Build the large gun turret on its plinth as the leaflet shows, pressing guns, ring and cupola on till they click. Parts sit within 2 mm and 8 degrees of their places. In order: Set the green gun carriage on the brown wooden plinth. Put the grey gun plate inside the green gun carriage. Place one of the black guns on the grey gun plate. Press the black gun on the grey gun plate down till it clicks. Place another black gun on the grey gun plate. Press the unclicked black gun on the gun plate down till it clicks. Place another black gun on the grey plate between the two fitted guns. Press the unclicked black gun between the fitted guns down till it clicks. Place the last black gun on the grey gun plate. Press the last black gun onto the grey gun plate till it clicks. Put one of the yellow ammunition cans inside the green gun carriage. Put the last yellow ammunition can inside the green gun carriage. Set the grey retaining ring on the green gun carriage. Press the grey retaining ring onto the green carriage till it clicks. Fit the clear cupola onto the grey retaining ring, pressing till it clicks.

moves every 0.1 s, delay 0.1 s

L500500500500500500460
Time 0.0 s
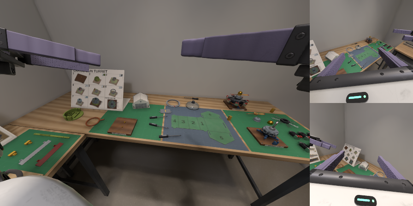C532 R529505313445507583584505555128e611558244 L460516326575532558566472430128e382564292

L494502503500500500460
L485506509499499501460
L474510516498498501500
L464514522497497502460
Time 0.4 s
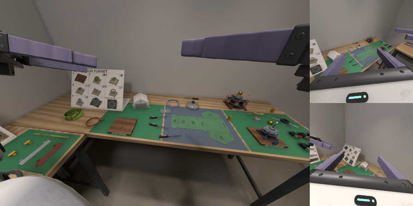C532 R529505313445507583584505555128e611558244 L456518329574533558567472431106e382566292

L457517526497496503460
L452519529497496503460
L449519531497496503468e500509492
L449519531496496503500e494502486
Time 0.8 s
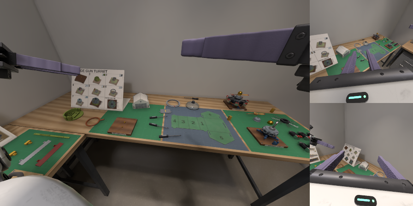C532 R529505313445507583584505555128e611558244 L436525341571538560571471436027e384573290

L449519530496495503500e490496481
L448519531497495503500e490494484
L448519531497495503500
L448519531497495504500e493488496
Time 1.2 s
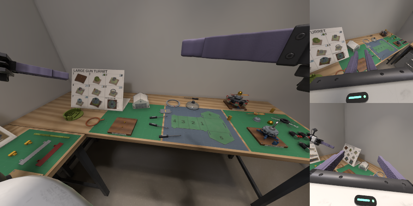C532 R529505313445507583584505555128e611558244 L414534354566544561575470441024e381573283

L449520531497495504500e492483496
L448521531497495503500e493482499
L449525530495492505500e496484504
L451531529491489508500e497483506
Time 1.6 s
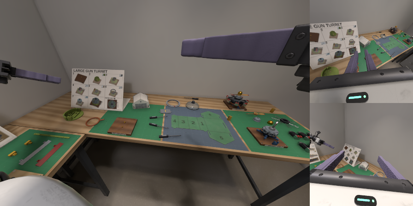C532 R529505313445507583584505555128e611558244 L391543367560550563580470448024e378567282

L454537527488485511500
L456544524485482513500
L458549521484481513500
L461551519485481513500
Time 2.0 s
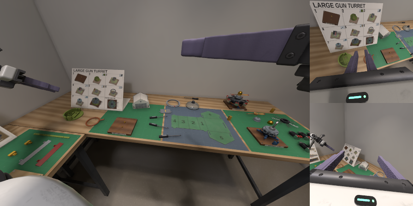C532 R529505313445507583584505554128e611558244 L374558376541567562591474468024e377560284

L463552518486482513500
L465553517486484512500
L468550514488485511500
L473544512490487510500
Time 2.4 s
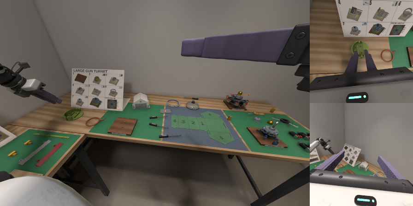C532 R529505313445507583584505554128e611558244 L356584384510587549599489499024e377555287

L479534510492490508500
L486524509494493505500
L492514506497496503500
hold
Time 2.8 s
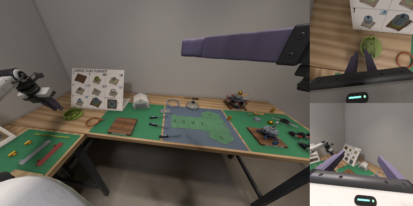C532 R529505313445507583584505554128e611558244 L348598388496592539599499513024e379550292

L499500501
hold
hold
hold
L500507503500499500500
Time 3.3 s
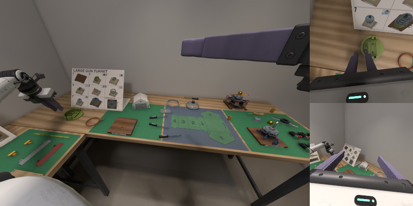C532 R529505313445507583584505555128e611558244 L347599388495592539599500514024e379549293

L501514505
L501517507
L500517507501500500500
L500516506
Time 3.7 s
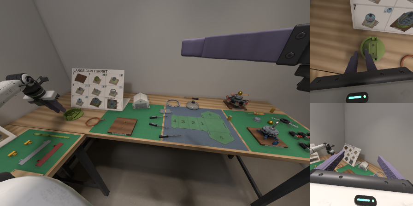C532 R529505313445507583584505554128e611558244 L347604390494592539599500515024e380548295

L500515506
L500513507
L499511505
L498506503
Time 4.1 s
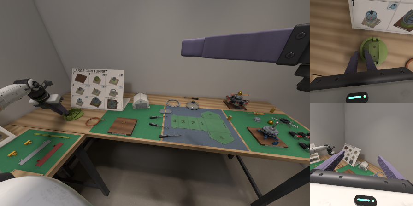C532 R529505313445507583584505554128e611558244 L347610393494592539599500515024e381545297

L499502501
hold
L500500500500500500476
hold
hold
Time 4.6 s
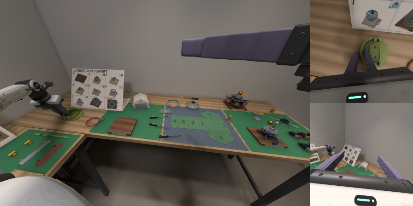C532 R529505313445507583584505555128e611558244 L347612394494592539599500515024e382544299

hold
hold
hold
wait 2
L501490500
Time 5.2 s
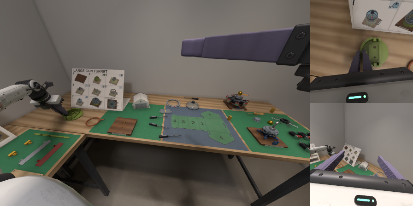C532 R529505313445507583584505555128e611558244 L347612394494592539599500515009e382544299

L501479499
L505467499
L512462497
L529468493
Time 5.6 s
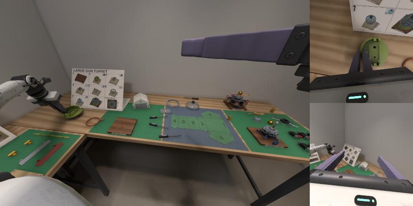C532 R529505313445507583584505555128e611558244 L348604393494592539599500515009e381545297

L544478488500501500500
L552486486500502500500
L556492485
L557496485499502499500e497510489
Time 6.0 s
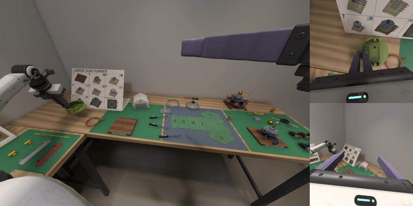C532 R529505313445507583584505555128e611558244 L364593389494591540599501514009e378554291

L558497484e497504491
L558499484499502499500
L558501484
L558503484499502499500
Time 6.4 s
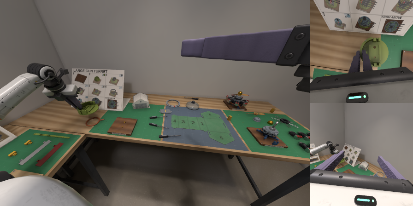C532 R528505313445507583584505555128e611558244 L389591383494591540599501512009e377557287

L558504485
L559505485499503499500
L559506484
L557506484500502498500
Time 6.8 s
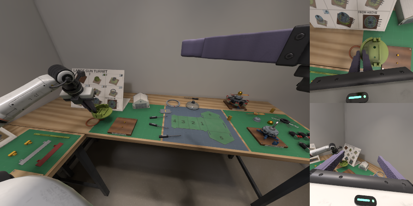C532 R529505313445507583584505554128e611558244 L413592376494591540600502510009e378555290

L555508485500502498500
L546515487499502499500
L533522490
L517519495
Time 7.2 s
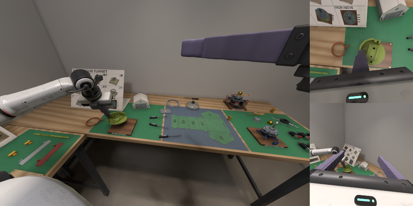C532 R529505313445507583584505554128e611558244 L436596370496591541600501508000e381546297

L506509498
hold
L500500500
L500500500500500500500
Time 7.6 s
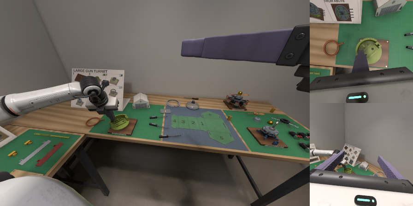C532 R528505313445507583584505555128e611558244 L440600369496592540600501507000e382544298

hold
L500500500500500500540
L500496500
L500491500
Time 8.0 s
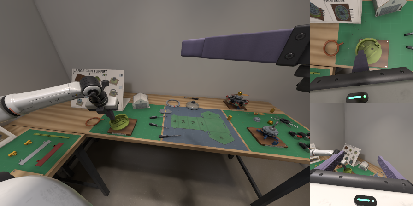C532 R529505313445507583584505555128e611558244 L440600369496592540600501507000e382544298

L500492500
hold
hold
L500500500
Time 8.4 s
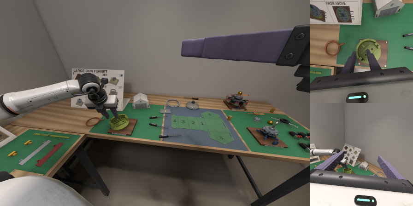C532 R529505313445507583584505555128e611558244 L440598369497591540600501507040e382544299

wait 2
L499500501500503500484
L497500502500506499500
L496500503499509498500
L495500504499512498500
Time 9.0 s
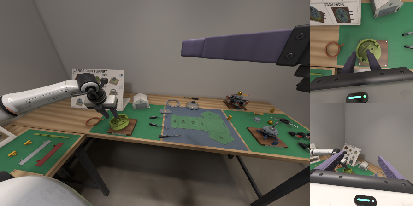C532 R529505313445507583584505555128e611558244 L440598369499592540600500503040e381545297

L494500505499515497500
L493500504499516497500
L493500504500516497500
L493499505500516497500
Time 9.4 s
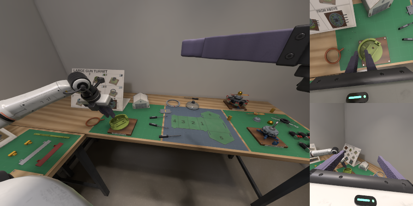C532 R529505313445507583584505555128e611558244 L438598371509592538599496485024e379552293

L494499504499515498500
L495500503499513498500
L496500502499510498500
L497500502500507499500
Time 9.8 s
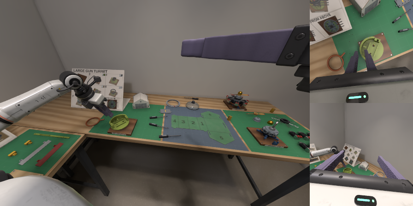C532 R529505313445507583584505555128e611558244 L435597373523592533592492461024e379555291

L498500501
L499500500500501500500
hold
hold
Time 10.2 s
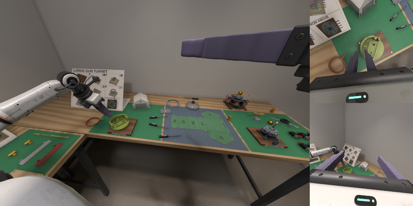C532 R529505313445507583584505555128e611558244 L434597373526591531589491455024e379556290

L502506502
L503512504500499501500
L503514505
L503513505
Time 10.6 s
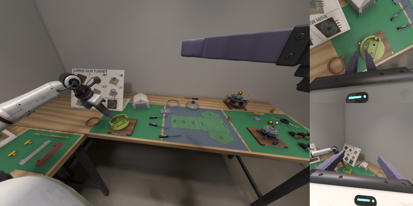C532 R529505313445507583584505554128e611558244 L434600374525592531589491455024e379555291

L503513504
L503513504
L503512504
L503510504
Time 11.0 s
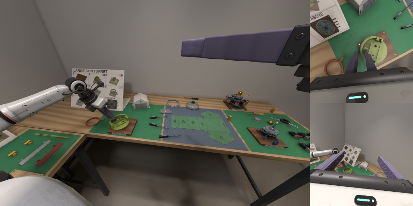C532 R529505313445507583584505554128e611558244 L436606376525592531589491455024e379554292

L502506502
hold
hold
L500500500501500500476
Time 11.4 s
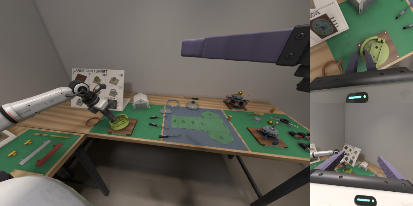C532 R529505313445507583584505555128e611558244 L436609377525592531589491455024e379552293

hold
hold
hold
hold
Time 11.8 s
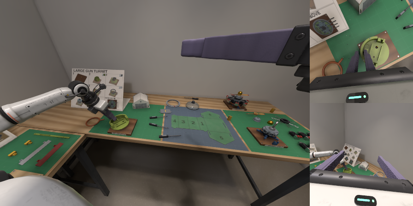C532 R529505313445507583584505555128e611558244 L437609377525591532589492455010e379553293

hold
hold
hold
L500490500
L500480499500499500500
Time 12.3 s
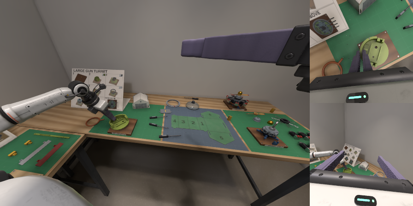C532 R529505313445507583584505555128e611558244 L436608377525592532589492455009e379553293

L502476497499494500500
L503478494499487502500
L504485490499479503500
L505494487499473504500
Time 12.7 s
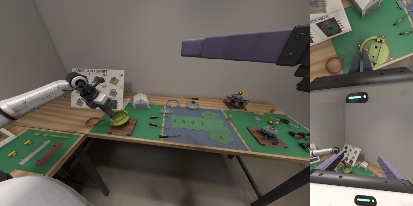C533 R529505313445507583584505555128e611558244 L437599375518592534595493468009e380552294

L506499485499470504500
L506501484498470504500
L505504486498472503500
L503507489499477502500
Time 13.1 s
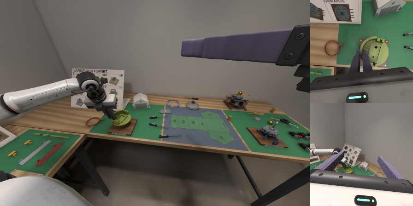C532 R529505313445507583584505554128e611558244 L440598369496593536599499512009e382544298

L502511493499486501500
L501514496
L501510498
hold
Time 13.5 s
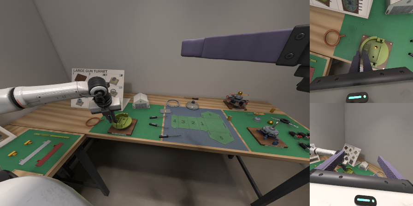C533 R528505313445507583584505554128e611558244 L441604366489594533596502529009e385537303

L500500500
hold
L500501500
L501504500
L502508500
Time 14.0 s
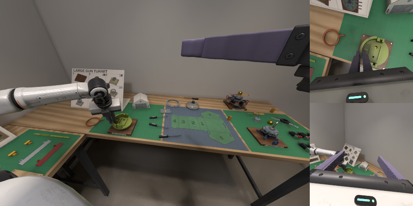C532 R529505313445507583584505555128e611558244 L441604366489594534596501528009e385538303

L501508501
L500507500
L500506500
L500506500
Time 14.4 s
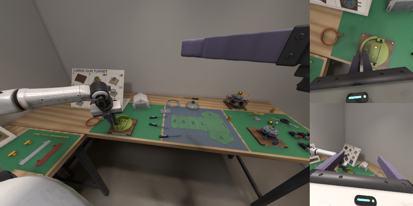C532 R529505313445507583584505554128e611558244 L441607366489594533596501528009e385537303

hold
L500502500
hold
hold
L500502500499500500510
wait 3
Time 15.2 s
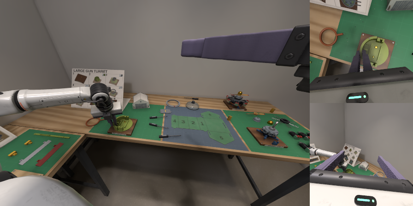C532 R529505313445507583584505555128e611559244 L441609366489593534596501528009e385538303

hold
hold
hold
hold
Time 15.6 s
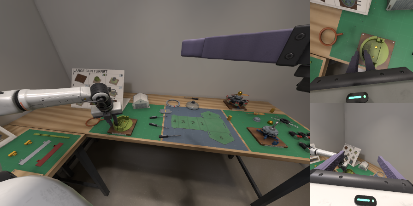C532 R529505313445507583584505554128e611559244 L441609366489594534596501528019e385537303

L500495500
L500489500
L500484500
L500481500
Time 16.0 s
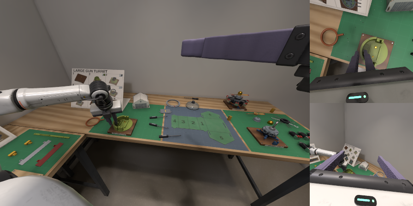C532 R529505313445507583584505555128e611558244 L441606366489594533596501528019e385537303

L500480500
L500479500
L500481500
L500485500e500500501
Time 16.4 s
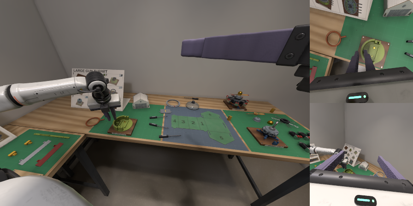C532 R529505313445507583584505555128e611558244 L441598366489594533596501528019e385536303

L500493500
hold
hold
hold
B499500503
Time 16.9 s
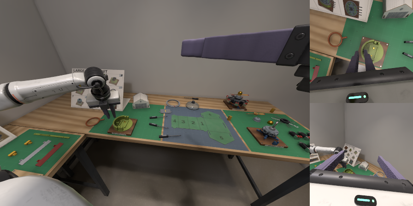C532 R529505313445507583584505555128e611558244 L441594366489594533596501528019e385536303

B497500511
B495500523
L499500499 B492500535
R499500500 B489500546
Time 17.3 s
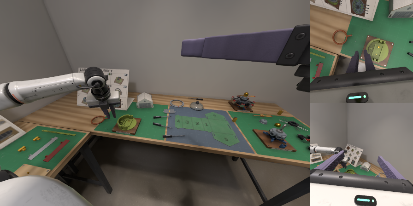C532 R529505313445507583584505555128e612558243 L441594366489594533596501528019e386536305

L498499500 B487499555
B485499563
R499500500 B483499570
L500500499 B482499574
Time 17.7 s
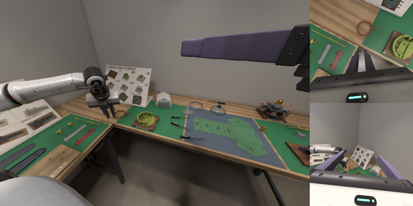C533 R528505313445507583584505555128e612558242 L440594366489594533596501528019e388537306

L499500499 B482499576
B482498577
B482498575
B483499572
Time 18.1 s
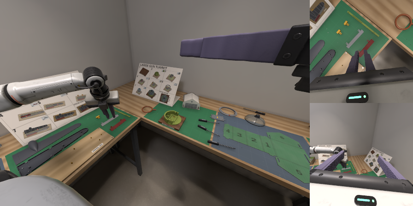C533 R528505313445507583584505555128e612558242 L440594366489594533596501528019e388537307

B484499566
B486499559
L501500500 B488499550
R501500500 B491500540
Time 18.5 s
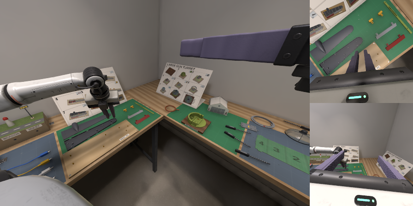C532 R528505313445507583584505555128e612558243 L440594366490594534596501528019e387537305

B494500529
R501500500 L501500500 B496500517
R502500500 L502500501500500501500 B500500506
B508500498
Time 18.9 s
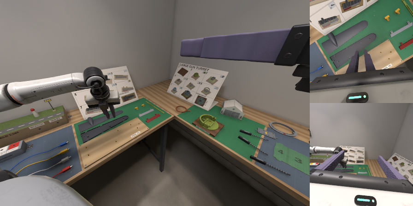C532 R528505313445507583584505554128e611558244 L441594366489594534596501528019e385537303

B519500493
B530500490
B541500487
B550499484
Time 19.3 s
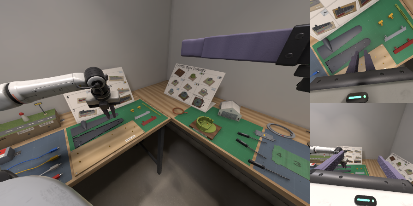C532 R528505313445507583584505554128e610558243 L441594366489593534596501528019e384536301

B557499481
L501500500 B562499480
R501500500 L501500500 B564499479
B565498479
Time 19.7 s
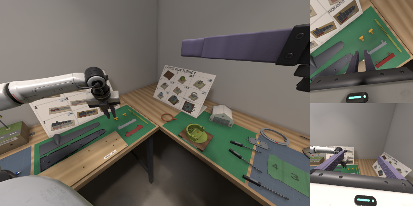C532 R528505313445507583584505554128e609558242 L441594366489594534596501528019e383536299

B563498479
B560499480
B554500482
R499500500 L499500499 B546500485
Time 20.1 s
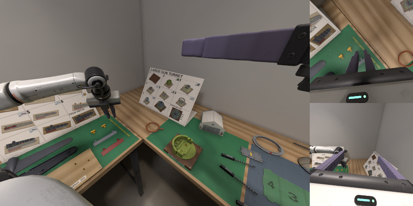C533 R529505313445507583584505555128e610558242 L441594366489594533596502528019e383536300

B537499488
B527499491
B515500495
hold
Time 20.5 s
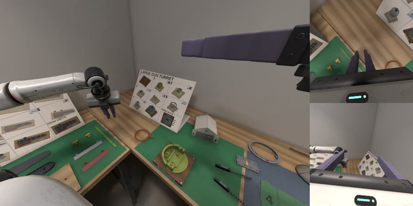C533 R529505313445507583584505555128e611558243 L441594366488594533596502528019e384536302

R498499498
hold
hold
hold
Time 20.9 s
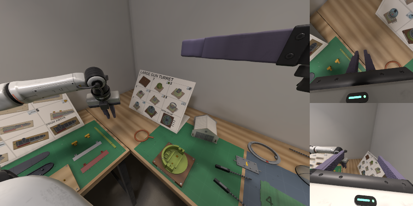C532 R529505313445507583584505554128e611559244 L441594366489594534596502528019e385536303

hold
R507510501496500495460
R515521501492500490460
R524532501487500485460
R530540501484500481500
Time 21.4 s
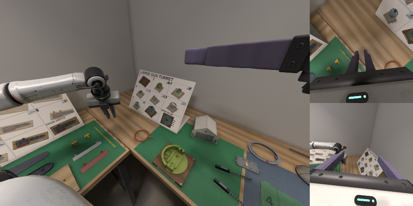C532 R532510313446516583584502554128e613557242 L441594366489594534596501528019e385536303

R536546501481500477460
R540549501479500475466
R541550500479501474500
R541550499479501474500
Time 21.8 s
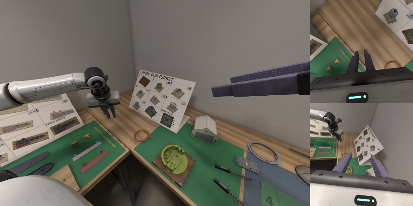C532 R547529314458553573582489556066e618548237 L441594366489594534596501528019e385536303

R542550499479500475500
R541549499479499477500e499482501
R540548499482496483500e501491498
R539547499485493490500e503506496
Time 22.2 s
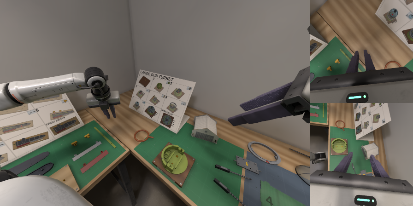C532 R565551314483584551576478562066e618540238 L441594366489594534596502528019e385536303

R537549499485492493500e502512497
R536550499485491493500e503503496
R535548499486491494500e501500499
R536547499486491494500
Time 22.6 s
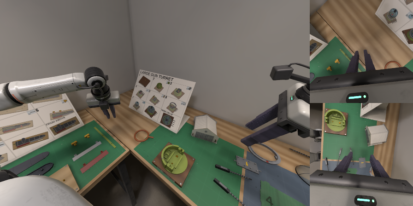C532 R579570313490595531566483573066e619543236 L441594366489594534596502528019e385536303

R536548499486491493500
R534547499487492493500
R525544499490494495500
R516539500494496497500
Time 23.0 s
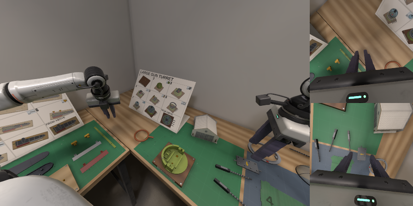C532 R597593313497600506553497585066e617546239 L441594366489594534596501528019e385536303

R507531500
R502522500500500499500
R500512500
hold
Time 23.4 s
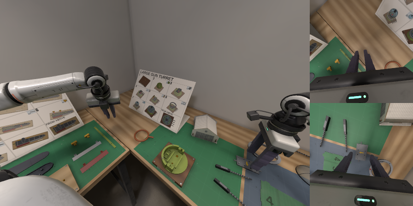C532 R601607313500600500550500587066e616551240 L441594366489594534596502528019e385536303

hold
hold
hold
R499505500
R499511500
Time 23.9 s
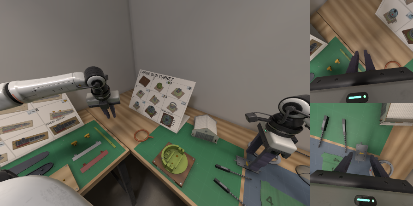C532 R601608313500600500550500587066e616551240 L441594366489594534596502528019e385536303

R499514500
R499513500500499500500
R499511500
R500510500
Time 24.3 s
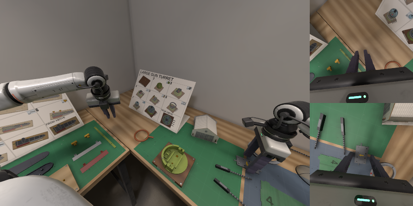C532 R600614313500600500549500587066e616554240 L441594366489594534596502528019e385536303

R500506500
hold
hold
R500500500500500499476
hold
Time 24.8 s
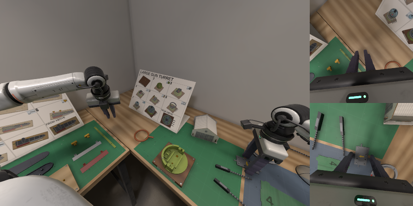C532 R600616313500600500549500587066e616555239 L441594366489594534596502528019e385536303

R500500500500500500500
hold
hold
hold
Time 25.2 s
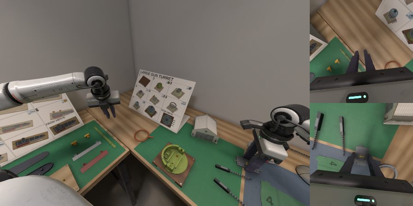C532 R600616313500600500549500587047e616555239 L441594366489594534596502528019e385536303

R500488500500500500494
R499476500
R495464501
R487459501500497500500
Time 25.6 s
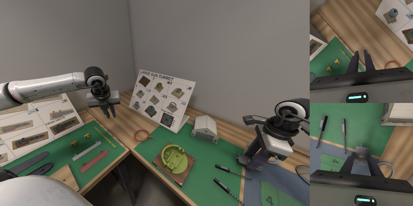C532 R600609313500600500549500587047e616553240 L441594366489594534596502528019e385536303

R471463502504486498500
R456473503507474496500
R447481505508469496500
R442486505508469497500
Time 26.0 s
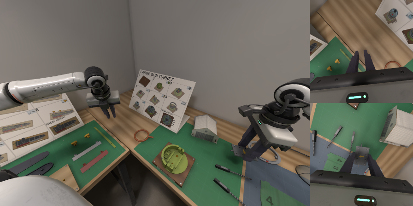C532 R586595314504600508524491597047e615546242 L441594366489594534596502528019e385536303

R439491505508469497500
R438496504506468497500
R438501502499468498500
R439506500493469498500
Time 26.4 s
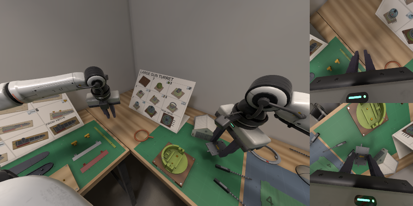C532 R559591316502598519476482595047e610545249 L441594366489594534596502528019e385536303

R439510500491469498500
R441512500491469498500
R447514499492472498500
R457515499493476499500
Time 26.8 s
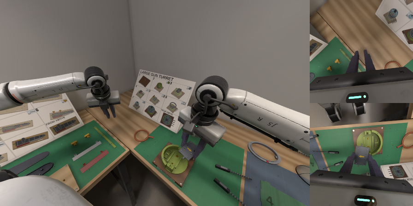C532 R533596315500600505435496576047e592544263 L441594366489593534596502528019e385536303

R474517499496486499500
R490518500
R498512500
R500504500500500501500
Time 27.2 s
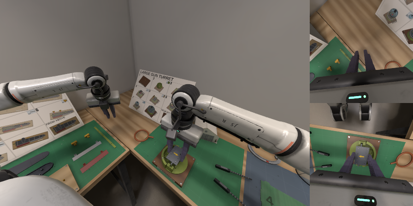C532 R523603315501600500423501563047e581546269 L441594366489594534596502528019e385536303

hold
hold
R500504500
R500508500
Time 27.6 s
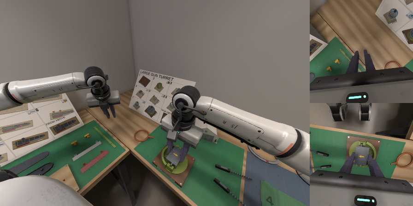C532 R523604315500600500423500563047e581547269 L441594366489594534596502528019e385536303

R500511500
R500511500
R500510500
R500508500
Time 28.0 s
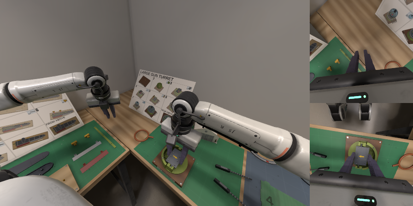C532 R523608315500600500423500563047e581549269 L441594366489594534596501528019e385536303

R500505500
hold
hold
R500502500500500499510
R500502500500500499508
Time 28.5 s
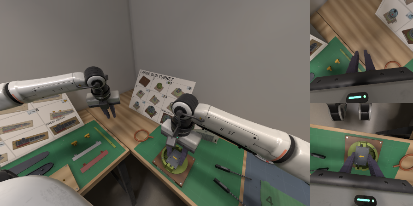C532 R523610315500600500423500563047e582550268 L441594366489593534596501528019e385536303

hold
hold
hold
hold
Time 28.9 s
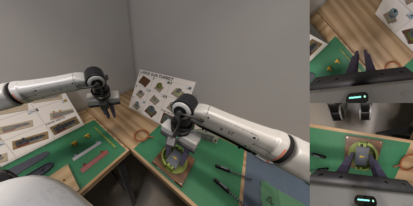C532 R523610315500600500423500563055e581550269 L441594366489594534596502528019e385536303

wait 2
R500496500
R500490500
R500483500
R501480500500501500500
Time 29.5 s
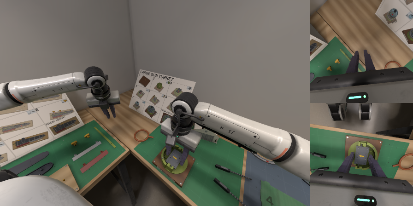C533 R523608315501600500423500563055e581549269 L441594366489594534596502528019e385536303

R504478498501504501500
R509478494502508502467
R517484489504517504500
R524491485507525505500
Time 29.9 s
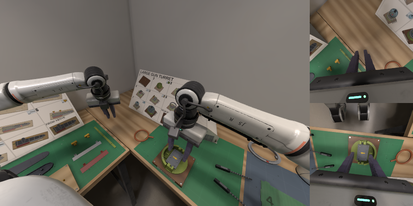C533 R524600314500600501425499567055e584544267 L441594366489594534596501528019e385536303

R528496482508529506500
R529497481507530506500
R529497482507530507500
R530498482507530506500
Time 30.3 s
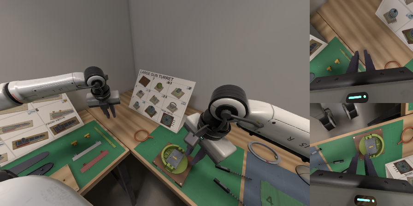C532 R536595307494599515461484591022e602547256 L441594366489594534596501528019e385536303

R530499481505529507500
R530500480502529508500
R530501479499529510500
R529502478496528512500
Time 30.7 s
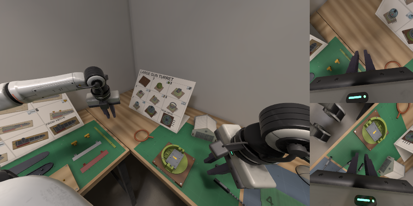C532 R548595300493596526500474597022e615550241 L441594366489594534596501528019e385536303

R530503478494528512500
R530503478494528512500
R528504478494528513500
R526507480495527512500
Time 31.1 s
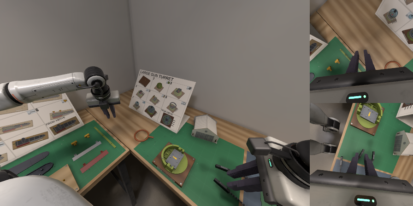C533 R563596289486596525550485585022e624553223 L441594366489594534596501528019e385536303

R518515488496520509500
R510523495497512506500
R503523500498506502500e500506492
R499518503500502500500e499504499
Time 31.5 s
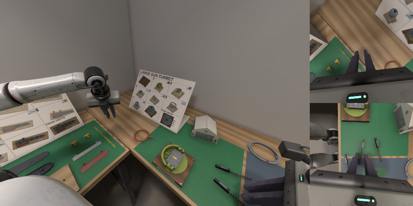C532 R571602283479595524575500566022e627557208 L441594366489594534596501528019e385536303

R497510503
hold
hold
R500500500
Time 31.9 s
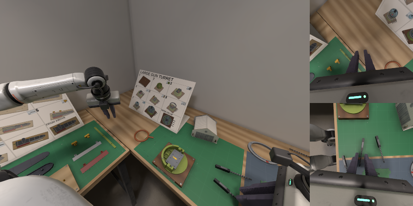C532 R571607284480595524576500565022e627558208 L441594366489594534596502528019e385536303

R500501500
R499505501500499500500
R498510503
R497513504
R497512503
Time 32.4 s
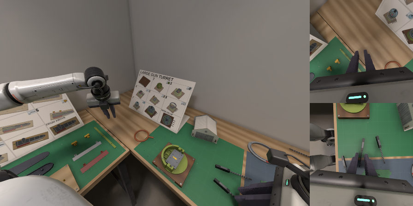C532 R570610285479595524575500566022e627559208 L441594366489594534596502528019e385536303

R498511503500500500500
R498510502
R499506501
hold
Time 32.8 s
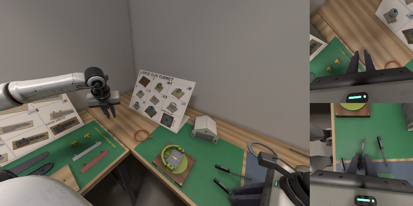C532 R569615286479595524575500566022e626562209 L441594366489594534596502528019e385536303

hold
R500500500500500500478
hold
hold
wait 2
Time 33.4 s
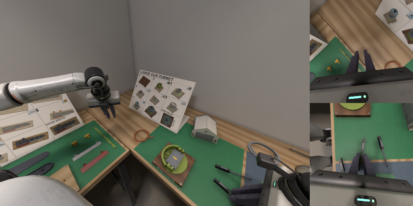C532 R569615286479595524575500566005e626562209 L441594366489594534596502528019e385536303

hold
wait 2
R500490500
R500478501
R497467502
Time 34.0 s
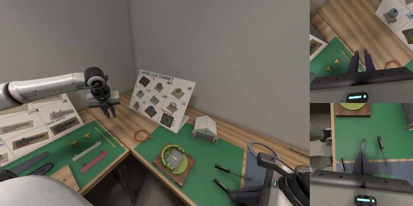C532 R569614286479595524575500566003e626561209 L441594366489594534596502528019e385536303

R491463504
R476467509500497500500
R460476516500495500500
R451487520499494500500
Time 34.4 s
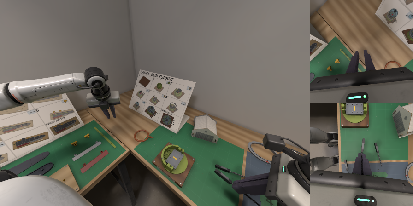C532 R564599288479595524574500567003e625556218 L441594366489593534596502528019e385536303

R448495521500494500500
R448500521501494500500
R450503521501495501500
R455506518500495501500
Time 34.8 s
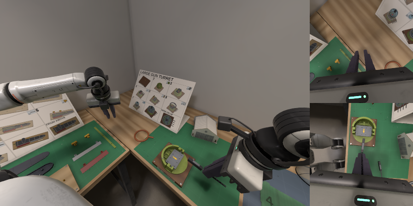C532 R542596297478595521568500574003e615555241 L441594366489593534596502528019e385536303

R464508515501496500500
R478513509501498500500
R491515503
R499510500
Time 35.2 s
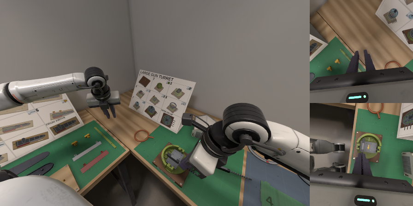C533 R526599303477595520564499577003e604556253 L441594366489594534596502528019e385536303

R500503500
hold
hold
R501500500497500502500
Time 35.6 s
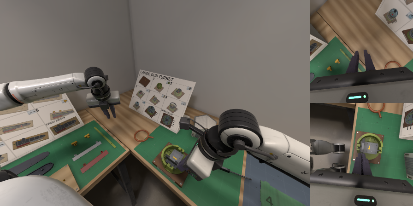C532 R526602303476595520564500577003e604558252 L441594366489594534596502528019e385536303

R500500500495500505500
R500500500495500505500
R500500500496500504500
hold
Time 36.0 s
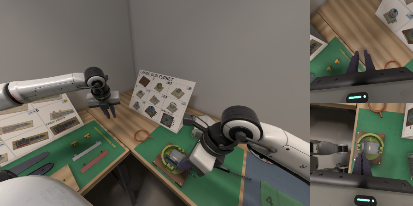C532 R526602303471595514563508577003e604559252 L441594366489594534596502528019e385536303

hold
hold
R501505500
R501510500
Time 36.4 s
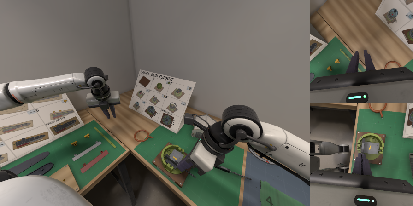C532 R526602303470594513563510577003e604560252 L441594366489594534596501528019e385536303

R500510499
R499507499
R499506500
R500506501
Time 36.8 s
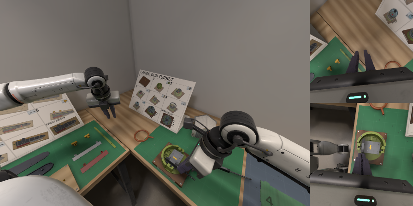C532 R526606303469594513563510577003e605561251 L441594366489594534596501528019e385536303

R500505500
hold
hold
hold
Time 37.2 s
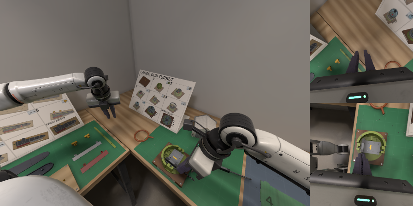C532 R526607303469594514563510577002e605562250 L441594366489594534596501528019e385536303

hold
R500501500499500500510
R500501500499500500507
hold
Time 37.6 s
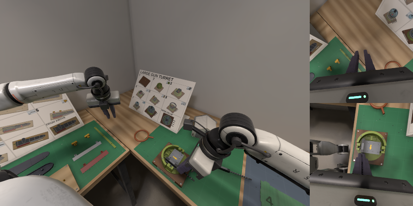C532 R526607303469594513563510577002e605562250 L441594366489594534596502528019e385536303

hold
hold
hold
R500495500
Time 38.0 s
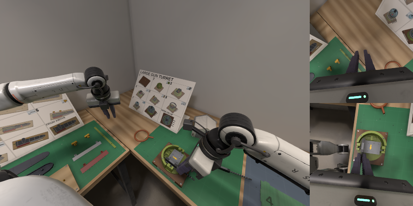C532 R526608303469594513563510577007e604562250 L441594366489594534596502528019e385536303

R500486500
R497483502501500499500
R492487507502500498500
R487493511503500498492
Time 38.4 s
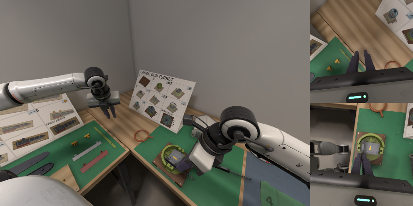C532 R525602304470594514563509577007e604560252 L441594366489594534596502528019e385536303

R484498513503500497500
R485501513504500497500
R487504511503500497500
R491506508502500498500
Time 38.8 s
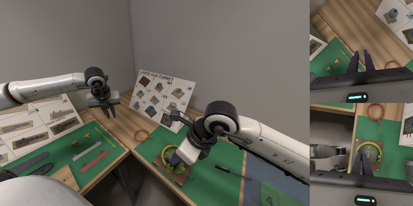C532 R518602309474595518564502577007e598557258 L441594366489594534596502528019e385536303

R495506504502500499500
R498507502
R499510500
R500513500
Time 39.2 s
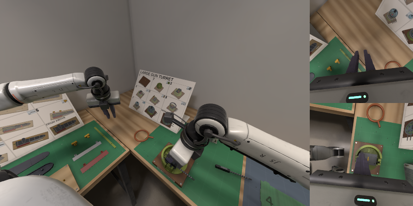C532 R516604311476595520563500577000e595558260 L441594366489594534596502528019e385536303

R500519500
R500521500
hold
hold
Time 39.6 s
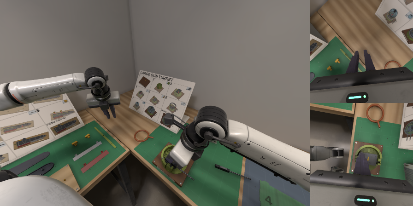C532 R516605312475594522563499577000e596558260 L441594366489593534596501528019e385536304

R500515500
R500508500
R500499500
R501490500
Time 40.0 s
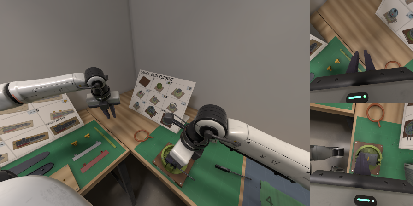C532 R516604311476595520563500577000e595558260 L441594366489594534596501528019e385536303

R508479500500499501500
R517475498500498501522
R533482495500496500500
R547492493500495500500
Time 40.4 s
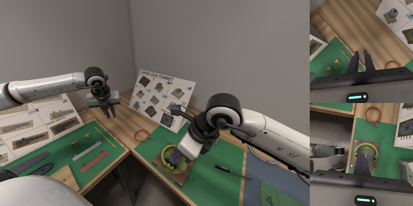C532 R522596310475595519562500579000e598554259 L441594366489594534596501528019e385536303

R554496493500494501500
R556497492500494501500
R556499492500494500500
R556501492500494500500
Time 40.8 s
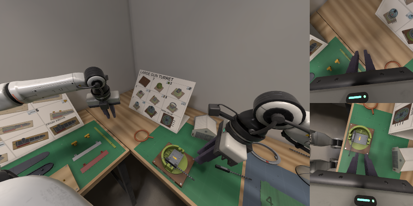C532 R545594307472594518555500584022e612554245 L441594366489594534596501528019e385536303

R555503492500494500500
R555505492500494500500
R555506493500493500500
R552508493500494499500
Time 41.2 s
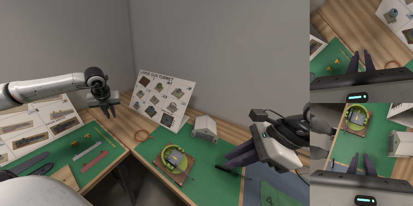C532 R570595304470594515547500589022e621555231 L441594366489594534596501528019e385536303

R538517496500495499500
R522525499500497500500
R508525501
R499520502
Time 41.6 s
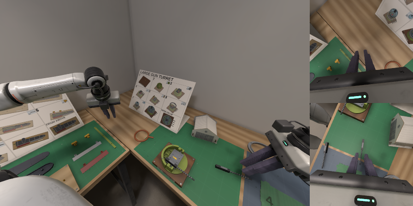C533 R584604302469594513541501591022e624557223 L441594366489594534596501528019e385536303

R496511502500500499500
hold
hold
hold
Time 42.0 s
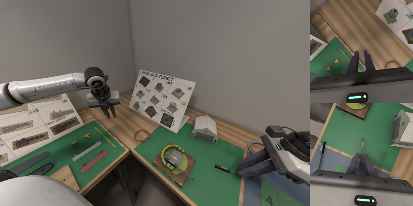C533 R583608303469594513541500591022e623559223 L441594366489594534596502528019e385536303

R498505501500499500500
R496510502
R496513502
R496512502
R496511501
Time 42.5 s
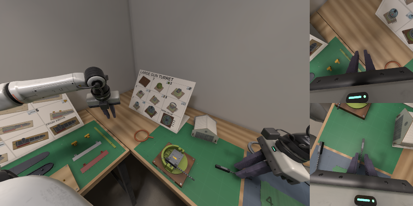C532 R582611303469594513540500592022e622561223 L441594366489594534596502528019e385536303

R497510501
R498506501
hold
hold
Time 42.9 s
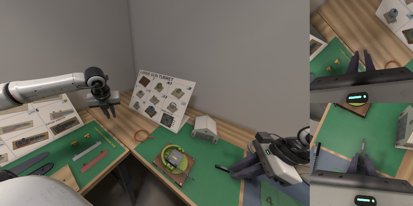C532 R580615304469594513540500592022e622563224 L441594366489594534596502528019e385536303

R500500500500500500478
hold
hold
hold
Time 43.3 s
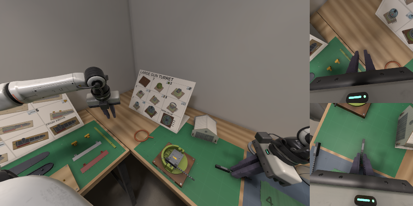C532 R580615304469594513540500592003e622563224 L441594366489594534596502528019e385536303

hold
hold
R500490500
R500479500
R497468501
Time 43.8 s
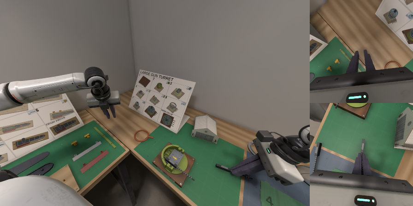C532 R580612304469594513540500592003e622562224 L441594366489594534596502528019e385536303

R490462502
R474466506500504500500
R458475510500508500500
R449486513500509500500
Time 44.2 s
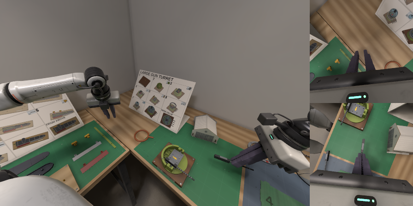C532 R572598306470594514544500590003e621557228 L441594366489594534596502528019e385536303

R446495513500510500500
R446501513500510500500
R447503513500509501500
R453506512500508501500
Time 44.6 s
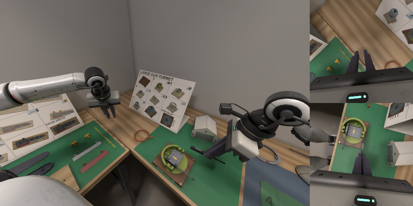C532 R549596311473595518556500583003e614555242 L441594366489593534596502528019e385536303

R462508510501507501500
R477512506501505501500
R491515502
R498511500
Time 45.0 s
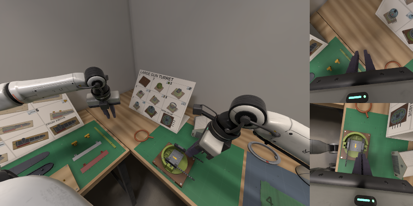C532 R536599315474594521563500577003e606557251 L441594366489594534596502528019e385536303

hold
hold
hold
R501505501
R501509501
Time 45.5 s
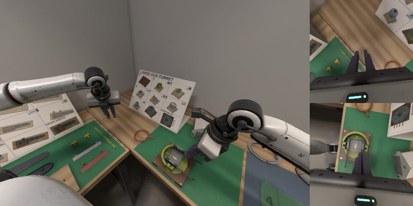C532 R535602315474594521563500577003e606558251 L441594366489594534596502528019e385536303

R500510500
R500508500500501500500
R500507500
R500505500
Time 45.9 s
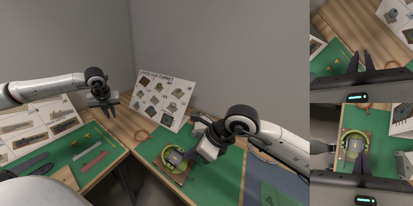C532 R535606315474594521564500577003e606560250 L441594366489594534596501528019e385536303

R500503500
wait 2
R500501500500500500510
R500501500500500500506
hold
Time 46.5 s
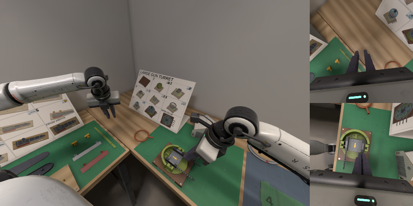C532 R535607315474594522564500577003e606561250 L441594366489594534596501528019e385536303

hold
hold
hold
hold
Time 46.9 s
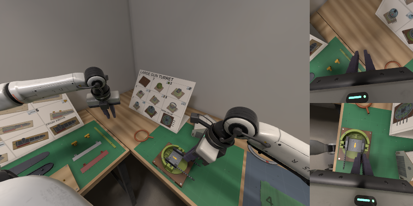C532 R535607315474594521564500577007e606561250 L441594366489594534596502528019e385536303

hold
R500495500
R500487500
R497484503
R492488507
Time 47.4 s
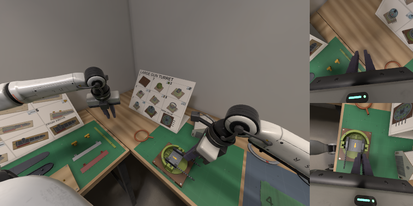C532 R535606315474594521564500577007e606560250 L441594366489594534596502528019e385536303

R487494510500500500493
R484497513
R485501513
R487504510
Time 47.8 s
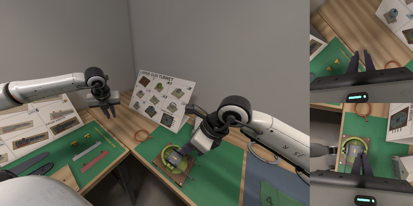C532 R530601319474594521564500577007e601557255 L441594366489594534596502528019e385536303

R491506507
R495506504
R498507502
R499510501
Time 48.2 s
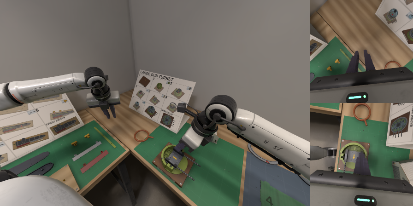C532 R526603322474594521564500577000e597558258 L441594366489594534596502528019e385536303

R500513500
R500518500
R500521500499500499500
hold
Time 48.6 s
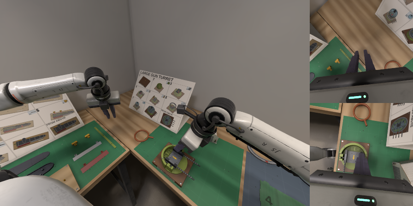C532 R526604323473594523564499577000e597559258 L441594366489593534596501528019e385536304

hold
R500515500
R500508500
R500499500
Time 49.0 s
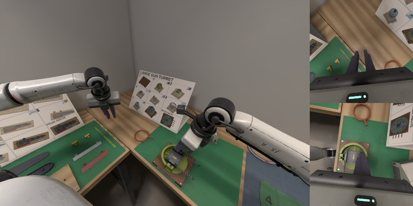C532 R526604323474594523564499577000e597558259 L441594366489593534596501528019e385536304

R502490500
R509479499500503500500
R520476498501506499540
R537484497501511498540
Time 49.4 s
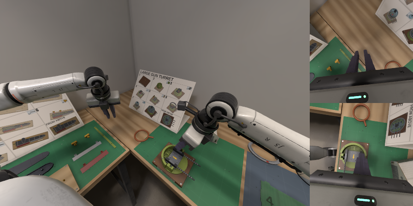C533 R527600322475594522565500576000e598555258 L441594366489594534596502528019e385536303

R553494495501516498540
R561498494502519498540
R562499494502520497534
R563500494501520497500
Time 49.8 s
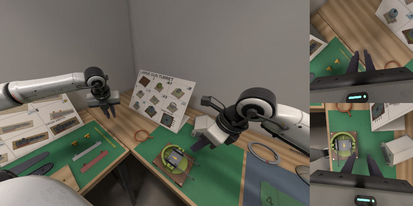C532 R548595321483594529580496559050e609553249 L441594366489594534596501528019e385536303

R563499493501519497500
R563499493502519497500
R562499493502519497500
R562499493501520497500
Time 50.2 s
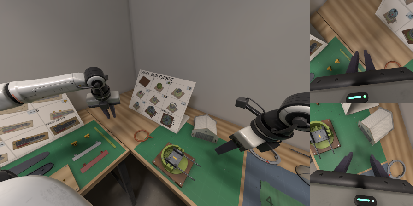C532 R576595318496594535594491533066e619552235 L441594366489594534596501528019e385536303

R562499493501520497500
R563499493503519498500
R562499493504518500500
R562499493504517501500
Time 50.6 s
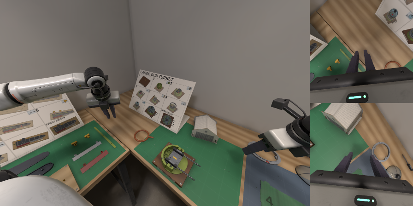C533 R603594315510593537599488504066e624552223 L441594366489594534596501528019e385536303

R561498493505517501500
R561498493505518501500
R561499493505518501500
R561499493505517501500
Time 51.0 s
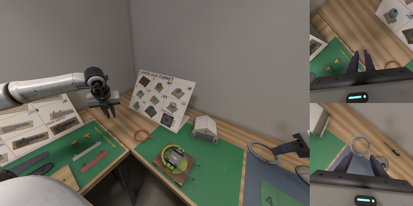C532 R627594312517591539598490480066e627552213 L441594366489594534596501528019e385536303

R562498493506517500500
R562498493506517500500
R560499492505517501500
R554500494504516501500
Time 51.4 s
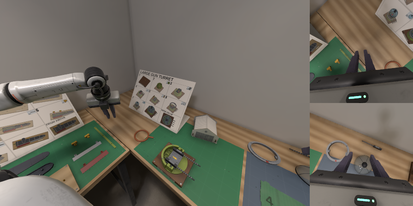C532 R657593309527587540588496452066e628552209 L441594366489594534596501528019e385536303

R545502496504513500500
R529509500503508500500
R514514503
R504510504500500499500
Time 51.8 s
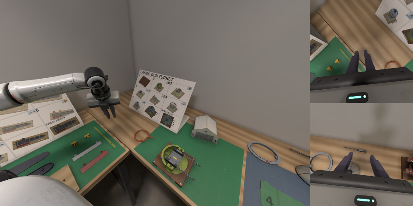C532 R677595307532586539577500436066e627552212 L441594366489594534596501528019e385536303

R501504501
hold
hold
R502507504500501500500
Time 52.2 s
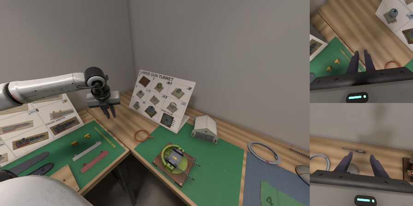C532 R678598308533586539577500436066e627553213 L441594366489594534596502528019e385536303

R505515507500502500500
R506521510500502500500
R508523512500502500500
R508522511500502500500
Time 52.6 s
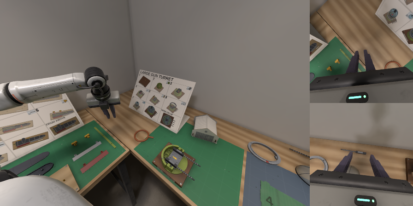C532 R680603310534586539575500434066e626555216 L441594366489594534596502528019e385536303

R507519508
R506515506501501499500
R505512505
R503507504
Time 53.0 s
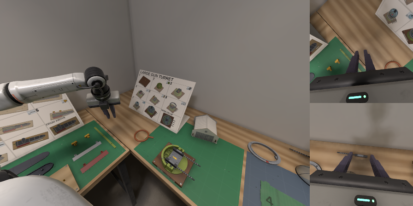C532 R683612314535586538574500433066e624557222 L441594366489594534596502528019e385536303

R501502502500500500500
hold
R499499500500500500479
hold
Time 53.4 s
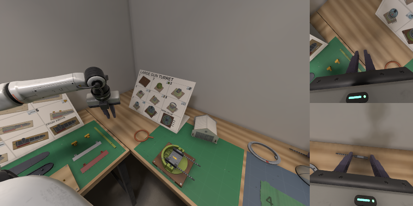C532 R684613315535586538574500433066e623558224 L441594366489594534596502528019e385536303

hold
hold
hold
hold
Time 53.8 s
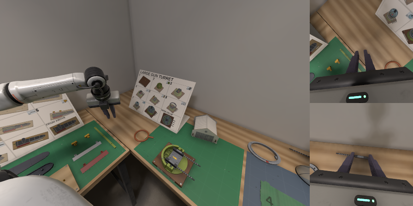C532 R684613315535586538574500433050e623558224 L441594366489594534596502528019e385536303

hold
R500500500500500500494
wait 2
R497491496
R492481491
R488471487
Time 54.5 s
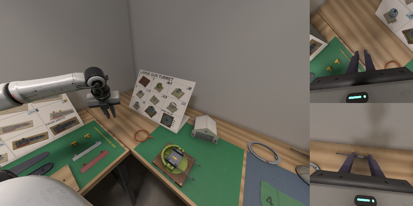C533 R683611314535585538574500433050e624557223 L441594366489594534596502528019e385536303

R484466485e509486478
R477467486498496500500
R469473490496490499500
R459484496493481497500
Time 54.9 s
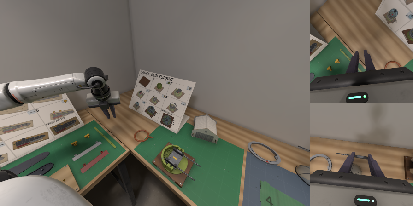C532 R674597308534586539577498436050e627553213 L441594366489594534596501528019e385536303

R452493500491473496500
R449498503489469495500
R446501504489468495500
R445502505489468495500
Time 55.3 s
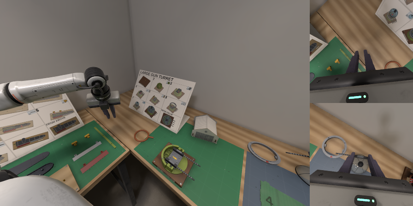C532 R653594308525589539595485472050e628551209 L441594366489594534596502528019e385536303

R446502505489469495500
R446502504489469495500
R447502504490469495500
R447501504490469495500
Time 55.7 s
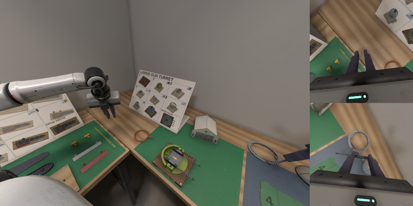C532 R630595310516593534595476521050e627550214 L441594366489594534596502528019e385536303

R447501503489469495500
R447501503489469494500
R448501503490469495500
R447501503492469500500
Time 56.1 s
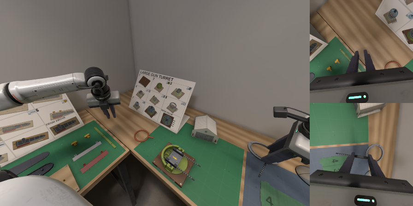C532 R606595311511596525571475566050e624548224 L441594366489594534596502528019e385536303

R445501503493469505500
R444501503493469508500
R444501503493469510500
R444501503494469511500
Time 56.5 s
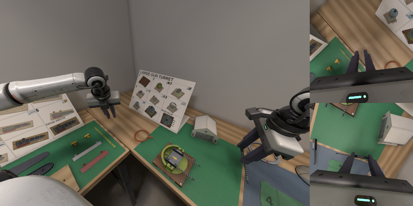C532 R582595312494599515534488593050e619548235 L441594366489593534596502528019e385536303

R445500502494469511500
R445500501494469510500
R445500501494470510500
R446500501495470511500
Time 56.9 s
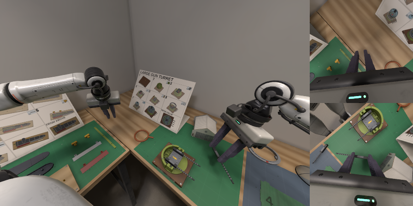C532 R558596313475597498488499599050e610550248 L441594366489593534596502528019e385536303

R447500501495469511500
R448500500494469510500e458492532
R449500500494470510500e452488532
R454500501495472510500e449492527
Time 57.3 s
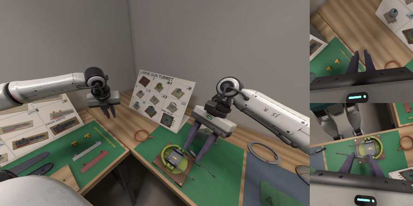C532 R537595313467592477449503586050e593549262 L441594366489593534596502528019e385536303

R462503500496475508500e450491522
R477511500498485505500
R490515501
R498511501
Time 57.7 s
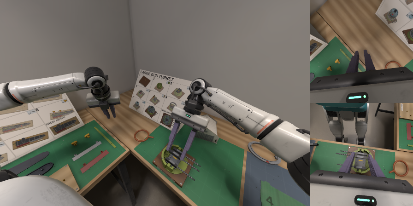C533 R521598313468585459422500563050e574546271 L441594366489594534596502528019e386536303

R500504501
hold
hold
R501505500500499500500
R501509500
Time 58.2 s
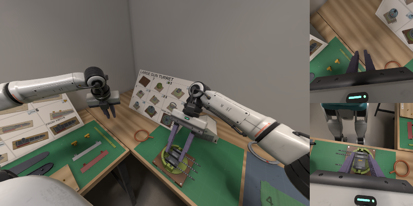C532 R520600313467585460423500563050e573548271 L441594366489594534596502528019e385536303

R500510500500499500500
R500508500
R500506500
R500505500
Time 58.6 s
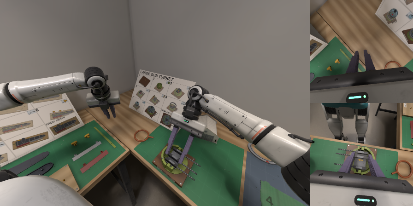C532 R521604313468585459422500562050e573550271 L441594366489594534596502528019e385536303

R500504500
hold
hold
R500501500500500500510
R500502500500500500506
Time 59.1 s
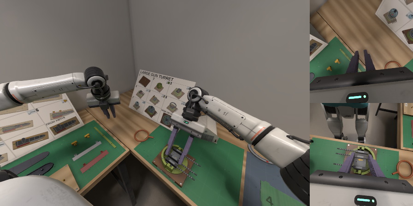C532 R521605313468585459422500562050e572550272 L441594366489594534596501528019e385536303

hold
hold
R500496500
R500489500
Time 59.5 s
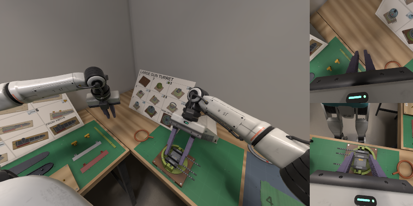C532 R521605313468585459422500562056e572550271 L441594366489594534596502528019e385536303

R499488498
R498494495
R498499495
R499500497
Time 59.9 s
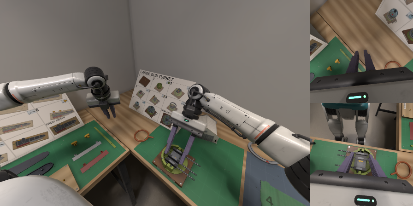C532 R520602311468586459422500562056e574549271 L441594366489594534596502528019e385536303

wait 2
R500500500500500500460
R500500500500500500460
R500500500500500500460
hold
R500500500500500500460
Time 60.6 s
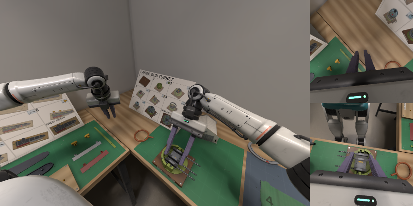C532 R520602311468585459422500562054e575549271 L441594366489594534596502528019e385536303

R500500500500500500468
hold
hold
hold
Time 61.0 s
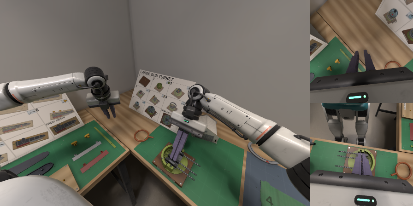C532 R520602311468585459422500562000e575549271 L441594366489594534596502528019e385536303

hold
R500501500
R500504501
R500507501
R500510500
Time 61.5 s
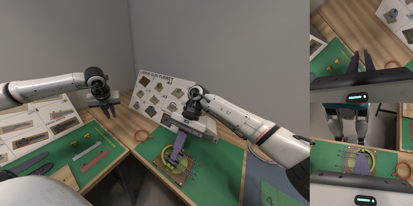C532 R520603311468585459422500562000e574549271 L441594366489594534596502528019e385536303

R500514500
R500519500
R500521500
R500522500
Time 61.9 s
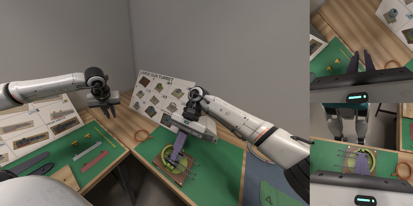C532 R520604312467585459421499562000e574550272 L441594366489593534596501528019e385536304

hold
hold
R500516500
R500509500
R500500500
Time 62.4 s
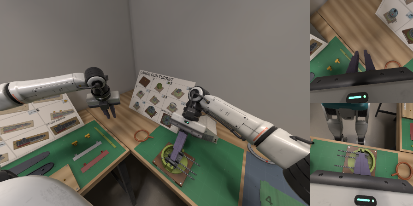C532 R520604312467585459421499562000e574550272 L441594366489593534596501528019e385536304

R500490499501501499500
R504479495502504498500
R510476491504508497522
R519485486507514495500
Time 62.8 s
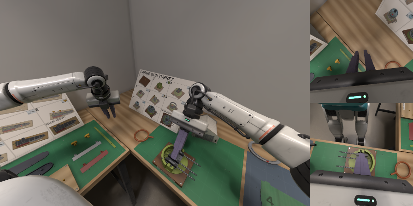C533 R521599310468586461423500564000e577548270 L441594366489594533596502528019e385536303

R525493481509519493500
R529497477510522492500
R532498473511525492500
R536498470512527491500
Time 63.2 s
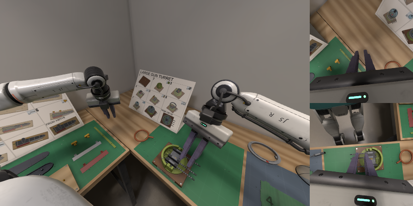C532 R531595303469593482443497582022e599546259 L441594366489594534596501528019e385536303

R538499469512527490500
R538500468510527492500
R538501465504527497500
R539502462499526501500
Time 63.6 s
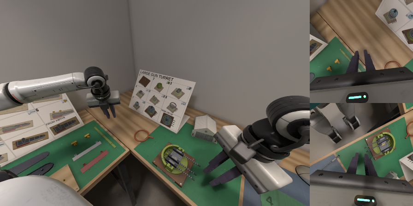C532 R547594290480597511479485597022e619542237 L441594366489594533596501528019e385536303

R539504460495525505500e522501437
R539506458493525507500e517502430
R540507458492525508500e510502426
R534511464493523507500e503503434
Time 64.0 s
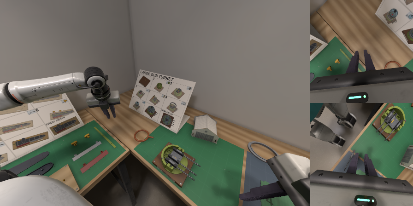C532 R564595273479597515519489598022e629543208 L441594366489594534596501528019e385536303

R523520474494518505500
R511525485496511503500
R502523495
R498517500500501500500
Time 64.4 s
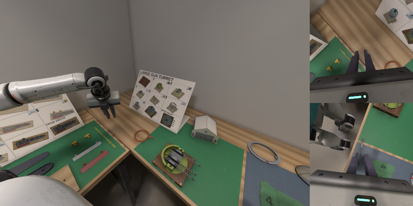C532 R575603261475596514545499589022e629545187 L441594366489594534596501528019e385536303

R498508501500500500500
hold
hold
R499505501
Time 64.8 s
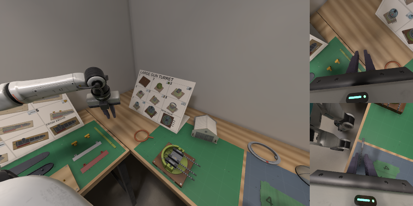C532 R574608261475596513546500589022e629547187 L441594366489594534596501528019e385536303

R497511502
R496513502
R497512502500499500500
R497511501
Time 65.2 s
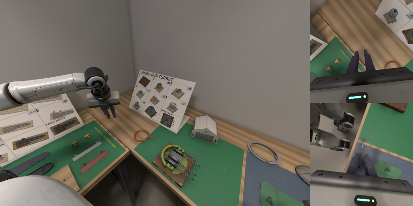C532 R573611262475596513546500589022e629548188 L441594366489594534596502528019e385536303

R497510502500500500500
R498506501
hold
hold
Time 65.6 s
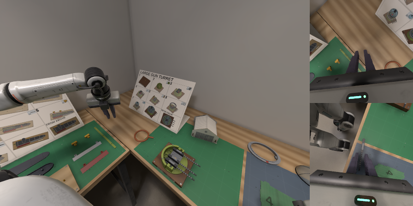C532 R572615262474596513545500589022e629550189 L441594366489594534596502528019e385536303

R500500500500500500478
hold
hold
hold
hold
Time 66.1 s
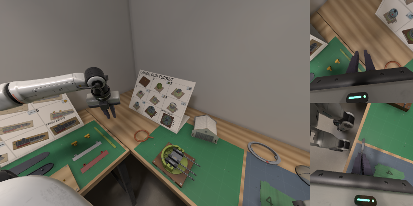C532 R572615262475596513545500589005e629550189 L441594366489594534596502528019e385536303

hold
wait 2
R500489500
R500477500
R497466504
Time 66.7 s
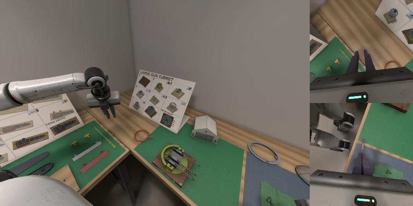C532 R572612262475596513545500589003e629549189 L441594366489594534596502528019e385536303

R492461510
R481467523500503500500e501489540
R471478536500505500500e499491556
R465488543500506500500
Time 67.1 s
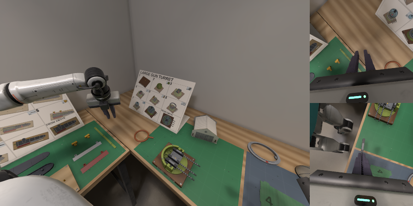C532 R566598269475596514548500588003e629545199 L441594366489593534596502528019e385536303

R463493546500506500500
R462497547501506501500
R462501546501506501500
R463503546501506500500
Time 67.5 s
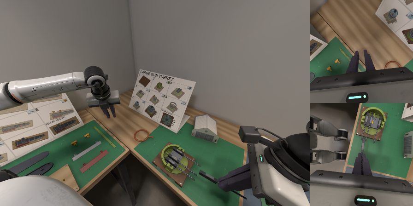C532 R550594289476596515555501583003e623542227 L441593366489593534596502528019e385536303

R464505546501506500500
R468507542502505500500
R474509534502504501500
R484514521501503501500
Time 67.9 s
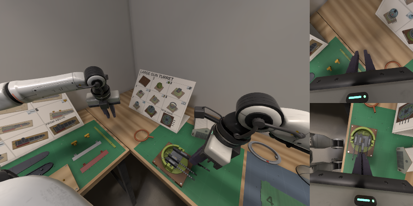C533 R535596307478596517562500579003e610542249 L441594366489593534596502528019e385536303

R494517509
R499511503
R500504500
hold
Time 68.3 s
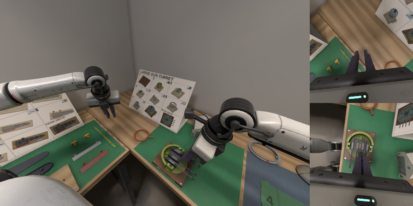C532 R532601311478596518563500577003e606545253 L441593366489594534596502528019e385536303

hold
R501505500
R500510500
R500510500e501501499
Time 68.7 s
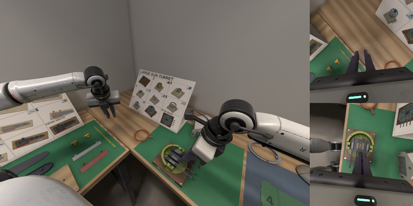C532 R532603311478596518563500577003e606545253 L441593366489594534596501528019e385536303

R500508500
R500506500
R500506500
hold
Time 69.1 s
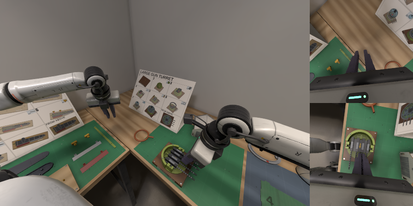C532 R532606311478596518563500577003e606546253 L441594366489594534596501528019e385536303

hold
R500502500500500499510
R500502500500500499506
hold
hold
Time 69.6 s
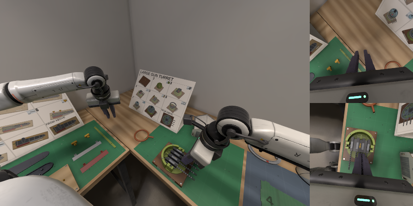C532 R532607311478596518563500577003e606547253 L441594366489594534596501528019e385536303

R500499500
R500490500
R499483501
R495485504
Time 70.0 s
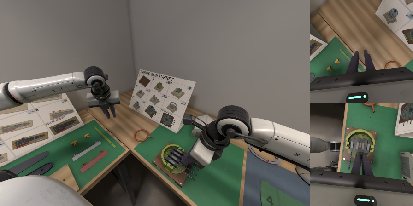C532 R532606311478596518563500577007e606546253 L441594366489594534596502528019e385536303

R490491509500500500493
R486496512
R484499513
R485502512
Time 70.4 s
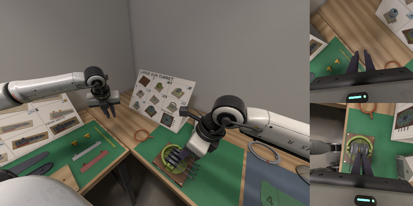C532 R528601314478596518563500577001e602543256 L441594366489594534596502528019e385536303

R488504510
R493506506
R497507503
R499509501
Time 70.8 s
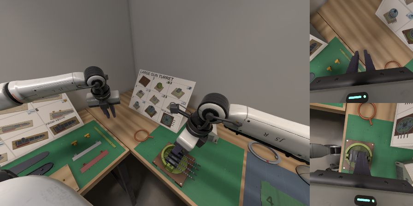C532 R523603319478596518563500577000e597544260 L441594366489594534596502528019e385536303

R500511500
R500516500
R500520500
R500521500
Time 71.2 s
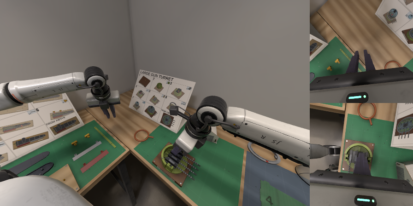C532 R523604319478596519563499577000e597545261 L441593366489593534596501528019e385536304

hold
hold
hold
R500515500
R500508500
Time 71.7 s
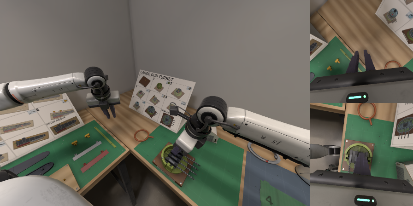C532 R523604320478596519563499577000e597545261 L441594366489593534596501528019e385536304

R500500500
R501490500500501500500
R507479497500504500500
R516475492500509500530
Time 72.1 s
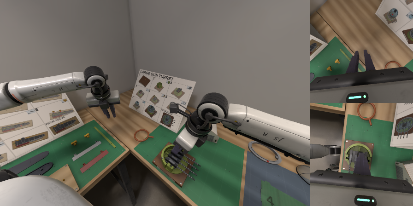C533 R523602319479596518564500577000e596544260 L441593366489594533596502528019e385536303

R531482485500517500500
R545492478499525500500
R552496475499528500500
R553497474499529500500
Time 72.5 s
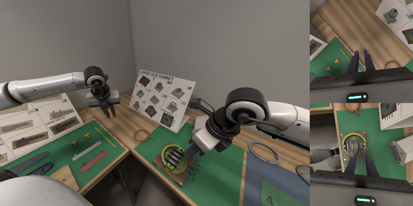C532 R536595313484596523581500559030e606539252 L441593366489594534596501528019e385536303

R553497473498529500500
R553496473498529500500
R554496473498529499500
R554497473498529499500
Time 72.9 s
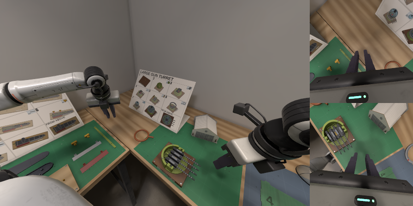C532 R559593301494596526598501519030e620538235 L441594366489594534596501528019e385536303

R554498473498529499500e516496459
R554499473499529499500e513496458
R553500472499529499500e510499459
R553500472498529499500e508500460
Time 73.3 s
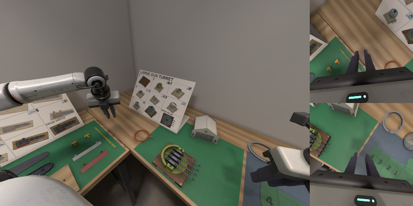C532 R586592288508597524595500470030e627537216 L441594366489594534596501528019e385536303

R553499472499529499500
R554501472500529498500
R554502472500529497500
R553502472500529497500
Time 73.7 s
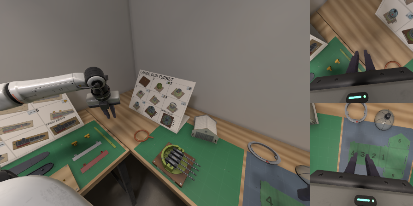C532 R609592276518597518573499432030e629538199 L441594366489594534596501528019e385536303

R552503471500529497500
R553503471501529497500
R553504471501529497500
R552504471501529497500
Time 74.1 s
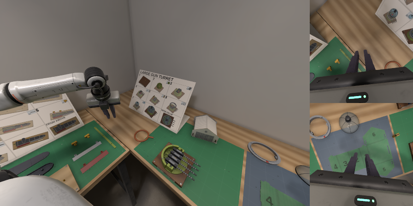C532 R632594263528596509536498407030e629540186 L441594366489594534596501528019e385536303

R552504471500529497500
R552504471500529497500
R551505471501529497500e497499493
R549505471501529497500e498498497
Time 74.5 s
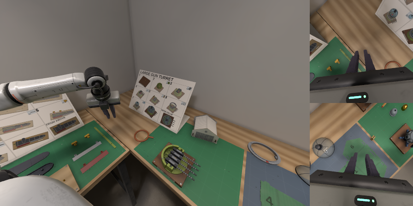C532 R655596250532595496492498400030e627541179 L441594366489594534596501528019e385536303

R544505474500526497500
R537507479500521497500
R524511487500512498500
R513513494
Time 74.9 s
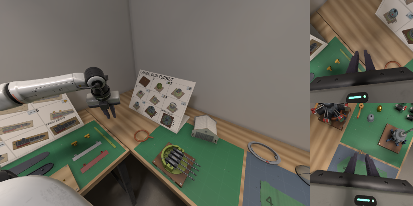C533 R673599240532594485458500409030e627541179 L441594366489594534596501528019e385536303

R505509499500500499500
hold
hold
hold
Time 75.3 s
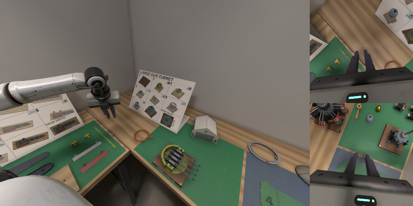C532 R675602239532593484456500410030e627542179 L441594366489594534596501528019e385536303

R501502500500502500500
R502504500500505500500
R502506501500507500500
R502507501500508500500
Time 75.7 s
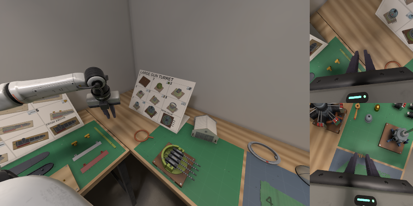C532 R676603239531593483452500412030e628542180 L441594366489594534596502528019e385536303

R502508500500508500500
R502509499500506500500
R503510498
R503510498
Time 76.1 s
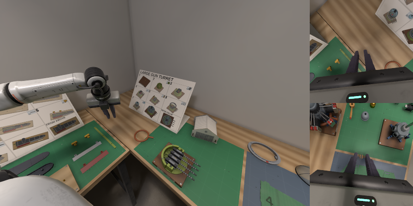C532 R677607239529593480444500417030e628543183 L441594366489594534596502528019e385536303

R502506498
hold
hold
R500500501500500500479
hold
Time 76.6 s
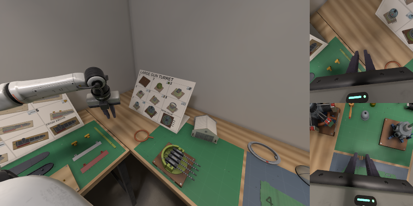C532 R678609238529593480444500417030e628544183 L441594366489594534596502528019e385536303

hold
hold
R500500500500500500497
hold
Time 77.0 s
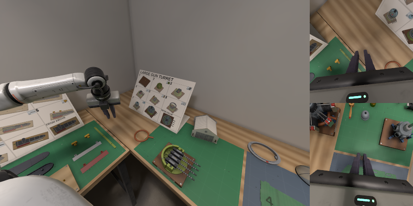C532 R678609238529593480444500417011e628544183 L441594366489594534596502528019e385536303

R500500500500500500497
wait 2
R500489500
R499477500
R495466502
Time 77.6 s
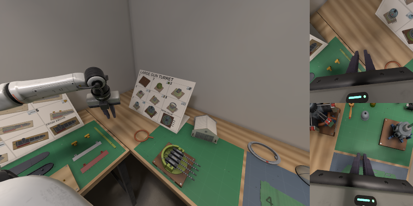C532 R678607238529593480444500417011e628543183 L441594366489594534596502528019e385536303

R489461505501499500500
R474466514502493500500
R459476522503487501500
R451485526503485501500e499494499
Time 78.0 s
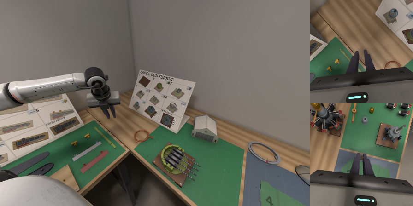C532 R672592241530594483448502415011e628541182 L441594366489594534596502528019e385536303

R449491527503485501500
R447494528503484502500
R446495529503484502500
R446494529503485502500
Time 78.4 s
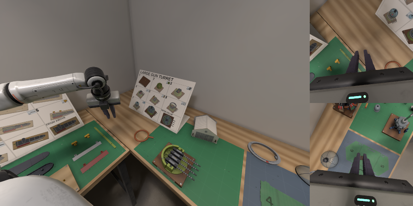C532 R650587253532594495469506405011e628539183 L441594366489594534596502528019e385536303

R446494528504485502500
R446495528504485502500e502494521
R445496529503485502500e502492526
R445497529503485502500
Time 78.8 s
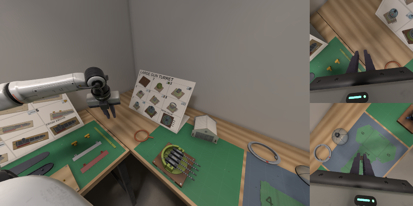C532 R626584265531595507491511401011e629538191 L441594366489593534596502528019e385536303

R446498528503485502500
R446498528503485502500
R446499528503485501500
R446500527501485500500e490492546
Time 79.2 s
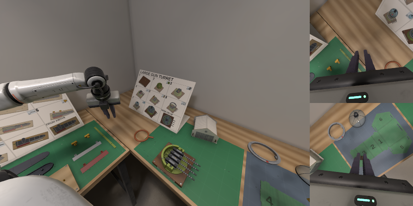C532 R602582277526595518513515402011e629535207 L441594366489593534596502528019e385536303

R447501527499486499500e484490552
R447502527499487498500e478483552
R447504526499488497500e473481551
R447504526498488497500e469486550
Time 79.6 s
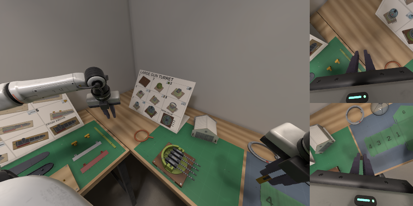C532 R582583288524595522532514406011e622530229 L441594366489593534596502528019e385536303

R447505526498487497500
R447507526498487498500
R447507526499487498500
R448507526499487497500
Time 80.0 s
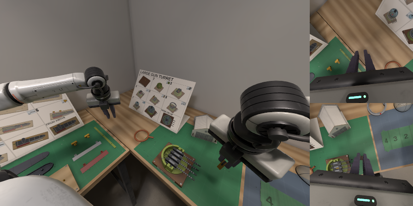C533 R555585300525594524551508415011e606526250 L441594366489593534596502528019e385536303

R448507526499487497500
R447507526499487498500
R448507525499487498500
R454507523499488498500
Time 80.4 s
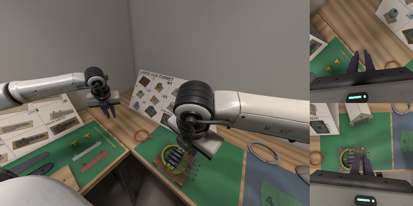C532 R532588311524594526567503426011e585526265 L441594366489593534596502528019e385536303

R462508520499490498500
R477512513500494499500
R489515506501497500500
R497510502
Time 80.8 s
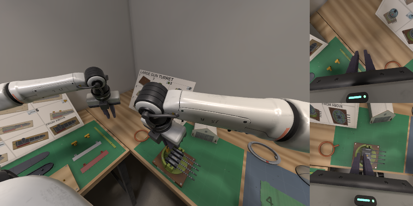C533 R516593319524593527577499436011e569528271 L441594366489594534596502528019e385536303

hold
R501500500
hold
hold
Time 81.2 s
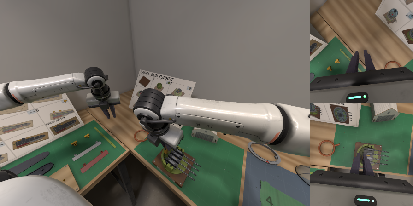C532 R515595320523593528578500437011e569529272 L441594366489594534596502528019e385536303

R500502500502500500500
R500505500504500501500
R500508499506500501500
R501509499508500500500
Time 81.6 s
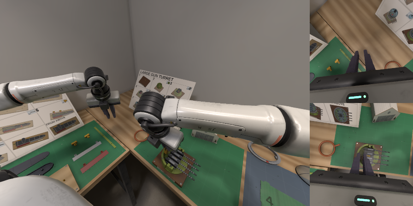C532 R515596320522592531577502437011e570530272 L441594366489594534596501528019e385536303

R501509500508500500500
R500507500507500501500
R500506499506500501500
R500505499504500500500
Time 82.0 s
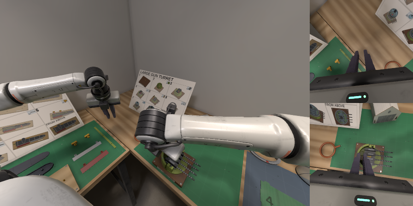C532 R515600320522589540577509437011e572531271 L441594366489594534596501528019e385536303

R500505500
R500504500
R502502498
R503501495
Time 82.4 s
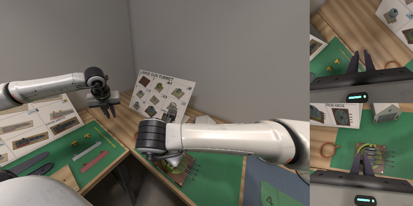C532 R515602319522587545577512438011e572532271 L441594366489594534596501528019e385536303

R501501495
R498501495
hold
R500501498497500500500
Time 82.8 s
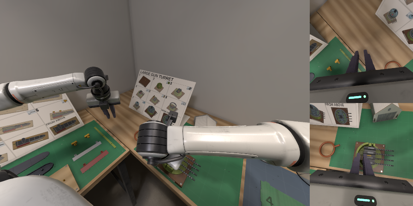C533 R515602318521587545577513438011e573532271 L441594366489594534596501528019e385536303

R500503500493500499500
R500504502490500499500
R500504503489500499500
R500503504491500499500
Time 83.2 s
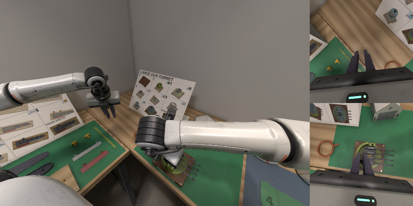C532 R515603319522590538578508437011e572532271 L441594366489594534596501528019e385536303

R500503503494500499500
R500502502496500500500
hold
R500501500499500500500
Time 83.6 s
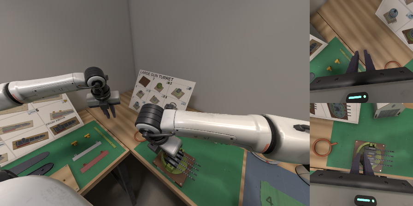C532 R515604320523593529577500437011e569534272 L441594366489594534596502528019e385536303

hold
hold
R500501500500500500507
hold
hold
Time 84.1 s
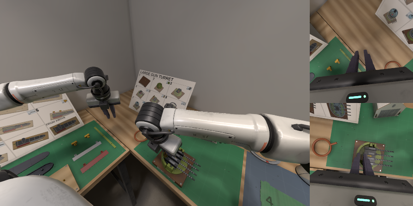C532 R515604320523593528578499437011e568534272 L441594366489594534596502528019e385536303

hold
hold
hold
R500490500 L500489500
R500480500 L500477500
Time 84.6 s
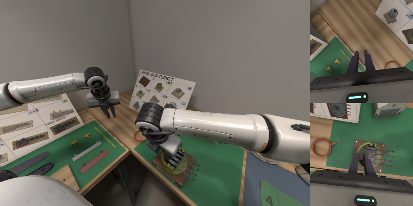C532 R515604320523593528578499437018e568534272 L441594366489594534596502528019e385536303

R500470500 L500468500
R500463501 L500465500
R500458500 L500470500
R501457500 L500478500
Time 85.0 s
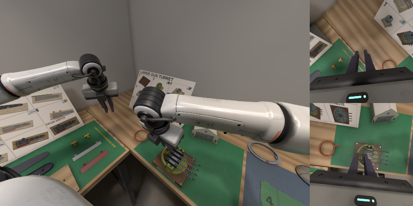C532 R515592320523593528578500437018e568528271 L441582366489593534596501528019e386533304

R500464500e498474493 L500488500
R500474500e496474493
R500487500e498484495
hold
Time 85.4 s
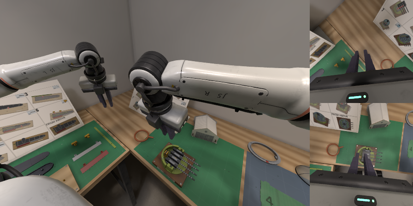C532 R515576320523593528578499437018e567517269 L441575366489594534596501528019e387530304

R500500500
R500500500
B499500499
B496500493
B489500482
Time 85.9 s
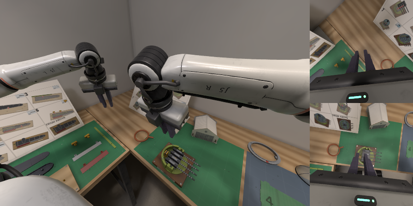C533 R515575320523593528577499437018e567516268 L441576366489594534596502528019e387530304

B482500468
L501499499 B475501455
R501500499 B469502445
L501500500 B464502437
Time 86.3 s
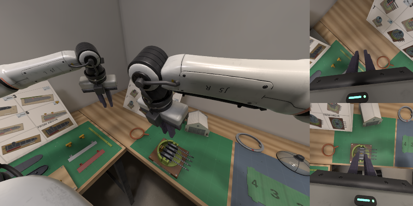C533 R515576320523593528577499437018e567516268 L441576366489594533596502528019e387530304

R500499500501501500500 B461502431
B459503426
R500500500500500500500 B458503425
B459503426
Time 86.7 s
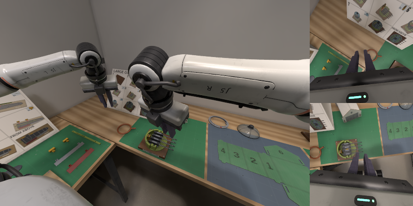C532 R515575320523593528577500436018e567516268 L441576366488594533596502528019e387529305

B461503430
L500500501 B465502436
B469502445
B475501455
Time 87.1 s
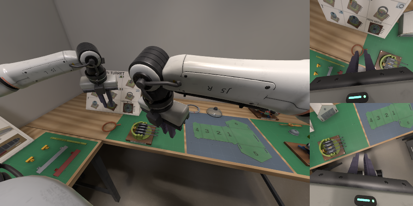C532 R515576320523593528577500436018e568516265 L441576366488594533596502528019e388529305

B482501467
L499501500 B489500480
R499500501 B496500491
L499500500 B505500493
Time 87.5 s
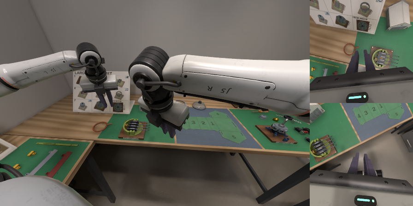C532 R515576320523593528577500436018e567516268 L441576366488593534596502528019e387530305

B513500485
B521499473
R502501501 B529499462
L501500501 B536498452
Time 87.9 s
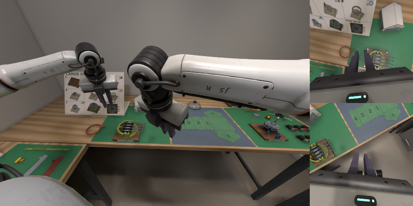C532 R515575320524593528577500436018e567516269 L441576366489594534596501528019e387530304

B543498443
L502500500 B548497436
R501500500 L502500500 B552497431
B555496426
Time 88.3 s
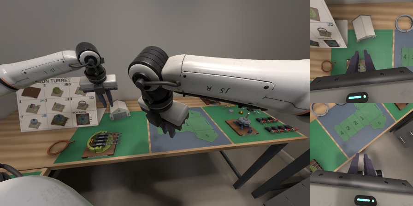C532 R515576320523593528577500436018e567516268 L441575366489594534596501528019e387530304

B558496423
B559496422
L501500500 B559496422
B557496424
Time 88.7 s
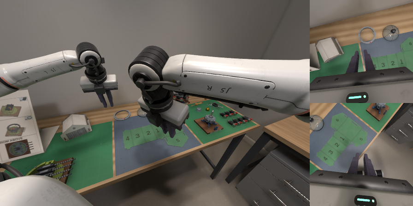C533 R515575320523593528577500436018e567516268 L442576366489594533596502528019e387529304

R501500499 B554496428
B550496433
B546497439
B540498447
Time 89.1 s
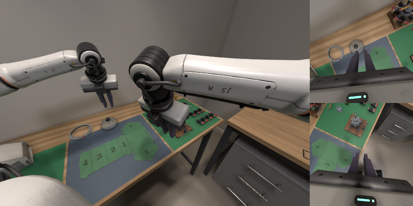C533 R516576320523593528577500436018e568516268 L442576366488594533596502528019e387529304

R499500500 L499500500 B533499455
B526499465
L498499499 B518500476
R499499499 B510500487
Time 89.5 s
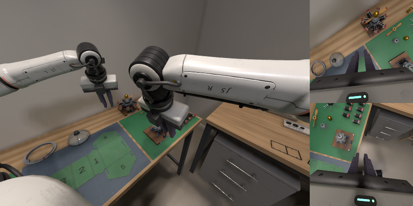C533 R515576320523593528577500436018e569516268 L441576366488594533596502528019e389529307

R498499499 L498499499 B503500497
B501500507
B503500517
L500501500 B506500526
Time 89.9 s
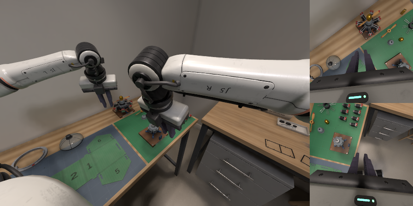C532 R515575320523593528577500436018e567516269 L441575366489594533596502528019e387530304

R499500501 L499501500 B508500534
B509500542
B510501549
R500500500500499500500 B512501556
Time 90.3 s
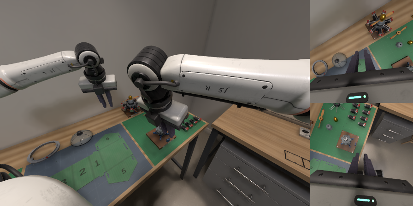C532 R515575320523593528577500436018e567516269 L441576366489594534596501528019e387530304

L499500500 B514501562
B514501568
B515501573
R499500500 B516501576
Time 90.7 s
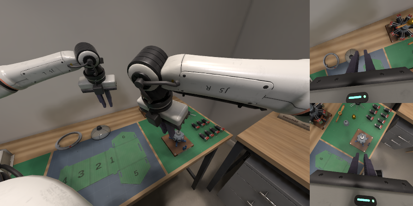C532 R515575320523593528578500437018e566516271 L441576366489594534596501528019e384531302

B516501579
B516501580
L499500499 B517501581
B517501580
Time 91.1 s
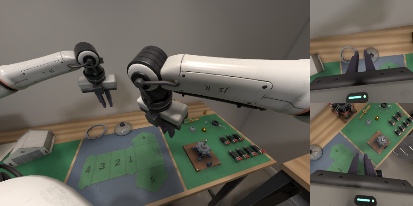C533 R515575320523593528578500437018e567516268 L441576366489594534596501528019e386531304

B516501579
B516501577
B515501573
B514501569
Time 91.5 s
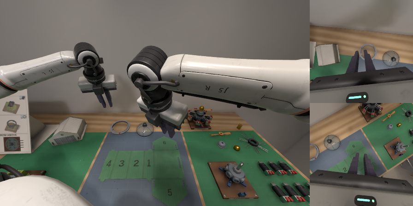C532 R515575320523593528578500437018e567516269 L440576366489594534596501528019e386531304

B513501564
L500500500 B512501557
B511501550
L501500500 B509500543
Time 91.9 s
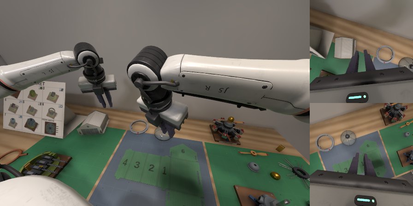C533 R515575320523593528578500437018e567516268 L440576366489594534596501528019e386531304

B507500536
L501499500 B505500527
R501500500 B504500518
L501500501 B502500509
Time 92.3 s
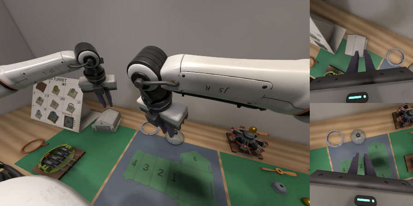C532 R515575320523593528578500437018e567516268 L441576366489594534596501528019e387530304

hold
hold
hold
R500500500500501500500
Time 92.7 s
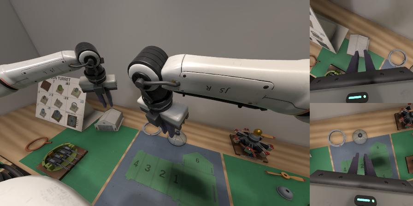C532 R515575320523593528578500437018e567516268 L441576366489594534596501528019e387530304

hold
hold
R510501498500499500512
R522502497500497500500
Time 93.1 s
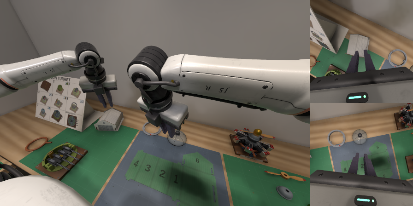C532 R515575320523593528577500436018e567516268 L441576366489594534596502528019e387530304

R534502495500495500500
R542503494499494500500
R550504493499494500500
R555504492499493500500
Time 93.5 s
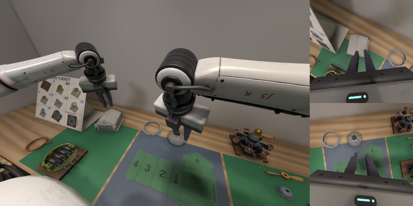C532 R526576318522593529581500441030e581517264 L441576366489594534596501528019e387530304

R557504491500493500500
R557504491500493500500
R557504491499493500500
R556505492499493500500
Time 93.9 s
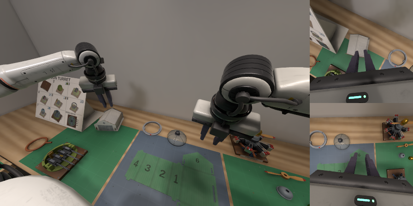C532 R553578315518593532587500451030e603521251 L441576366489594534596501528019e387530304

R556505492499493500500
R556506492499493500500
R556507491500493499500
R556508492500493499500
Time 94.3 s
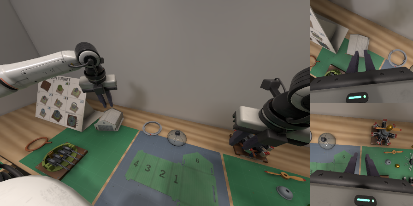C532 R578581311514594532592500461030e618527234 L441576366489594534596501528019e387530304

R556509491499493500500
R557509492499493500500e513509464
R556510492500493500500
R556510492500493499500
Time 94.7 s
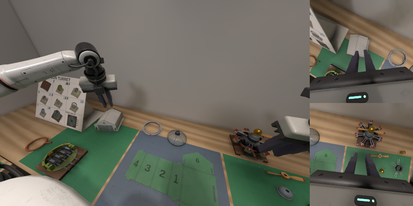C532 R603585307510594533596500471030e626532217 L441576366489594534596501528019e387530304

R556512491500492499500
R555513491500492500500
R555512492500493500500
R555512492500493499500
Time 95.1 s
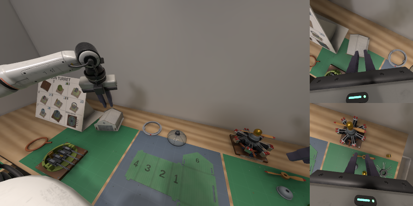C532 R627590304506594534598500482030e629537207 L441576366489594534596501528019e387530304

R555513492500493499500
R554513492500493499500
R548512493500494499500
R540511495500495499500
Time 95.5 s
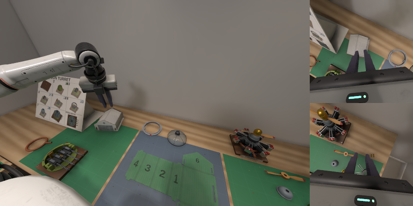C532 R651595300502594534600500492030e629540205 L441576366489594534596501528019e387530304

R526513499500496499500
R512514502
R504510503
hold
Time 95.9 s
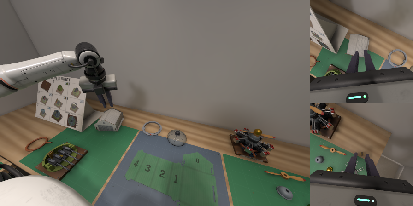C532 R663601299500594534600500498030e628542210 L441576366489594534596502528019e387530304

R500500500
hold
R500500500
R500502502500497500500
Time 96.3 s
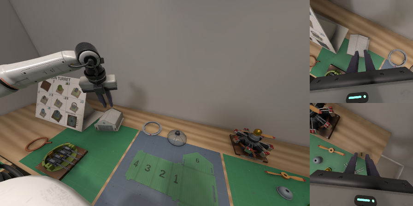C532 R664602300501594534600500498030e628543210 L441576366489594534596502528019e387530304

R500504503500494500500
R500506505500492500500
R501507506500491500500
R500507506500492500500
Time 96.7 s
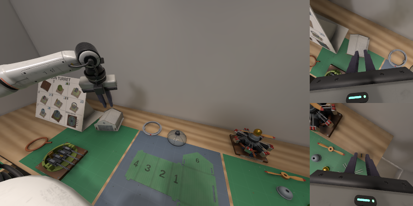C532 R664604301498594534600500507030e628543212 L441576366489594534596502528019e387530304

R500508505500494500500
R500510504
R500511504
R500507503
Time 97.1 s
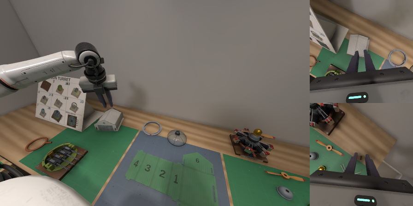C532 R664608303495594534599500515030e627545217 L441576366489594534596502528019e387530304

R500502501
hold
R500500500500500500479
R500500500
hold
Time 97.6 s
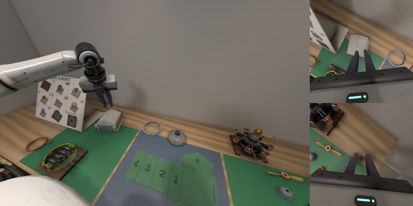C532 R664609304495594534599500515030e627546218 L441576366489594534596502528019e387530304

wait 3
R500500500500500500497
hold
hold
R500489500
R500476500
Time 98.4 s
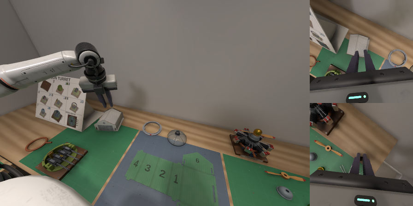C532 R664609304495594534599500515011e627546218 L441576366489594534596502528019e387530304

R500464500e499481503 Le500499500
R500458500
R500453501
R500452501
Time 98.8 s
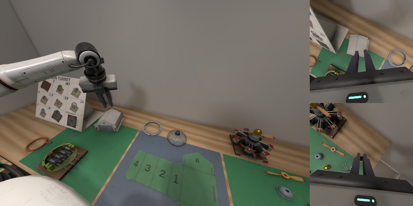C532 R664595304495594534599500515011e627539218 L441576366489593534596502528019e387530304

R500454500
R499459500
R500468500
R500478500
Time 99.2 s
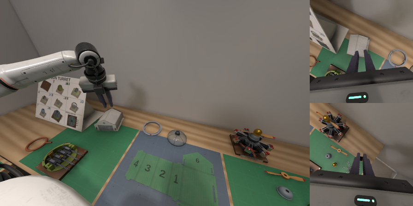C532 R664575304495594534599500515011e624530222 L441576366489593534596502528019e387530304

R500489500
R500497500
hold
hold
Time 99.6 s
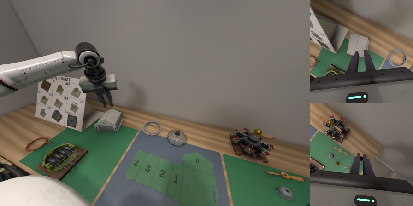C532 R664569304495594534599500515011e623527224 L441576366489594534596502528019e387530304

B499500500
B493500503
B483500508
B470500514
R499498499 B459499518
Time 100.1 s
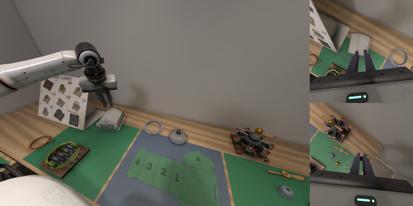C533 R664569304495594533599500515011e622527223 L441576366488594533596502528019e385530302

B449499522
R500499500 L499499499 B442499526
B438498528
B437498529
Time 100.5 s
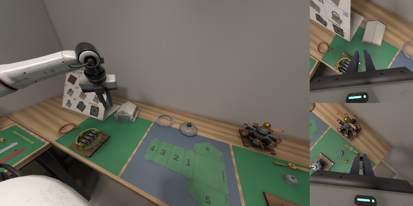C533 R664569304495594534599500515011e623527224 L441576366489594533596502528019e387530304

R500500500 B438498528
B442499526
B448499524
B456499520
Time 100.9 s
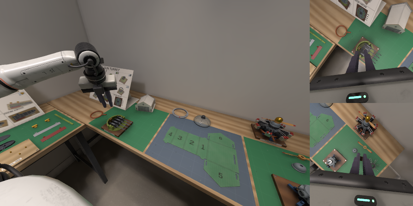C532 R663569304495594534599500515011e621527223 L441576366489594534596501528019e384530300

B466499516
R502501500 L502501501 B478500510
B490500505
L501501501 B499500505
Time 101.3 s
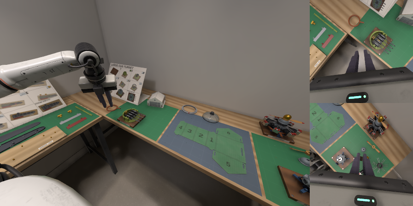C532 R664568304495594534599500515011e623527225 L441575366489593534596501528019e387530304

B503500511
B504500521
R498500501 L498500500 B505500532
B507500541
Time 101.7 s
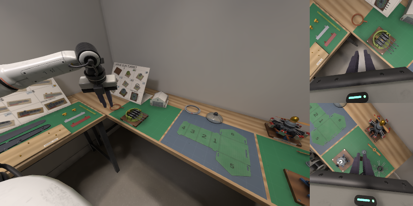C532 R664569304495594534599500515011e623527225 L441576366489593534596502528019e387530304

B508501549
R500500501 B509501557
B510501564
L499500500 B512500569
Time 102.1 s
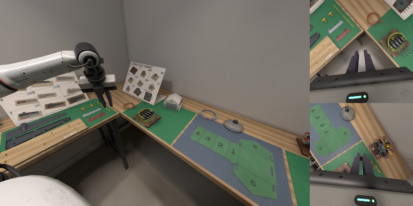C532 R663569304495594534599500515011e623527225 L441576366489594534596501528019e387530304

R500500501 B513501573
B513501577
L499501500 B513501579
B513501579
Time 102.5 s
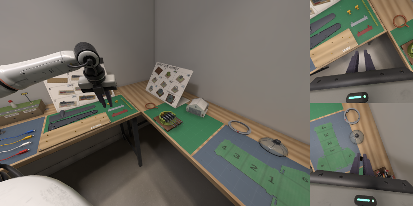C533 R663569305495594534599500515011e623527225 L440576366489594534596501528019e386530304

B514501579
B513501577
L500500500 B513501574
B512501570
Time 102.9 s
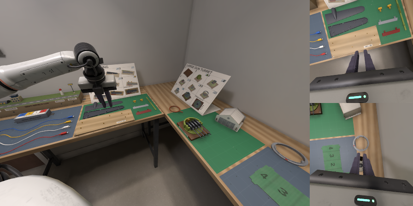C533 R663569305495594533599500515011e623527225 L440576366489594534596501528019e386531304

B511500565
B510500559
R500499499 B509501551
L501500500 B507501543
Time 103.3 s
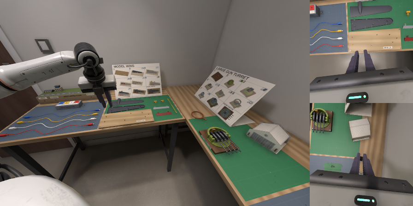C533 R663569305495594533599500515011e623527225 L440576366489594534596501528019e386531304

R501500499 B506500534
B504500525
L501499500 B502500515
R500500498 L501500501
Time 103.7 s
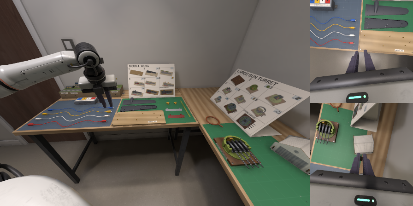C533 R664569304495594533599500515011e623527225 L441576366489594534596501528019e386530304

R500499498 L501500500
hold
hold
hold
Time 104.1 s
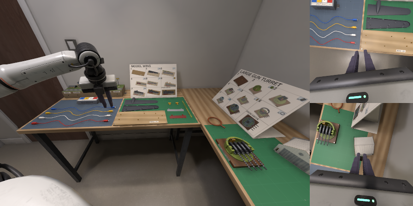C532 R664569304495594534599500515011e623527224 L441576366489594534596502528019e387530304

hold
R499500501500501500500
R493500505500506500500
R485501509500513500500
R476502514500520501500
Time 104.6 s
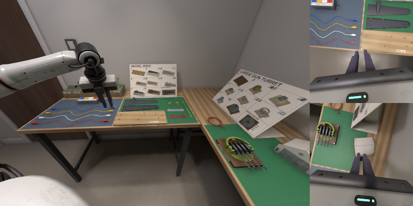C532 R663569304496594534599500513011e623527223 L441576366489594534596502528019e387530304

R470503519500525501500
R466503521500529501500
R463503522500531501500
R463506522500531502500
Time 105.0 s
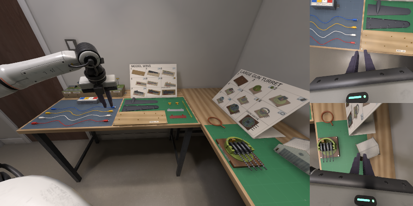C532 R650570312508594533597501475011e624528221 L441576366489594534596502528019e387530304

R464509522500532502500
R463513521500532501500
R462515521500532500500
R462518521499532500500
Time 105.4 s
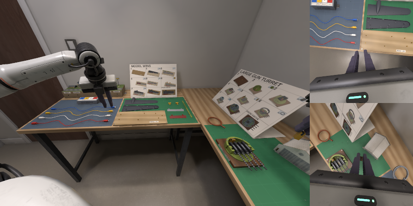C532 R636573321519594527579502438011e620526231 L441576366489594534596502528019e387530304

R462520521499532500500
R462523520500532499500
R463524519500531499500
R467524517500528499500
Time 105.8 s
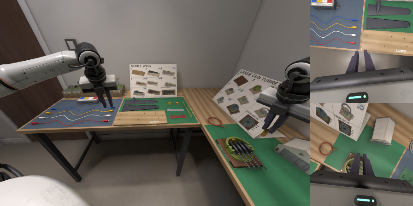C532 R617582331531594512536500407011e608527249 L441576366489593534596502528019e387530304

R474523513500522499500
R485522508500513500500
R495519503
R499510501
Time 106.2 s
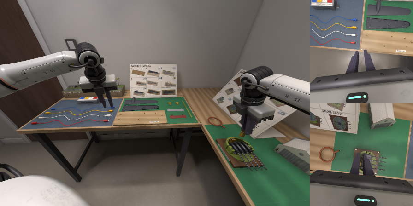C533 R606593336534594501503499400011e594532262 L441576366489594534596502528019e387530304

R500503500
hold
hold
R498502500500498500500
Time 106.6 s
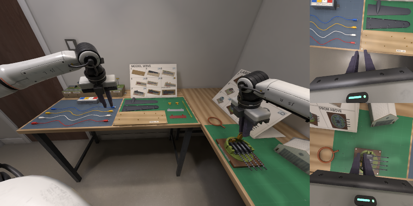C532 R605595337534594501503500400011e594533262 L441576366489594534596502528019e387530304

R496505499500497500500
R497506499501498502500
R499505499503499503500
R501506499505500505500
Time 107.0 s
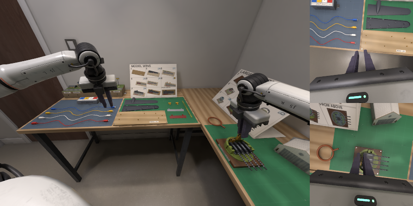C532 R604597336533594502506500400011e595534261 L441576366489594534596501528019e387530304

R501508500505500506500
R501508500505500506500
R501507500505500506500
R501505499504500505500
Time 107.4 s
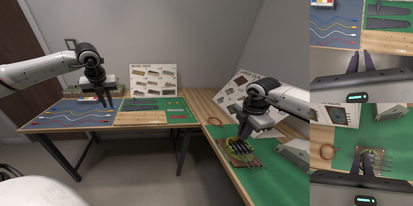C533 R605601336524596510506509401011e602536256 L441576366489594534596501528019e387530304

R500504499502500503500
R499504500501500501500
R500504500
R501503497
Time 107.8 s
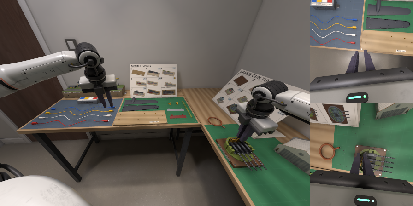C532 R605602336521597513505512401011e605537253 L441576366489594534596501528019e387530304

R502501495
R504501496
R505500499
R504501499
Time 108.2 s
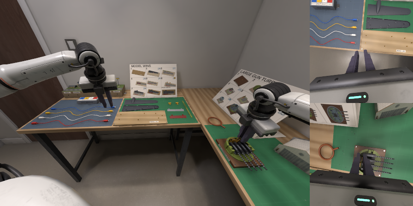C533 R606603335521597514505513401011e607538252 L441576366489594534596501528019e387530304

R502501499498500498500
R500502500495500495500
R499503501493500493500
R498504502493500492500
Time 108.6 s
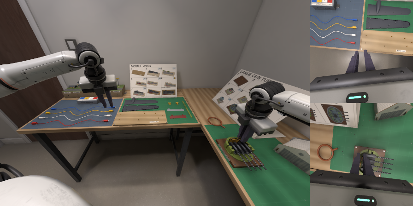C532 R605603336524596510506509401011e604537254 L441576366489594534596502528019e387530304

R498503502494500493500
R498502502496500495500
R498501501497500497500
hold
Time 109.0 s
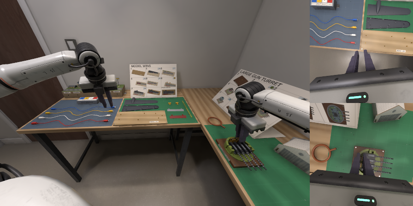C532 R605604336533594502506500400011e596537260 L441576366489594534596502528019e387530304

R499501501500500499500
hold
hold
R500501500500500501507
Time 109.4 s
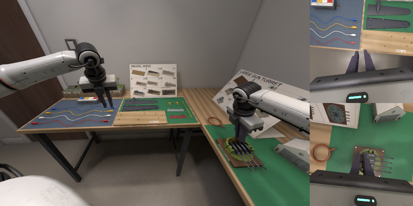C532 R604604337535594502506500400011e595537262 L441576366489594534596502528019e387530304

hold
hold
hold
hold
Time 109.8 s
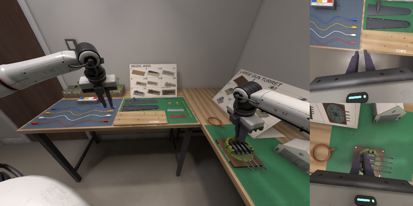C532 R604604336534594502506500400016e595538262 L441576366489594534596501528019e387530304

hold
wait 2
R500490500
R501480499
R505475494
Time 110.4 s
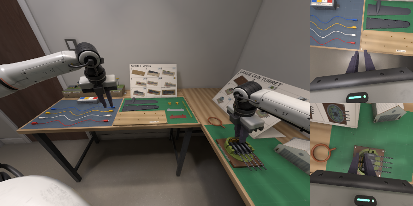C533 R604603336534594502506500400018e595537261 L441576366489594534596502528019e387530304

R512476486500501500540
R523483473500502499540
R532491462500502499540e536489466
R537495456500503500540
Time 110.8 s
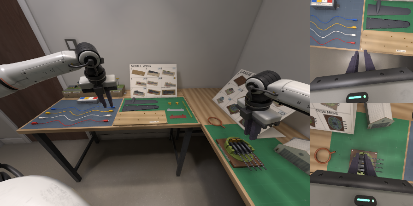C533 R610593330535594502505500400018e602532255 L441576366489594534596501528019e387530304

R537496455500503500540
R537496455499503500540
R538497455499503500540
R538499455499503500540
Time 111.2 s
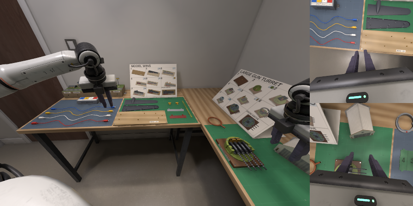C532 R626591311535594501501500400066e617529237 L441576366489594534596501528019e387530304

R538500455499503500540
R537501455499503500500
R537503455500503499500
R537505455500503499500
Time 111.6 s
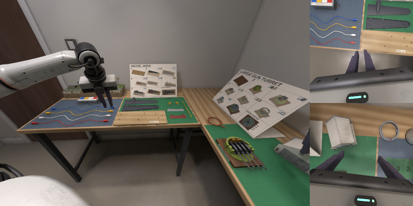C532 R643591291535594499497500400128e626531217 L441576366489594534596501528019e387530304

R537506455
R537506456499502500500e503504461
R537507456499503499500e501505465
R536509458500503499500e499507465
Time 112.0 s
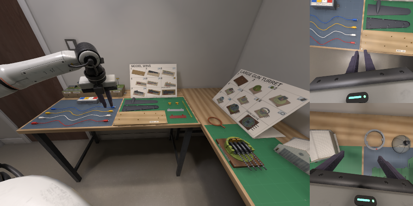C532 R659594271536593498493500400128e629534198 L441576366489594534596501528019e387530304

R535513462500503499500e498508471
R529521473e498507481
R522527484
R515526493
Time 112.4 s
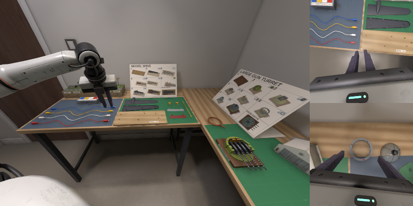C532 R674600256536593496489500401128e629537186 L441576366489594534596501528019e387530304

R509520498
R504510500
R501503500
hold
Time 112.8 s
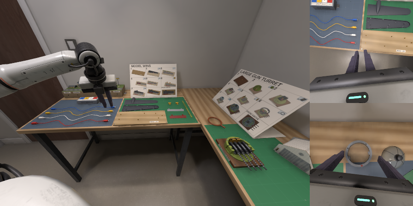C532 R679608254537593496489500401128e629539186 L441576366489594534596501528019e387530304

hold
R503504503
R506508506
R507511506
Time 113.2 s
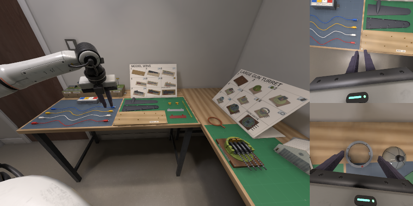C532 R680610255537593496489500401128e629539187 L441576366489594534596501528019e387530304

R507511504
R506511501
R505510500500501500500
R502506500
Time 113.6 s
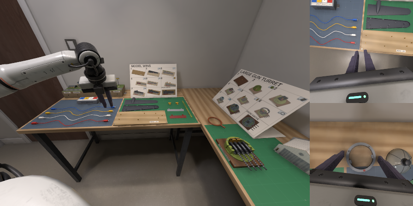C532 R682614256537593496489500401128e629540190 L441576366489594534596502528019e387530304

hold
hold
R500500500500500500460
R500500500500500500460
R500500500500500500460
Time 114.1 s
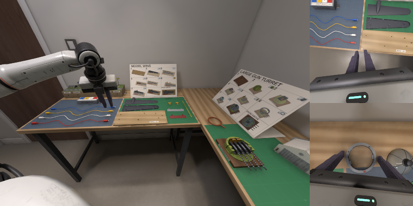C532 R683615256537593496488500401128e629540190 L441576366489594534596502528019e387530304

R500500500500500500460
R500500500500500500490
R500500500500500500490
R500500500500500500490
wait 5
R500490500
R500479500
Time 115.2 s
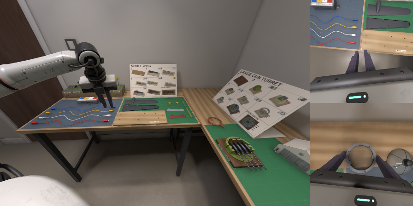C532 R683615256537593495488500401114e629540190 L441576366489594534596502528019e387530304

R498467501
R494461505500498500500
R483462516501492501500
R472468527501485501500
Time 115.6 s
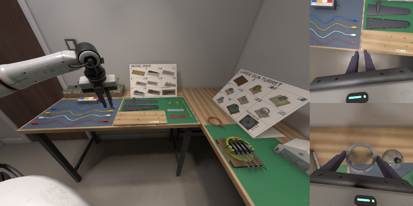C532 R680600258537593497491501400114e629538189 L441576366489594534596502528019e387530304

R463477535501480501500
R459485539501479501500e500491510
R458490539501479501500
R457491539502479501500
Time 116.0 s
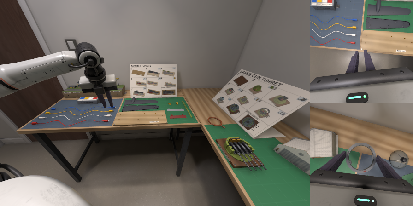C532 R666592271535593508517502401114e629534192 L441576366489594534596502528019e387530304

R457493539502479501500
R456495540501479501500
R456498540501479501500e498493524
R456500539501479500500
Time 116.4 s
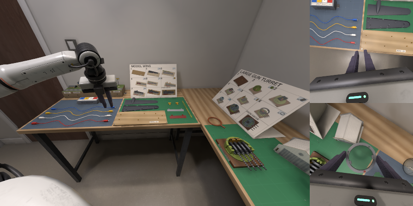C532 R645589290529593521550504414114e629532200 L441576366489594534596502528019e387530304

R457502538501479499500
R457504539500480499500
R457507539499480499500
R457509538500480499500
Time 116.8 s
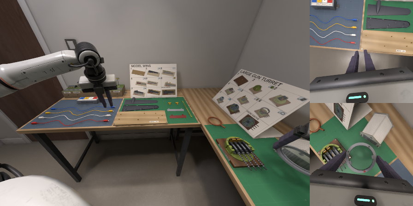C532 R626589307522593529575503433114e627530212 L441575366489593534596502528019e387530304

R457510537500480499500
R459510536500481499500e488501533
R463510532500483499500e488502529
R469510526500486499500e489503524
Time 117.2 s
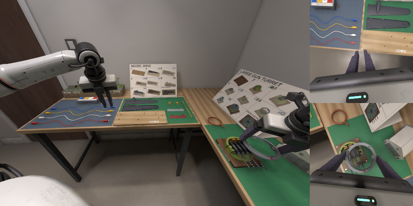C532 R609593321516593533589501455114e622531228 L441575366489593534596502528019e387530304

R481512516501491499500
R492515507501496500500
R498510502
hold
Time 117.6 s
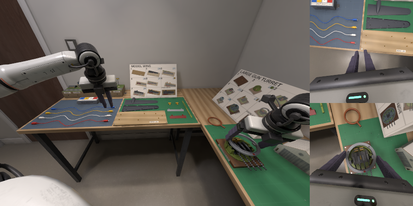C532 R600600329511593535595500469114e619534235 L441576366489594534596502528019e387530304

R500500500
hold
R500501500
R500503500500501500500
R500505501500502500500
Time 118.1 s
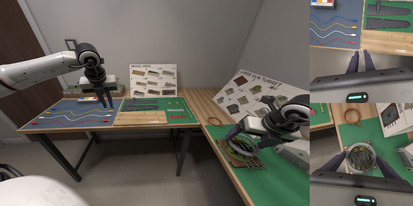C532 R600600329511593535595500469114e619534235 L441576366489594534596502528019e387530304

R500506501500502500500
R500505500
R500503499
R500502499
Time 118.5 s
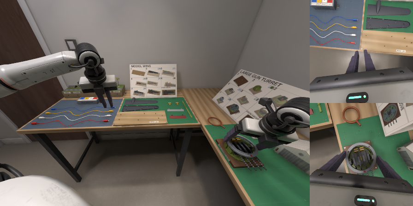C532 R600603329512593535594500467114e619535236 L441576366489594534596502528019e387530304

R500502499
R500502499
R500503500
R500503500
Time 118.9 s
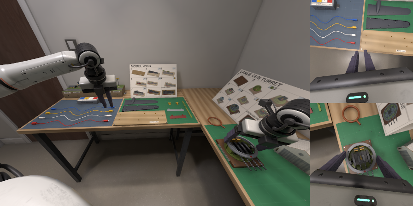C532 R600604329512593535594500467114e619536235 L441576366489594534596502528019e387530304

R500503500
R500503500
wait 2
R500502500500500500510
hold
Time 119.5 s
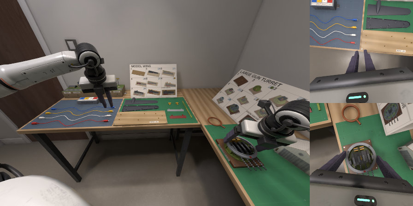C532 R600605329512593535594500467114e619536236 L441576366489594534596501528019e387530304

hold
hold
hold
hold
R500496500
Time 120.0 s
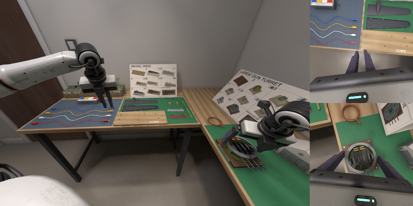C532 R600605329512593535594500467124e619536236 L441576366489594534596502528019e387530304

R501490502
R501489503
R500495503
R501501502
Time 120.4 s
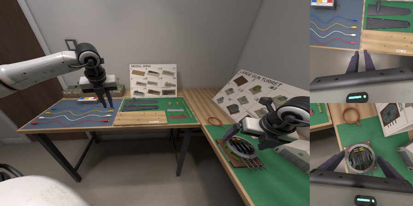C532 R600602330512593535594500467124e619535236 L441576366489594534596501528019e387530304

hold
hold
R500500500500500500478
hold
hold
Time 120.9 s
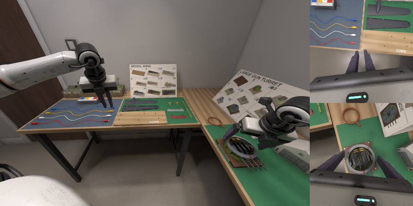C532 R600602330512593535594500467124e619535236 L441576366489594534596502528019e387530304

hold
hold
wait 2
R500502500
R500505500
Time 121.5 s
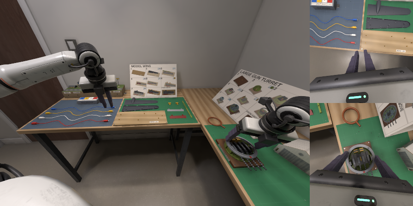C532 R600602330512593535594500467102e619535236 L441576366489594534596502528019e387530304

R500508500
R500510500
R500515500
R500519499
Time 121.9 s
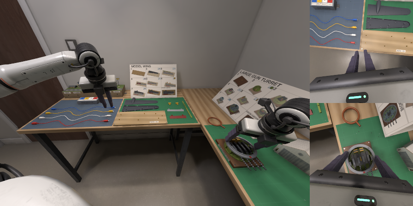C532 R601603330513593536594500467102e619536237 L441576366489593534596501528019e387530304

R500524499
R500528499
R500528500
hold
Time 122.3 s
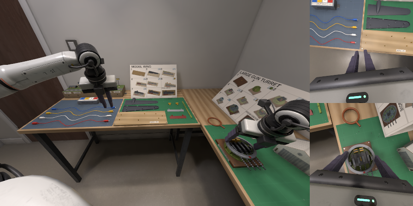C532 R601604331513592537594500467102e620537237 L441576366489593534596501528019e387530305

hold
R500520500
R500510500
R500498500
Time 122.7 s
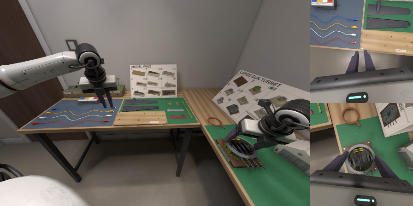C532 R601604331513592536594500467102e619537236 L441576366489593534596501528019e387530305

R500485499
R505474493
R512473483500500500460
R521483468500499500460e515491466
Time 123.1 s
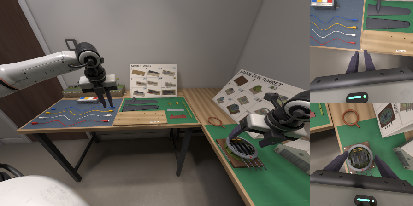C532 R602596328512593535594500467102e619534235 L441576366489594534596501528019e387530304

R529491456500499500460e519496452
R533495450e518501445
R533496449499499500460e513502446
R533497449499499500480
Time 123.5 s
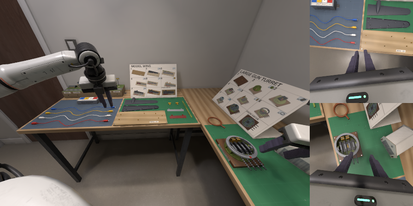C532 R615592309512593536595500468062e627532216 L441576366489594534596501528019e387530304

R534497450499499500500
R534497449
R533498449499499500500
R533500449
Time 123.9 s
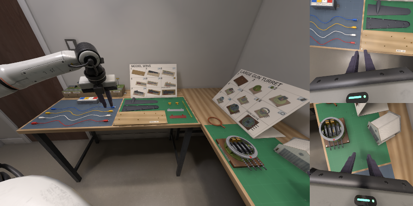C532 R628590289512593535595500469042e629535191 L441576366489594534596501528019e387530304

R534501449499499501500
R534502449
R534502449
R534504450499499500500
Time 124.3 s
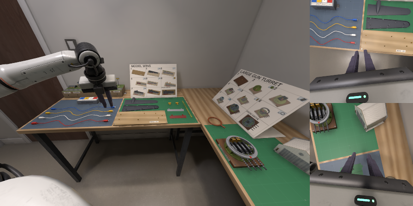C532 R644590264510593535596501471042e625540170 L441576366489594534596501528019e387530304

R534505450
R533506450
R533506449499499499500e484508477
R534507449e487509483
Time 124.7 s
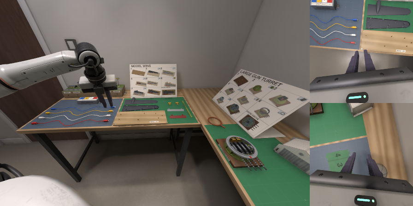C532 R659593242510593535596501472042e617543155 L441576366489594534596501528019e387530304

R533507451
R530506455499500500500
R526506461499499500500
R518508475
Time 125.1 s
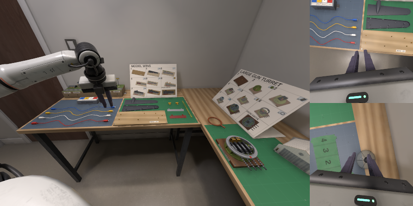C532 R673595221509593535596501473042e612546148 L441575366489594534596501528019e387530304

R511510487
R505507495
R502502499
hold
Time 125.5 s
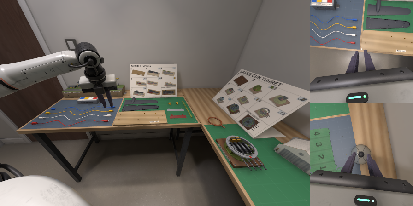C532 R677598216509593534596500473042e612546148 L441576366489594534596501528019e387530304

hold
R501505502
R501511504
R501513505
R501512505
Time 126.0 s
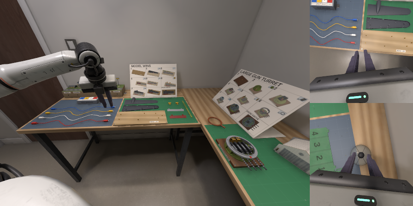C532 R678601217509594534596500473042e612545148 L441576366489594534596502528019e387530304

R502511505
R501510504
R501506502
hold
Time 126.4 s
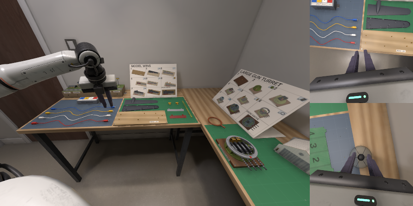C532 R678605219509594534596500473042e613545149 L441576366489594534596502528019e387530304

hold
R500500500500500500460
R500500500500500500460
R500500500500500500460
R500500500500500500462
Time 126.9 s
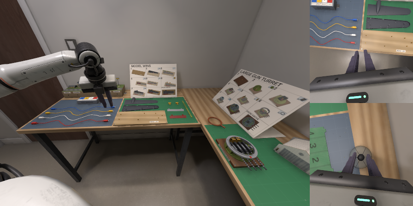C532 R678606219509594534596500473027e613545149 L441576366489594534596502528019e387530304

R500500500
hold
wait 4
R500489500
R499476501
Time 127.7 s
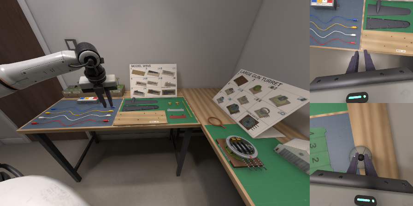C532 R678606219509594534596500473021e613545149 L441576366489594534596502528019e387530304

R497464504
R493458511e504500507
R482464526500502500500e507500509
R472475540500505500500
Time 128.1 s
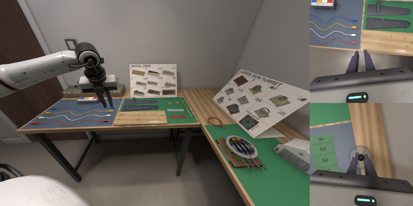C532 R676590223510593534596500473021e614545151 L441576366489593534596502528019e387530304

R467487547499505500500
R466493550500505500500
R465495550501505501500
R465495550501505501500
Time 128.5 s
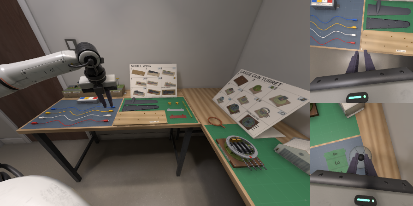C532 R661584243513594533594499465021e618543156 L441575366489594534596502528019e387530304

R465495550500505500500
R465496550500505500500
R465498550501505500500e513488538
R465499550501505501500e511484540
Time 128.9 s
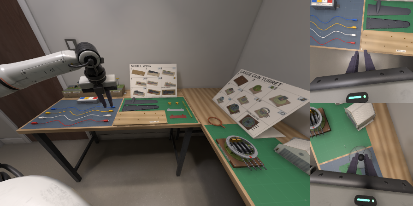C532 R648582262515594531591499459021e625539170 L441575366489593534596502528019e387530304

R465500550501505500500e509485546
R465501549500505500500e507489550
R465503549500505501500e503489554
R465503550501505501500
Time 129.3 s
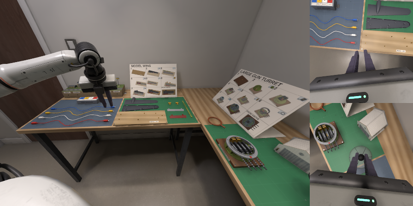C533 R630583287518594530587499451021e629533190 L441575366489593534596502528019e387530304

R465504550501505500500
R465505549501505500500
R465505549501505500500
R466505549500504500500
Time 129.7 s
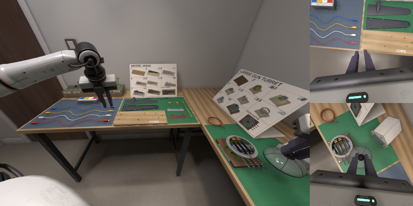C532 R615584308519594529583500444021e626529215 L441575366489593534596502528019e387530304

R469505545500504499500
R473505538501504500500
R482509525
R491511514501501500500
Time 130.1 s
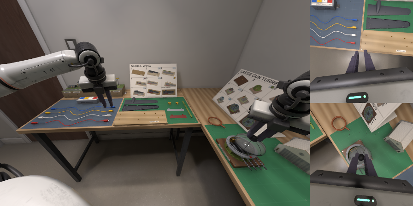C533 R603586325521594527580499440021e617528237 L441575366489593534596502528019e387530304

R497508505
R499503501
hold
hold
R500504499500499500500
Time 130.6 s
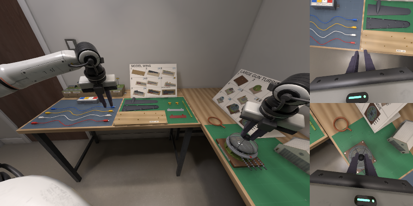C532 R600590329522594527579500439021e615530241 L441575366489594534596502528019e387530304

R500508499
R500509499500499500500
R500507500
hold
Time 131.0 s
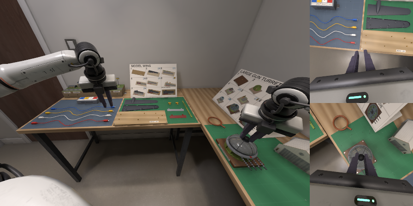C532 R600592328521594528580500440021e615531240 L441575366489594534596502528019e387530304

hold
R500505500
R500510500
R500515500
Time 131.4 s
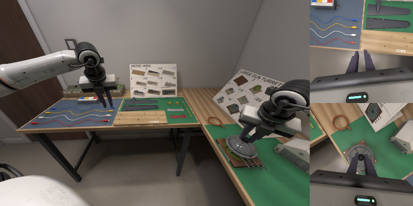C532 R601593329522594528580499440021e615531241 L441575366489594534596501528019e387530304

R500520500
R500525500e501507500
R500529500
R500529499
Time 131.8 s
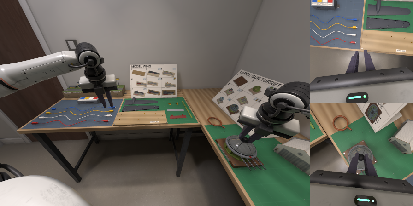C532 R601594330523593530580500440021e616532241 L441575366489593534596501528019e387530305

hold
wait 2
R501515500
R500504500497500502519
R500501500
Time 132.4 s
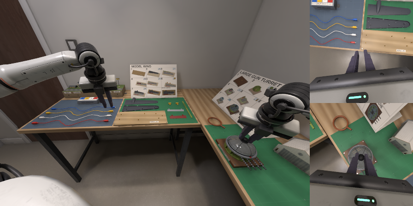C532 R601594329523593529580500440021e616531241 L441576366489593534596501528019e387530305

hold
hold
hold
hold
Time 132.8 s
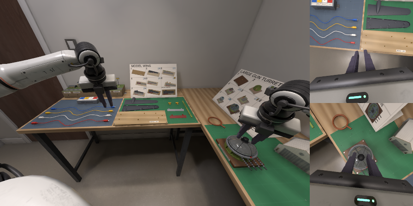C532 R600594328521594527580499440040e615531241 L441575366489594534596501528019e387530304

R500498500500500500540
R500488500
R500476498
R496465490
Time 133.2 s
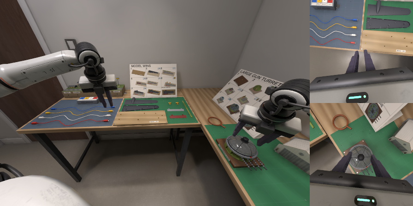C532 R600592328521594527580499440080e615530241 L441575366489594534596502528019e387530304

R493461481
R490464473
R489470469
R490477473
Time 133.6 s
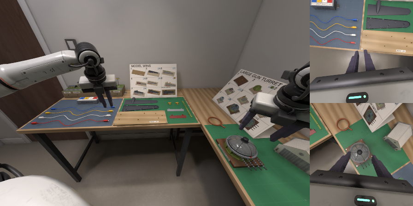C532 R598576321522594528580500440080e617523236 L441575366489594534596502528019e387530304

R493484480
R496493489
hold
hold
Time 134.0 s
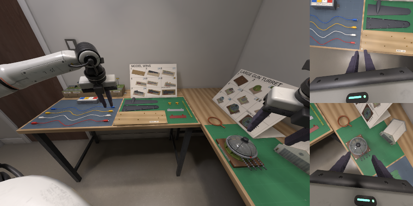C532 R594569312522594528580500440080e618520230 L441575366489594534596501528019e387530304

hold
hold
hold
hold
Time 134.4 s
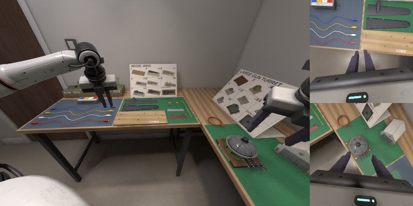C532 R594569312521594528580499440080e618520230 L441575366489594534596502528019e387530304

hold
hold
hold
hold
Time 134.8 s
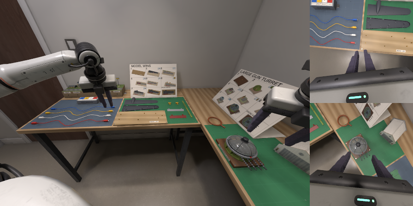C532 R594569312521594527580499440080e618520230 L441575366489594534596502528019e387530304

hold
hold
hold
hold
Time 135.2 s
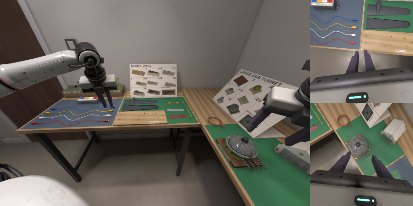C532 R594569312521594527580499440080e618520230 L441575366489594534596502528019e387530304

done
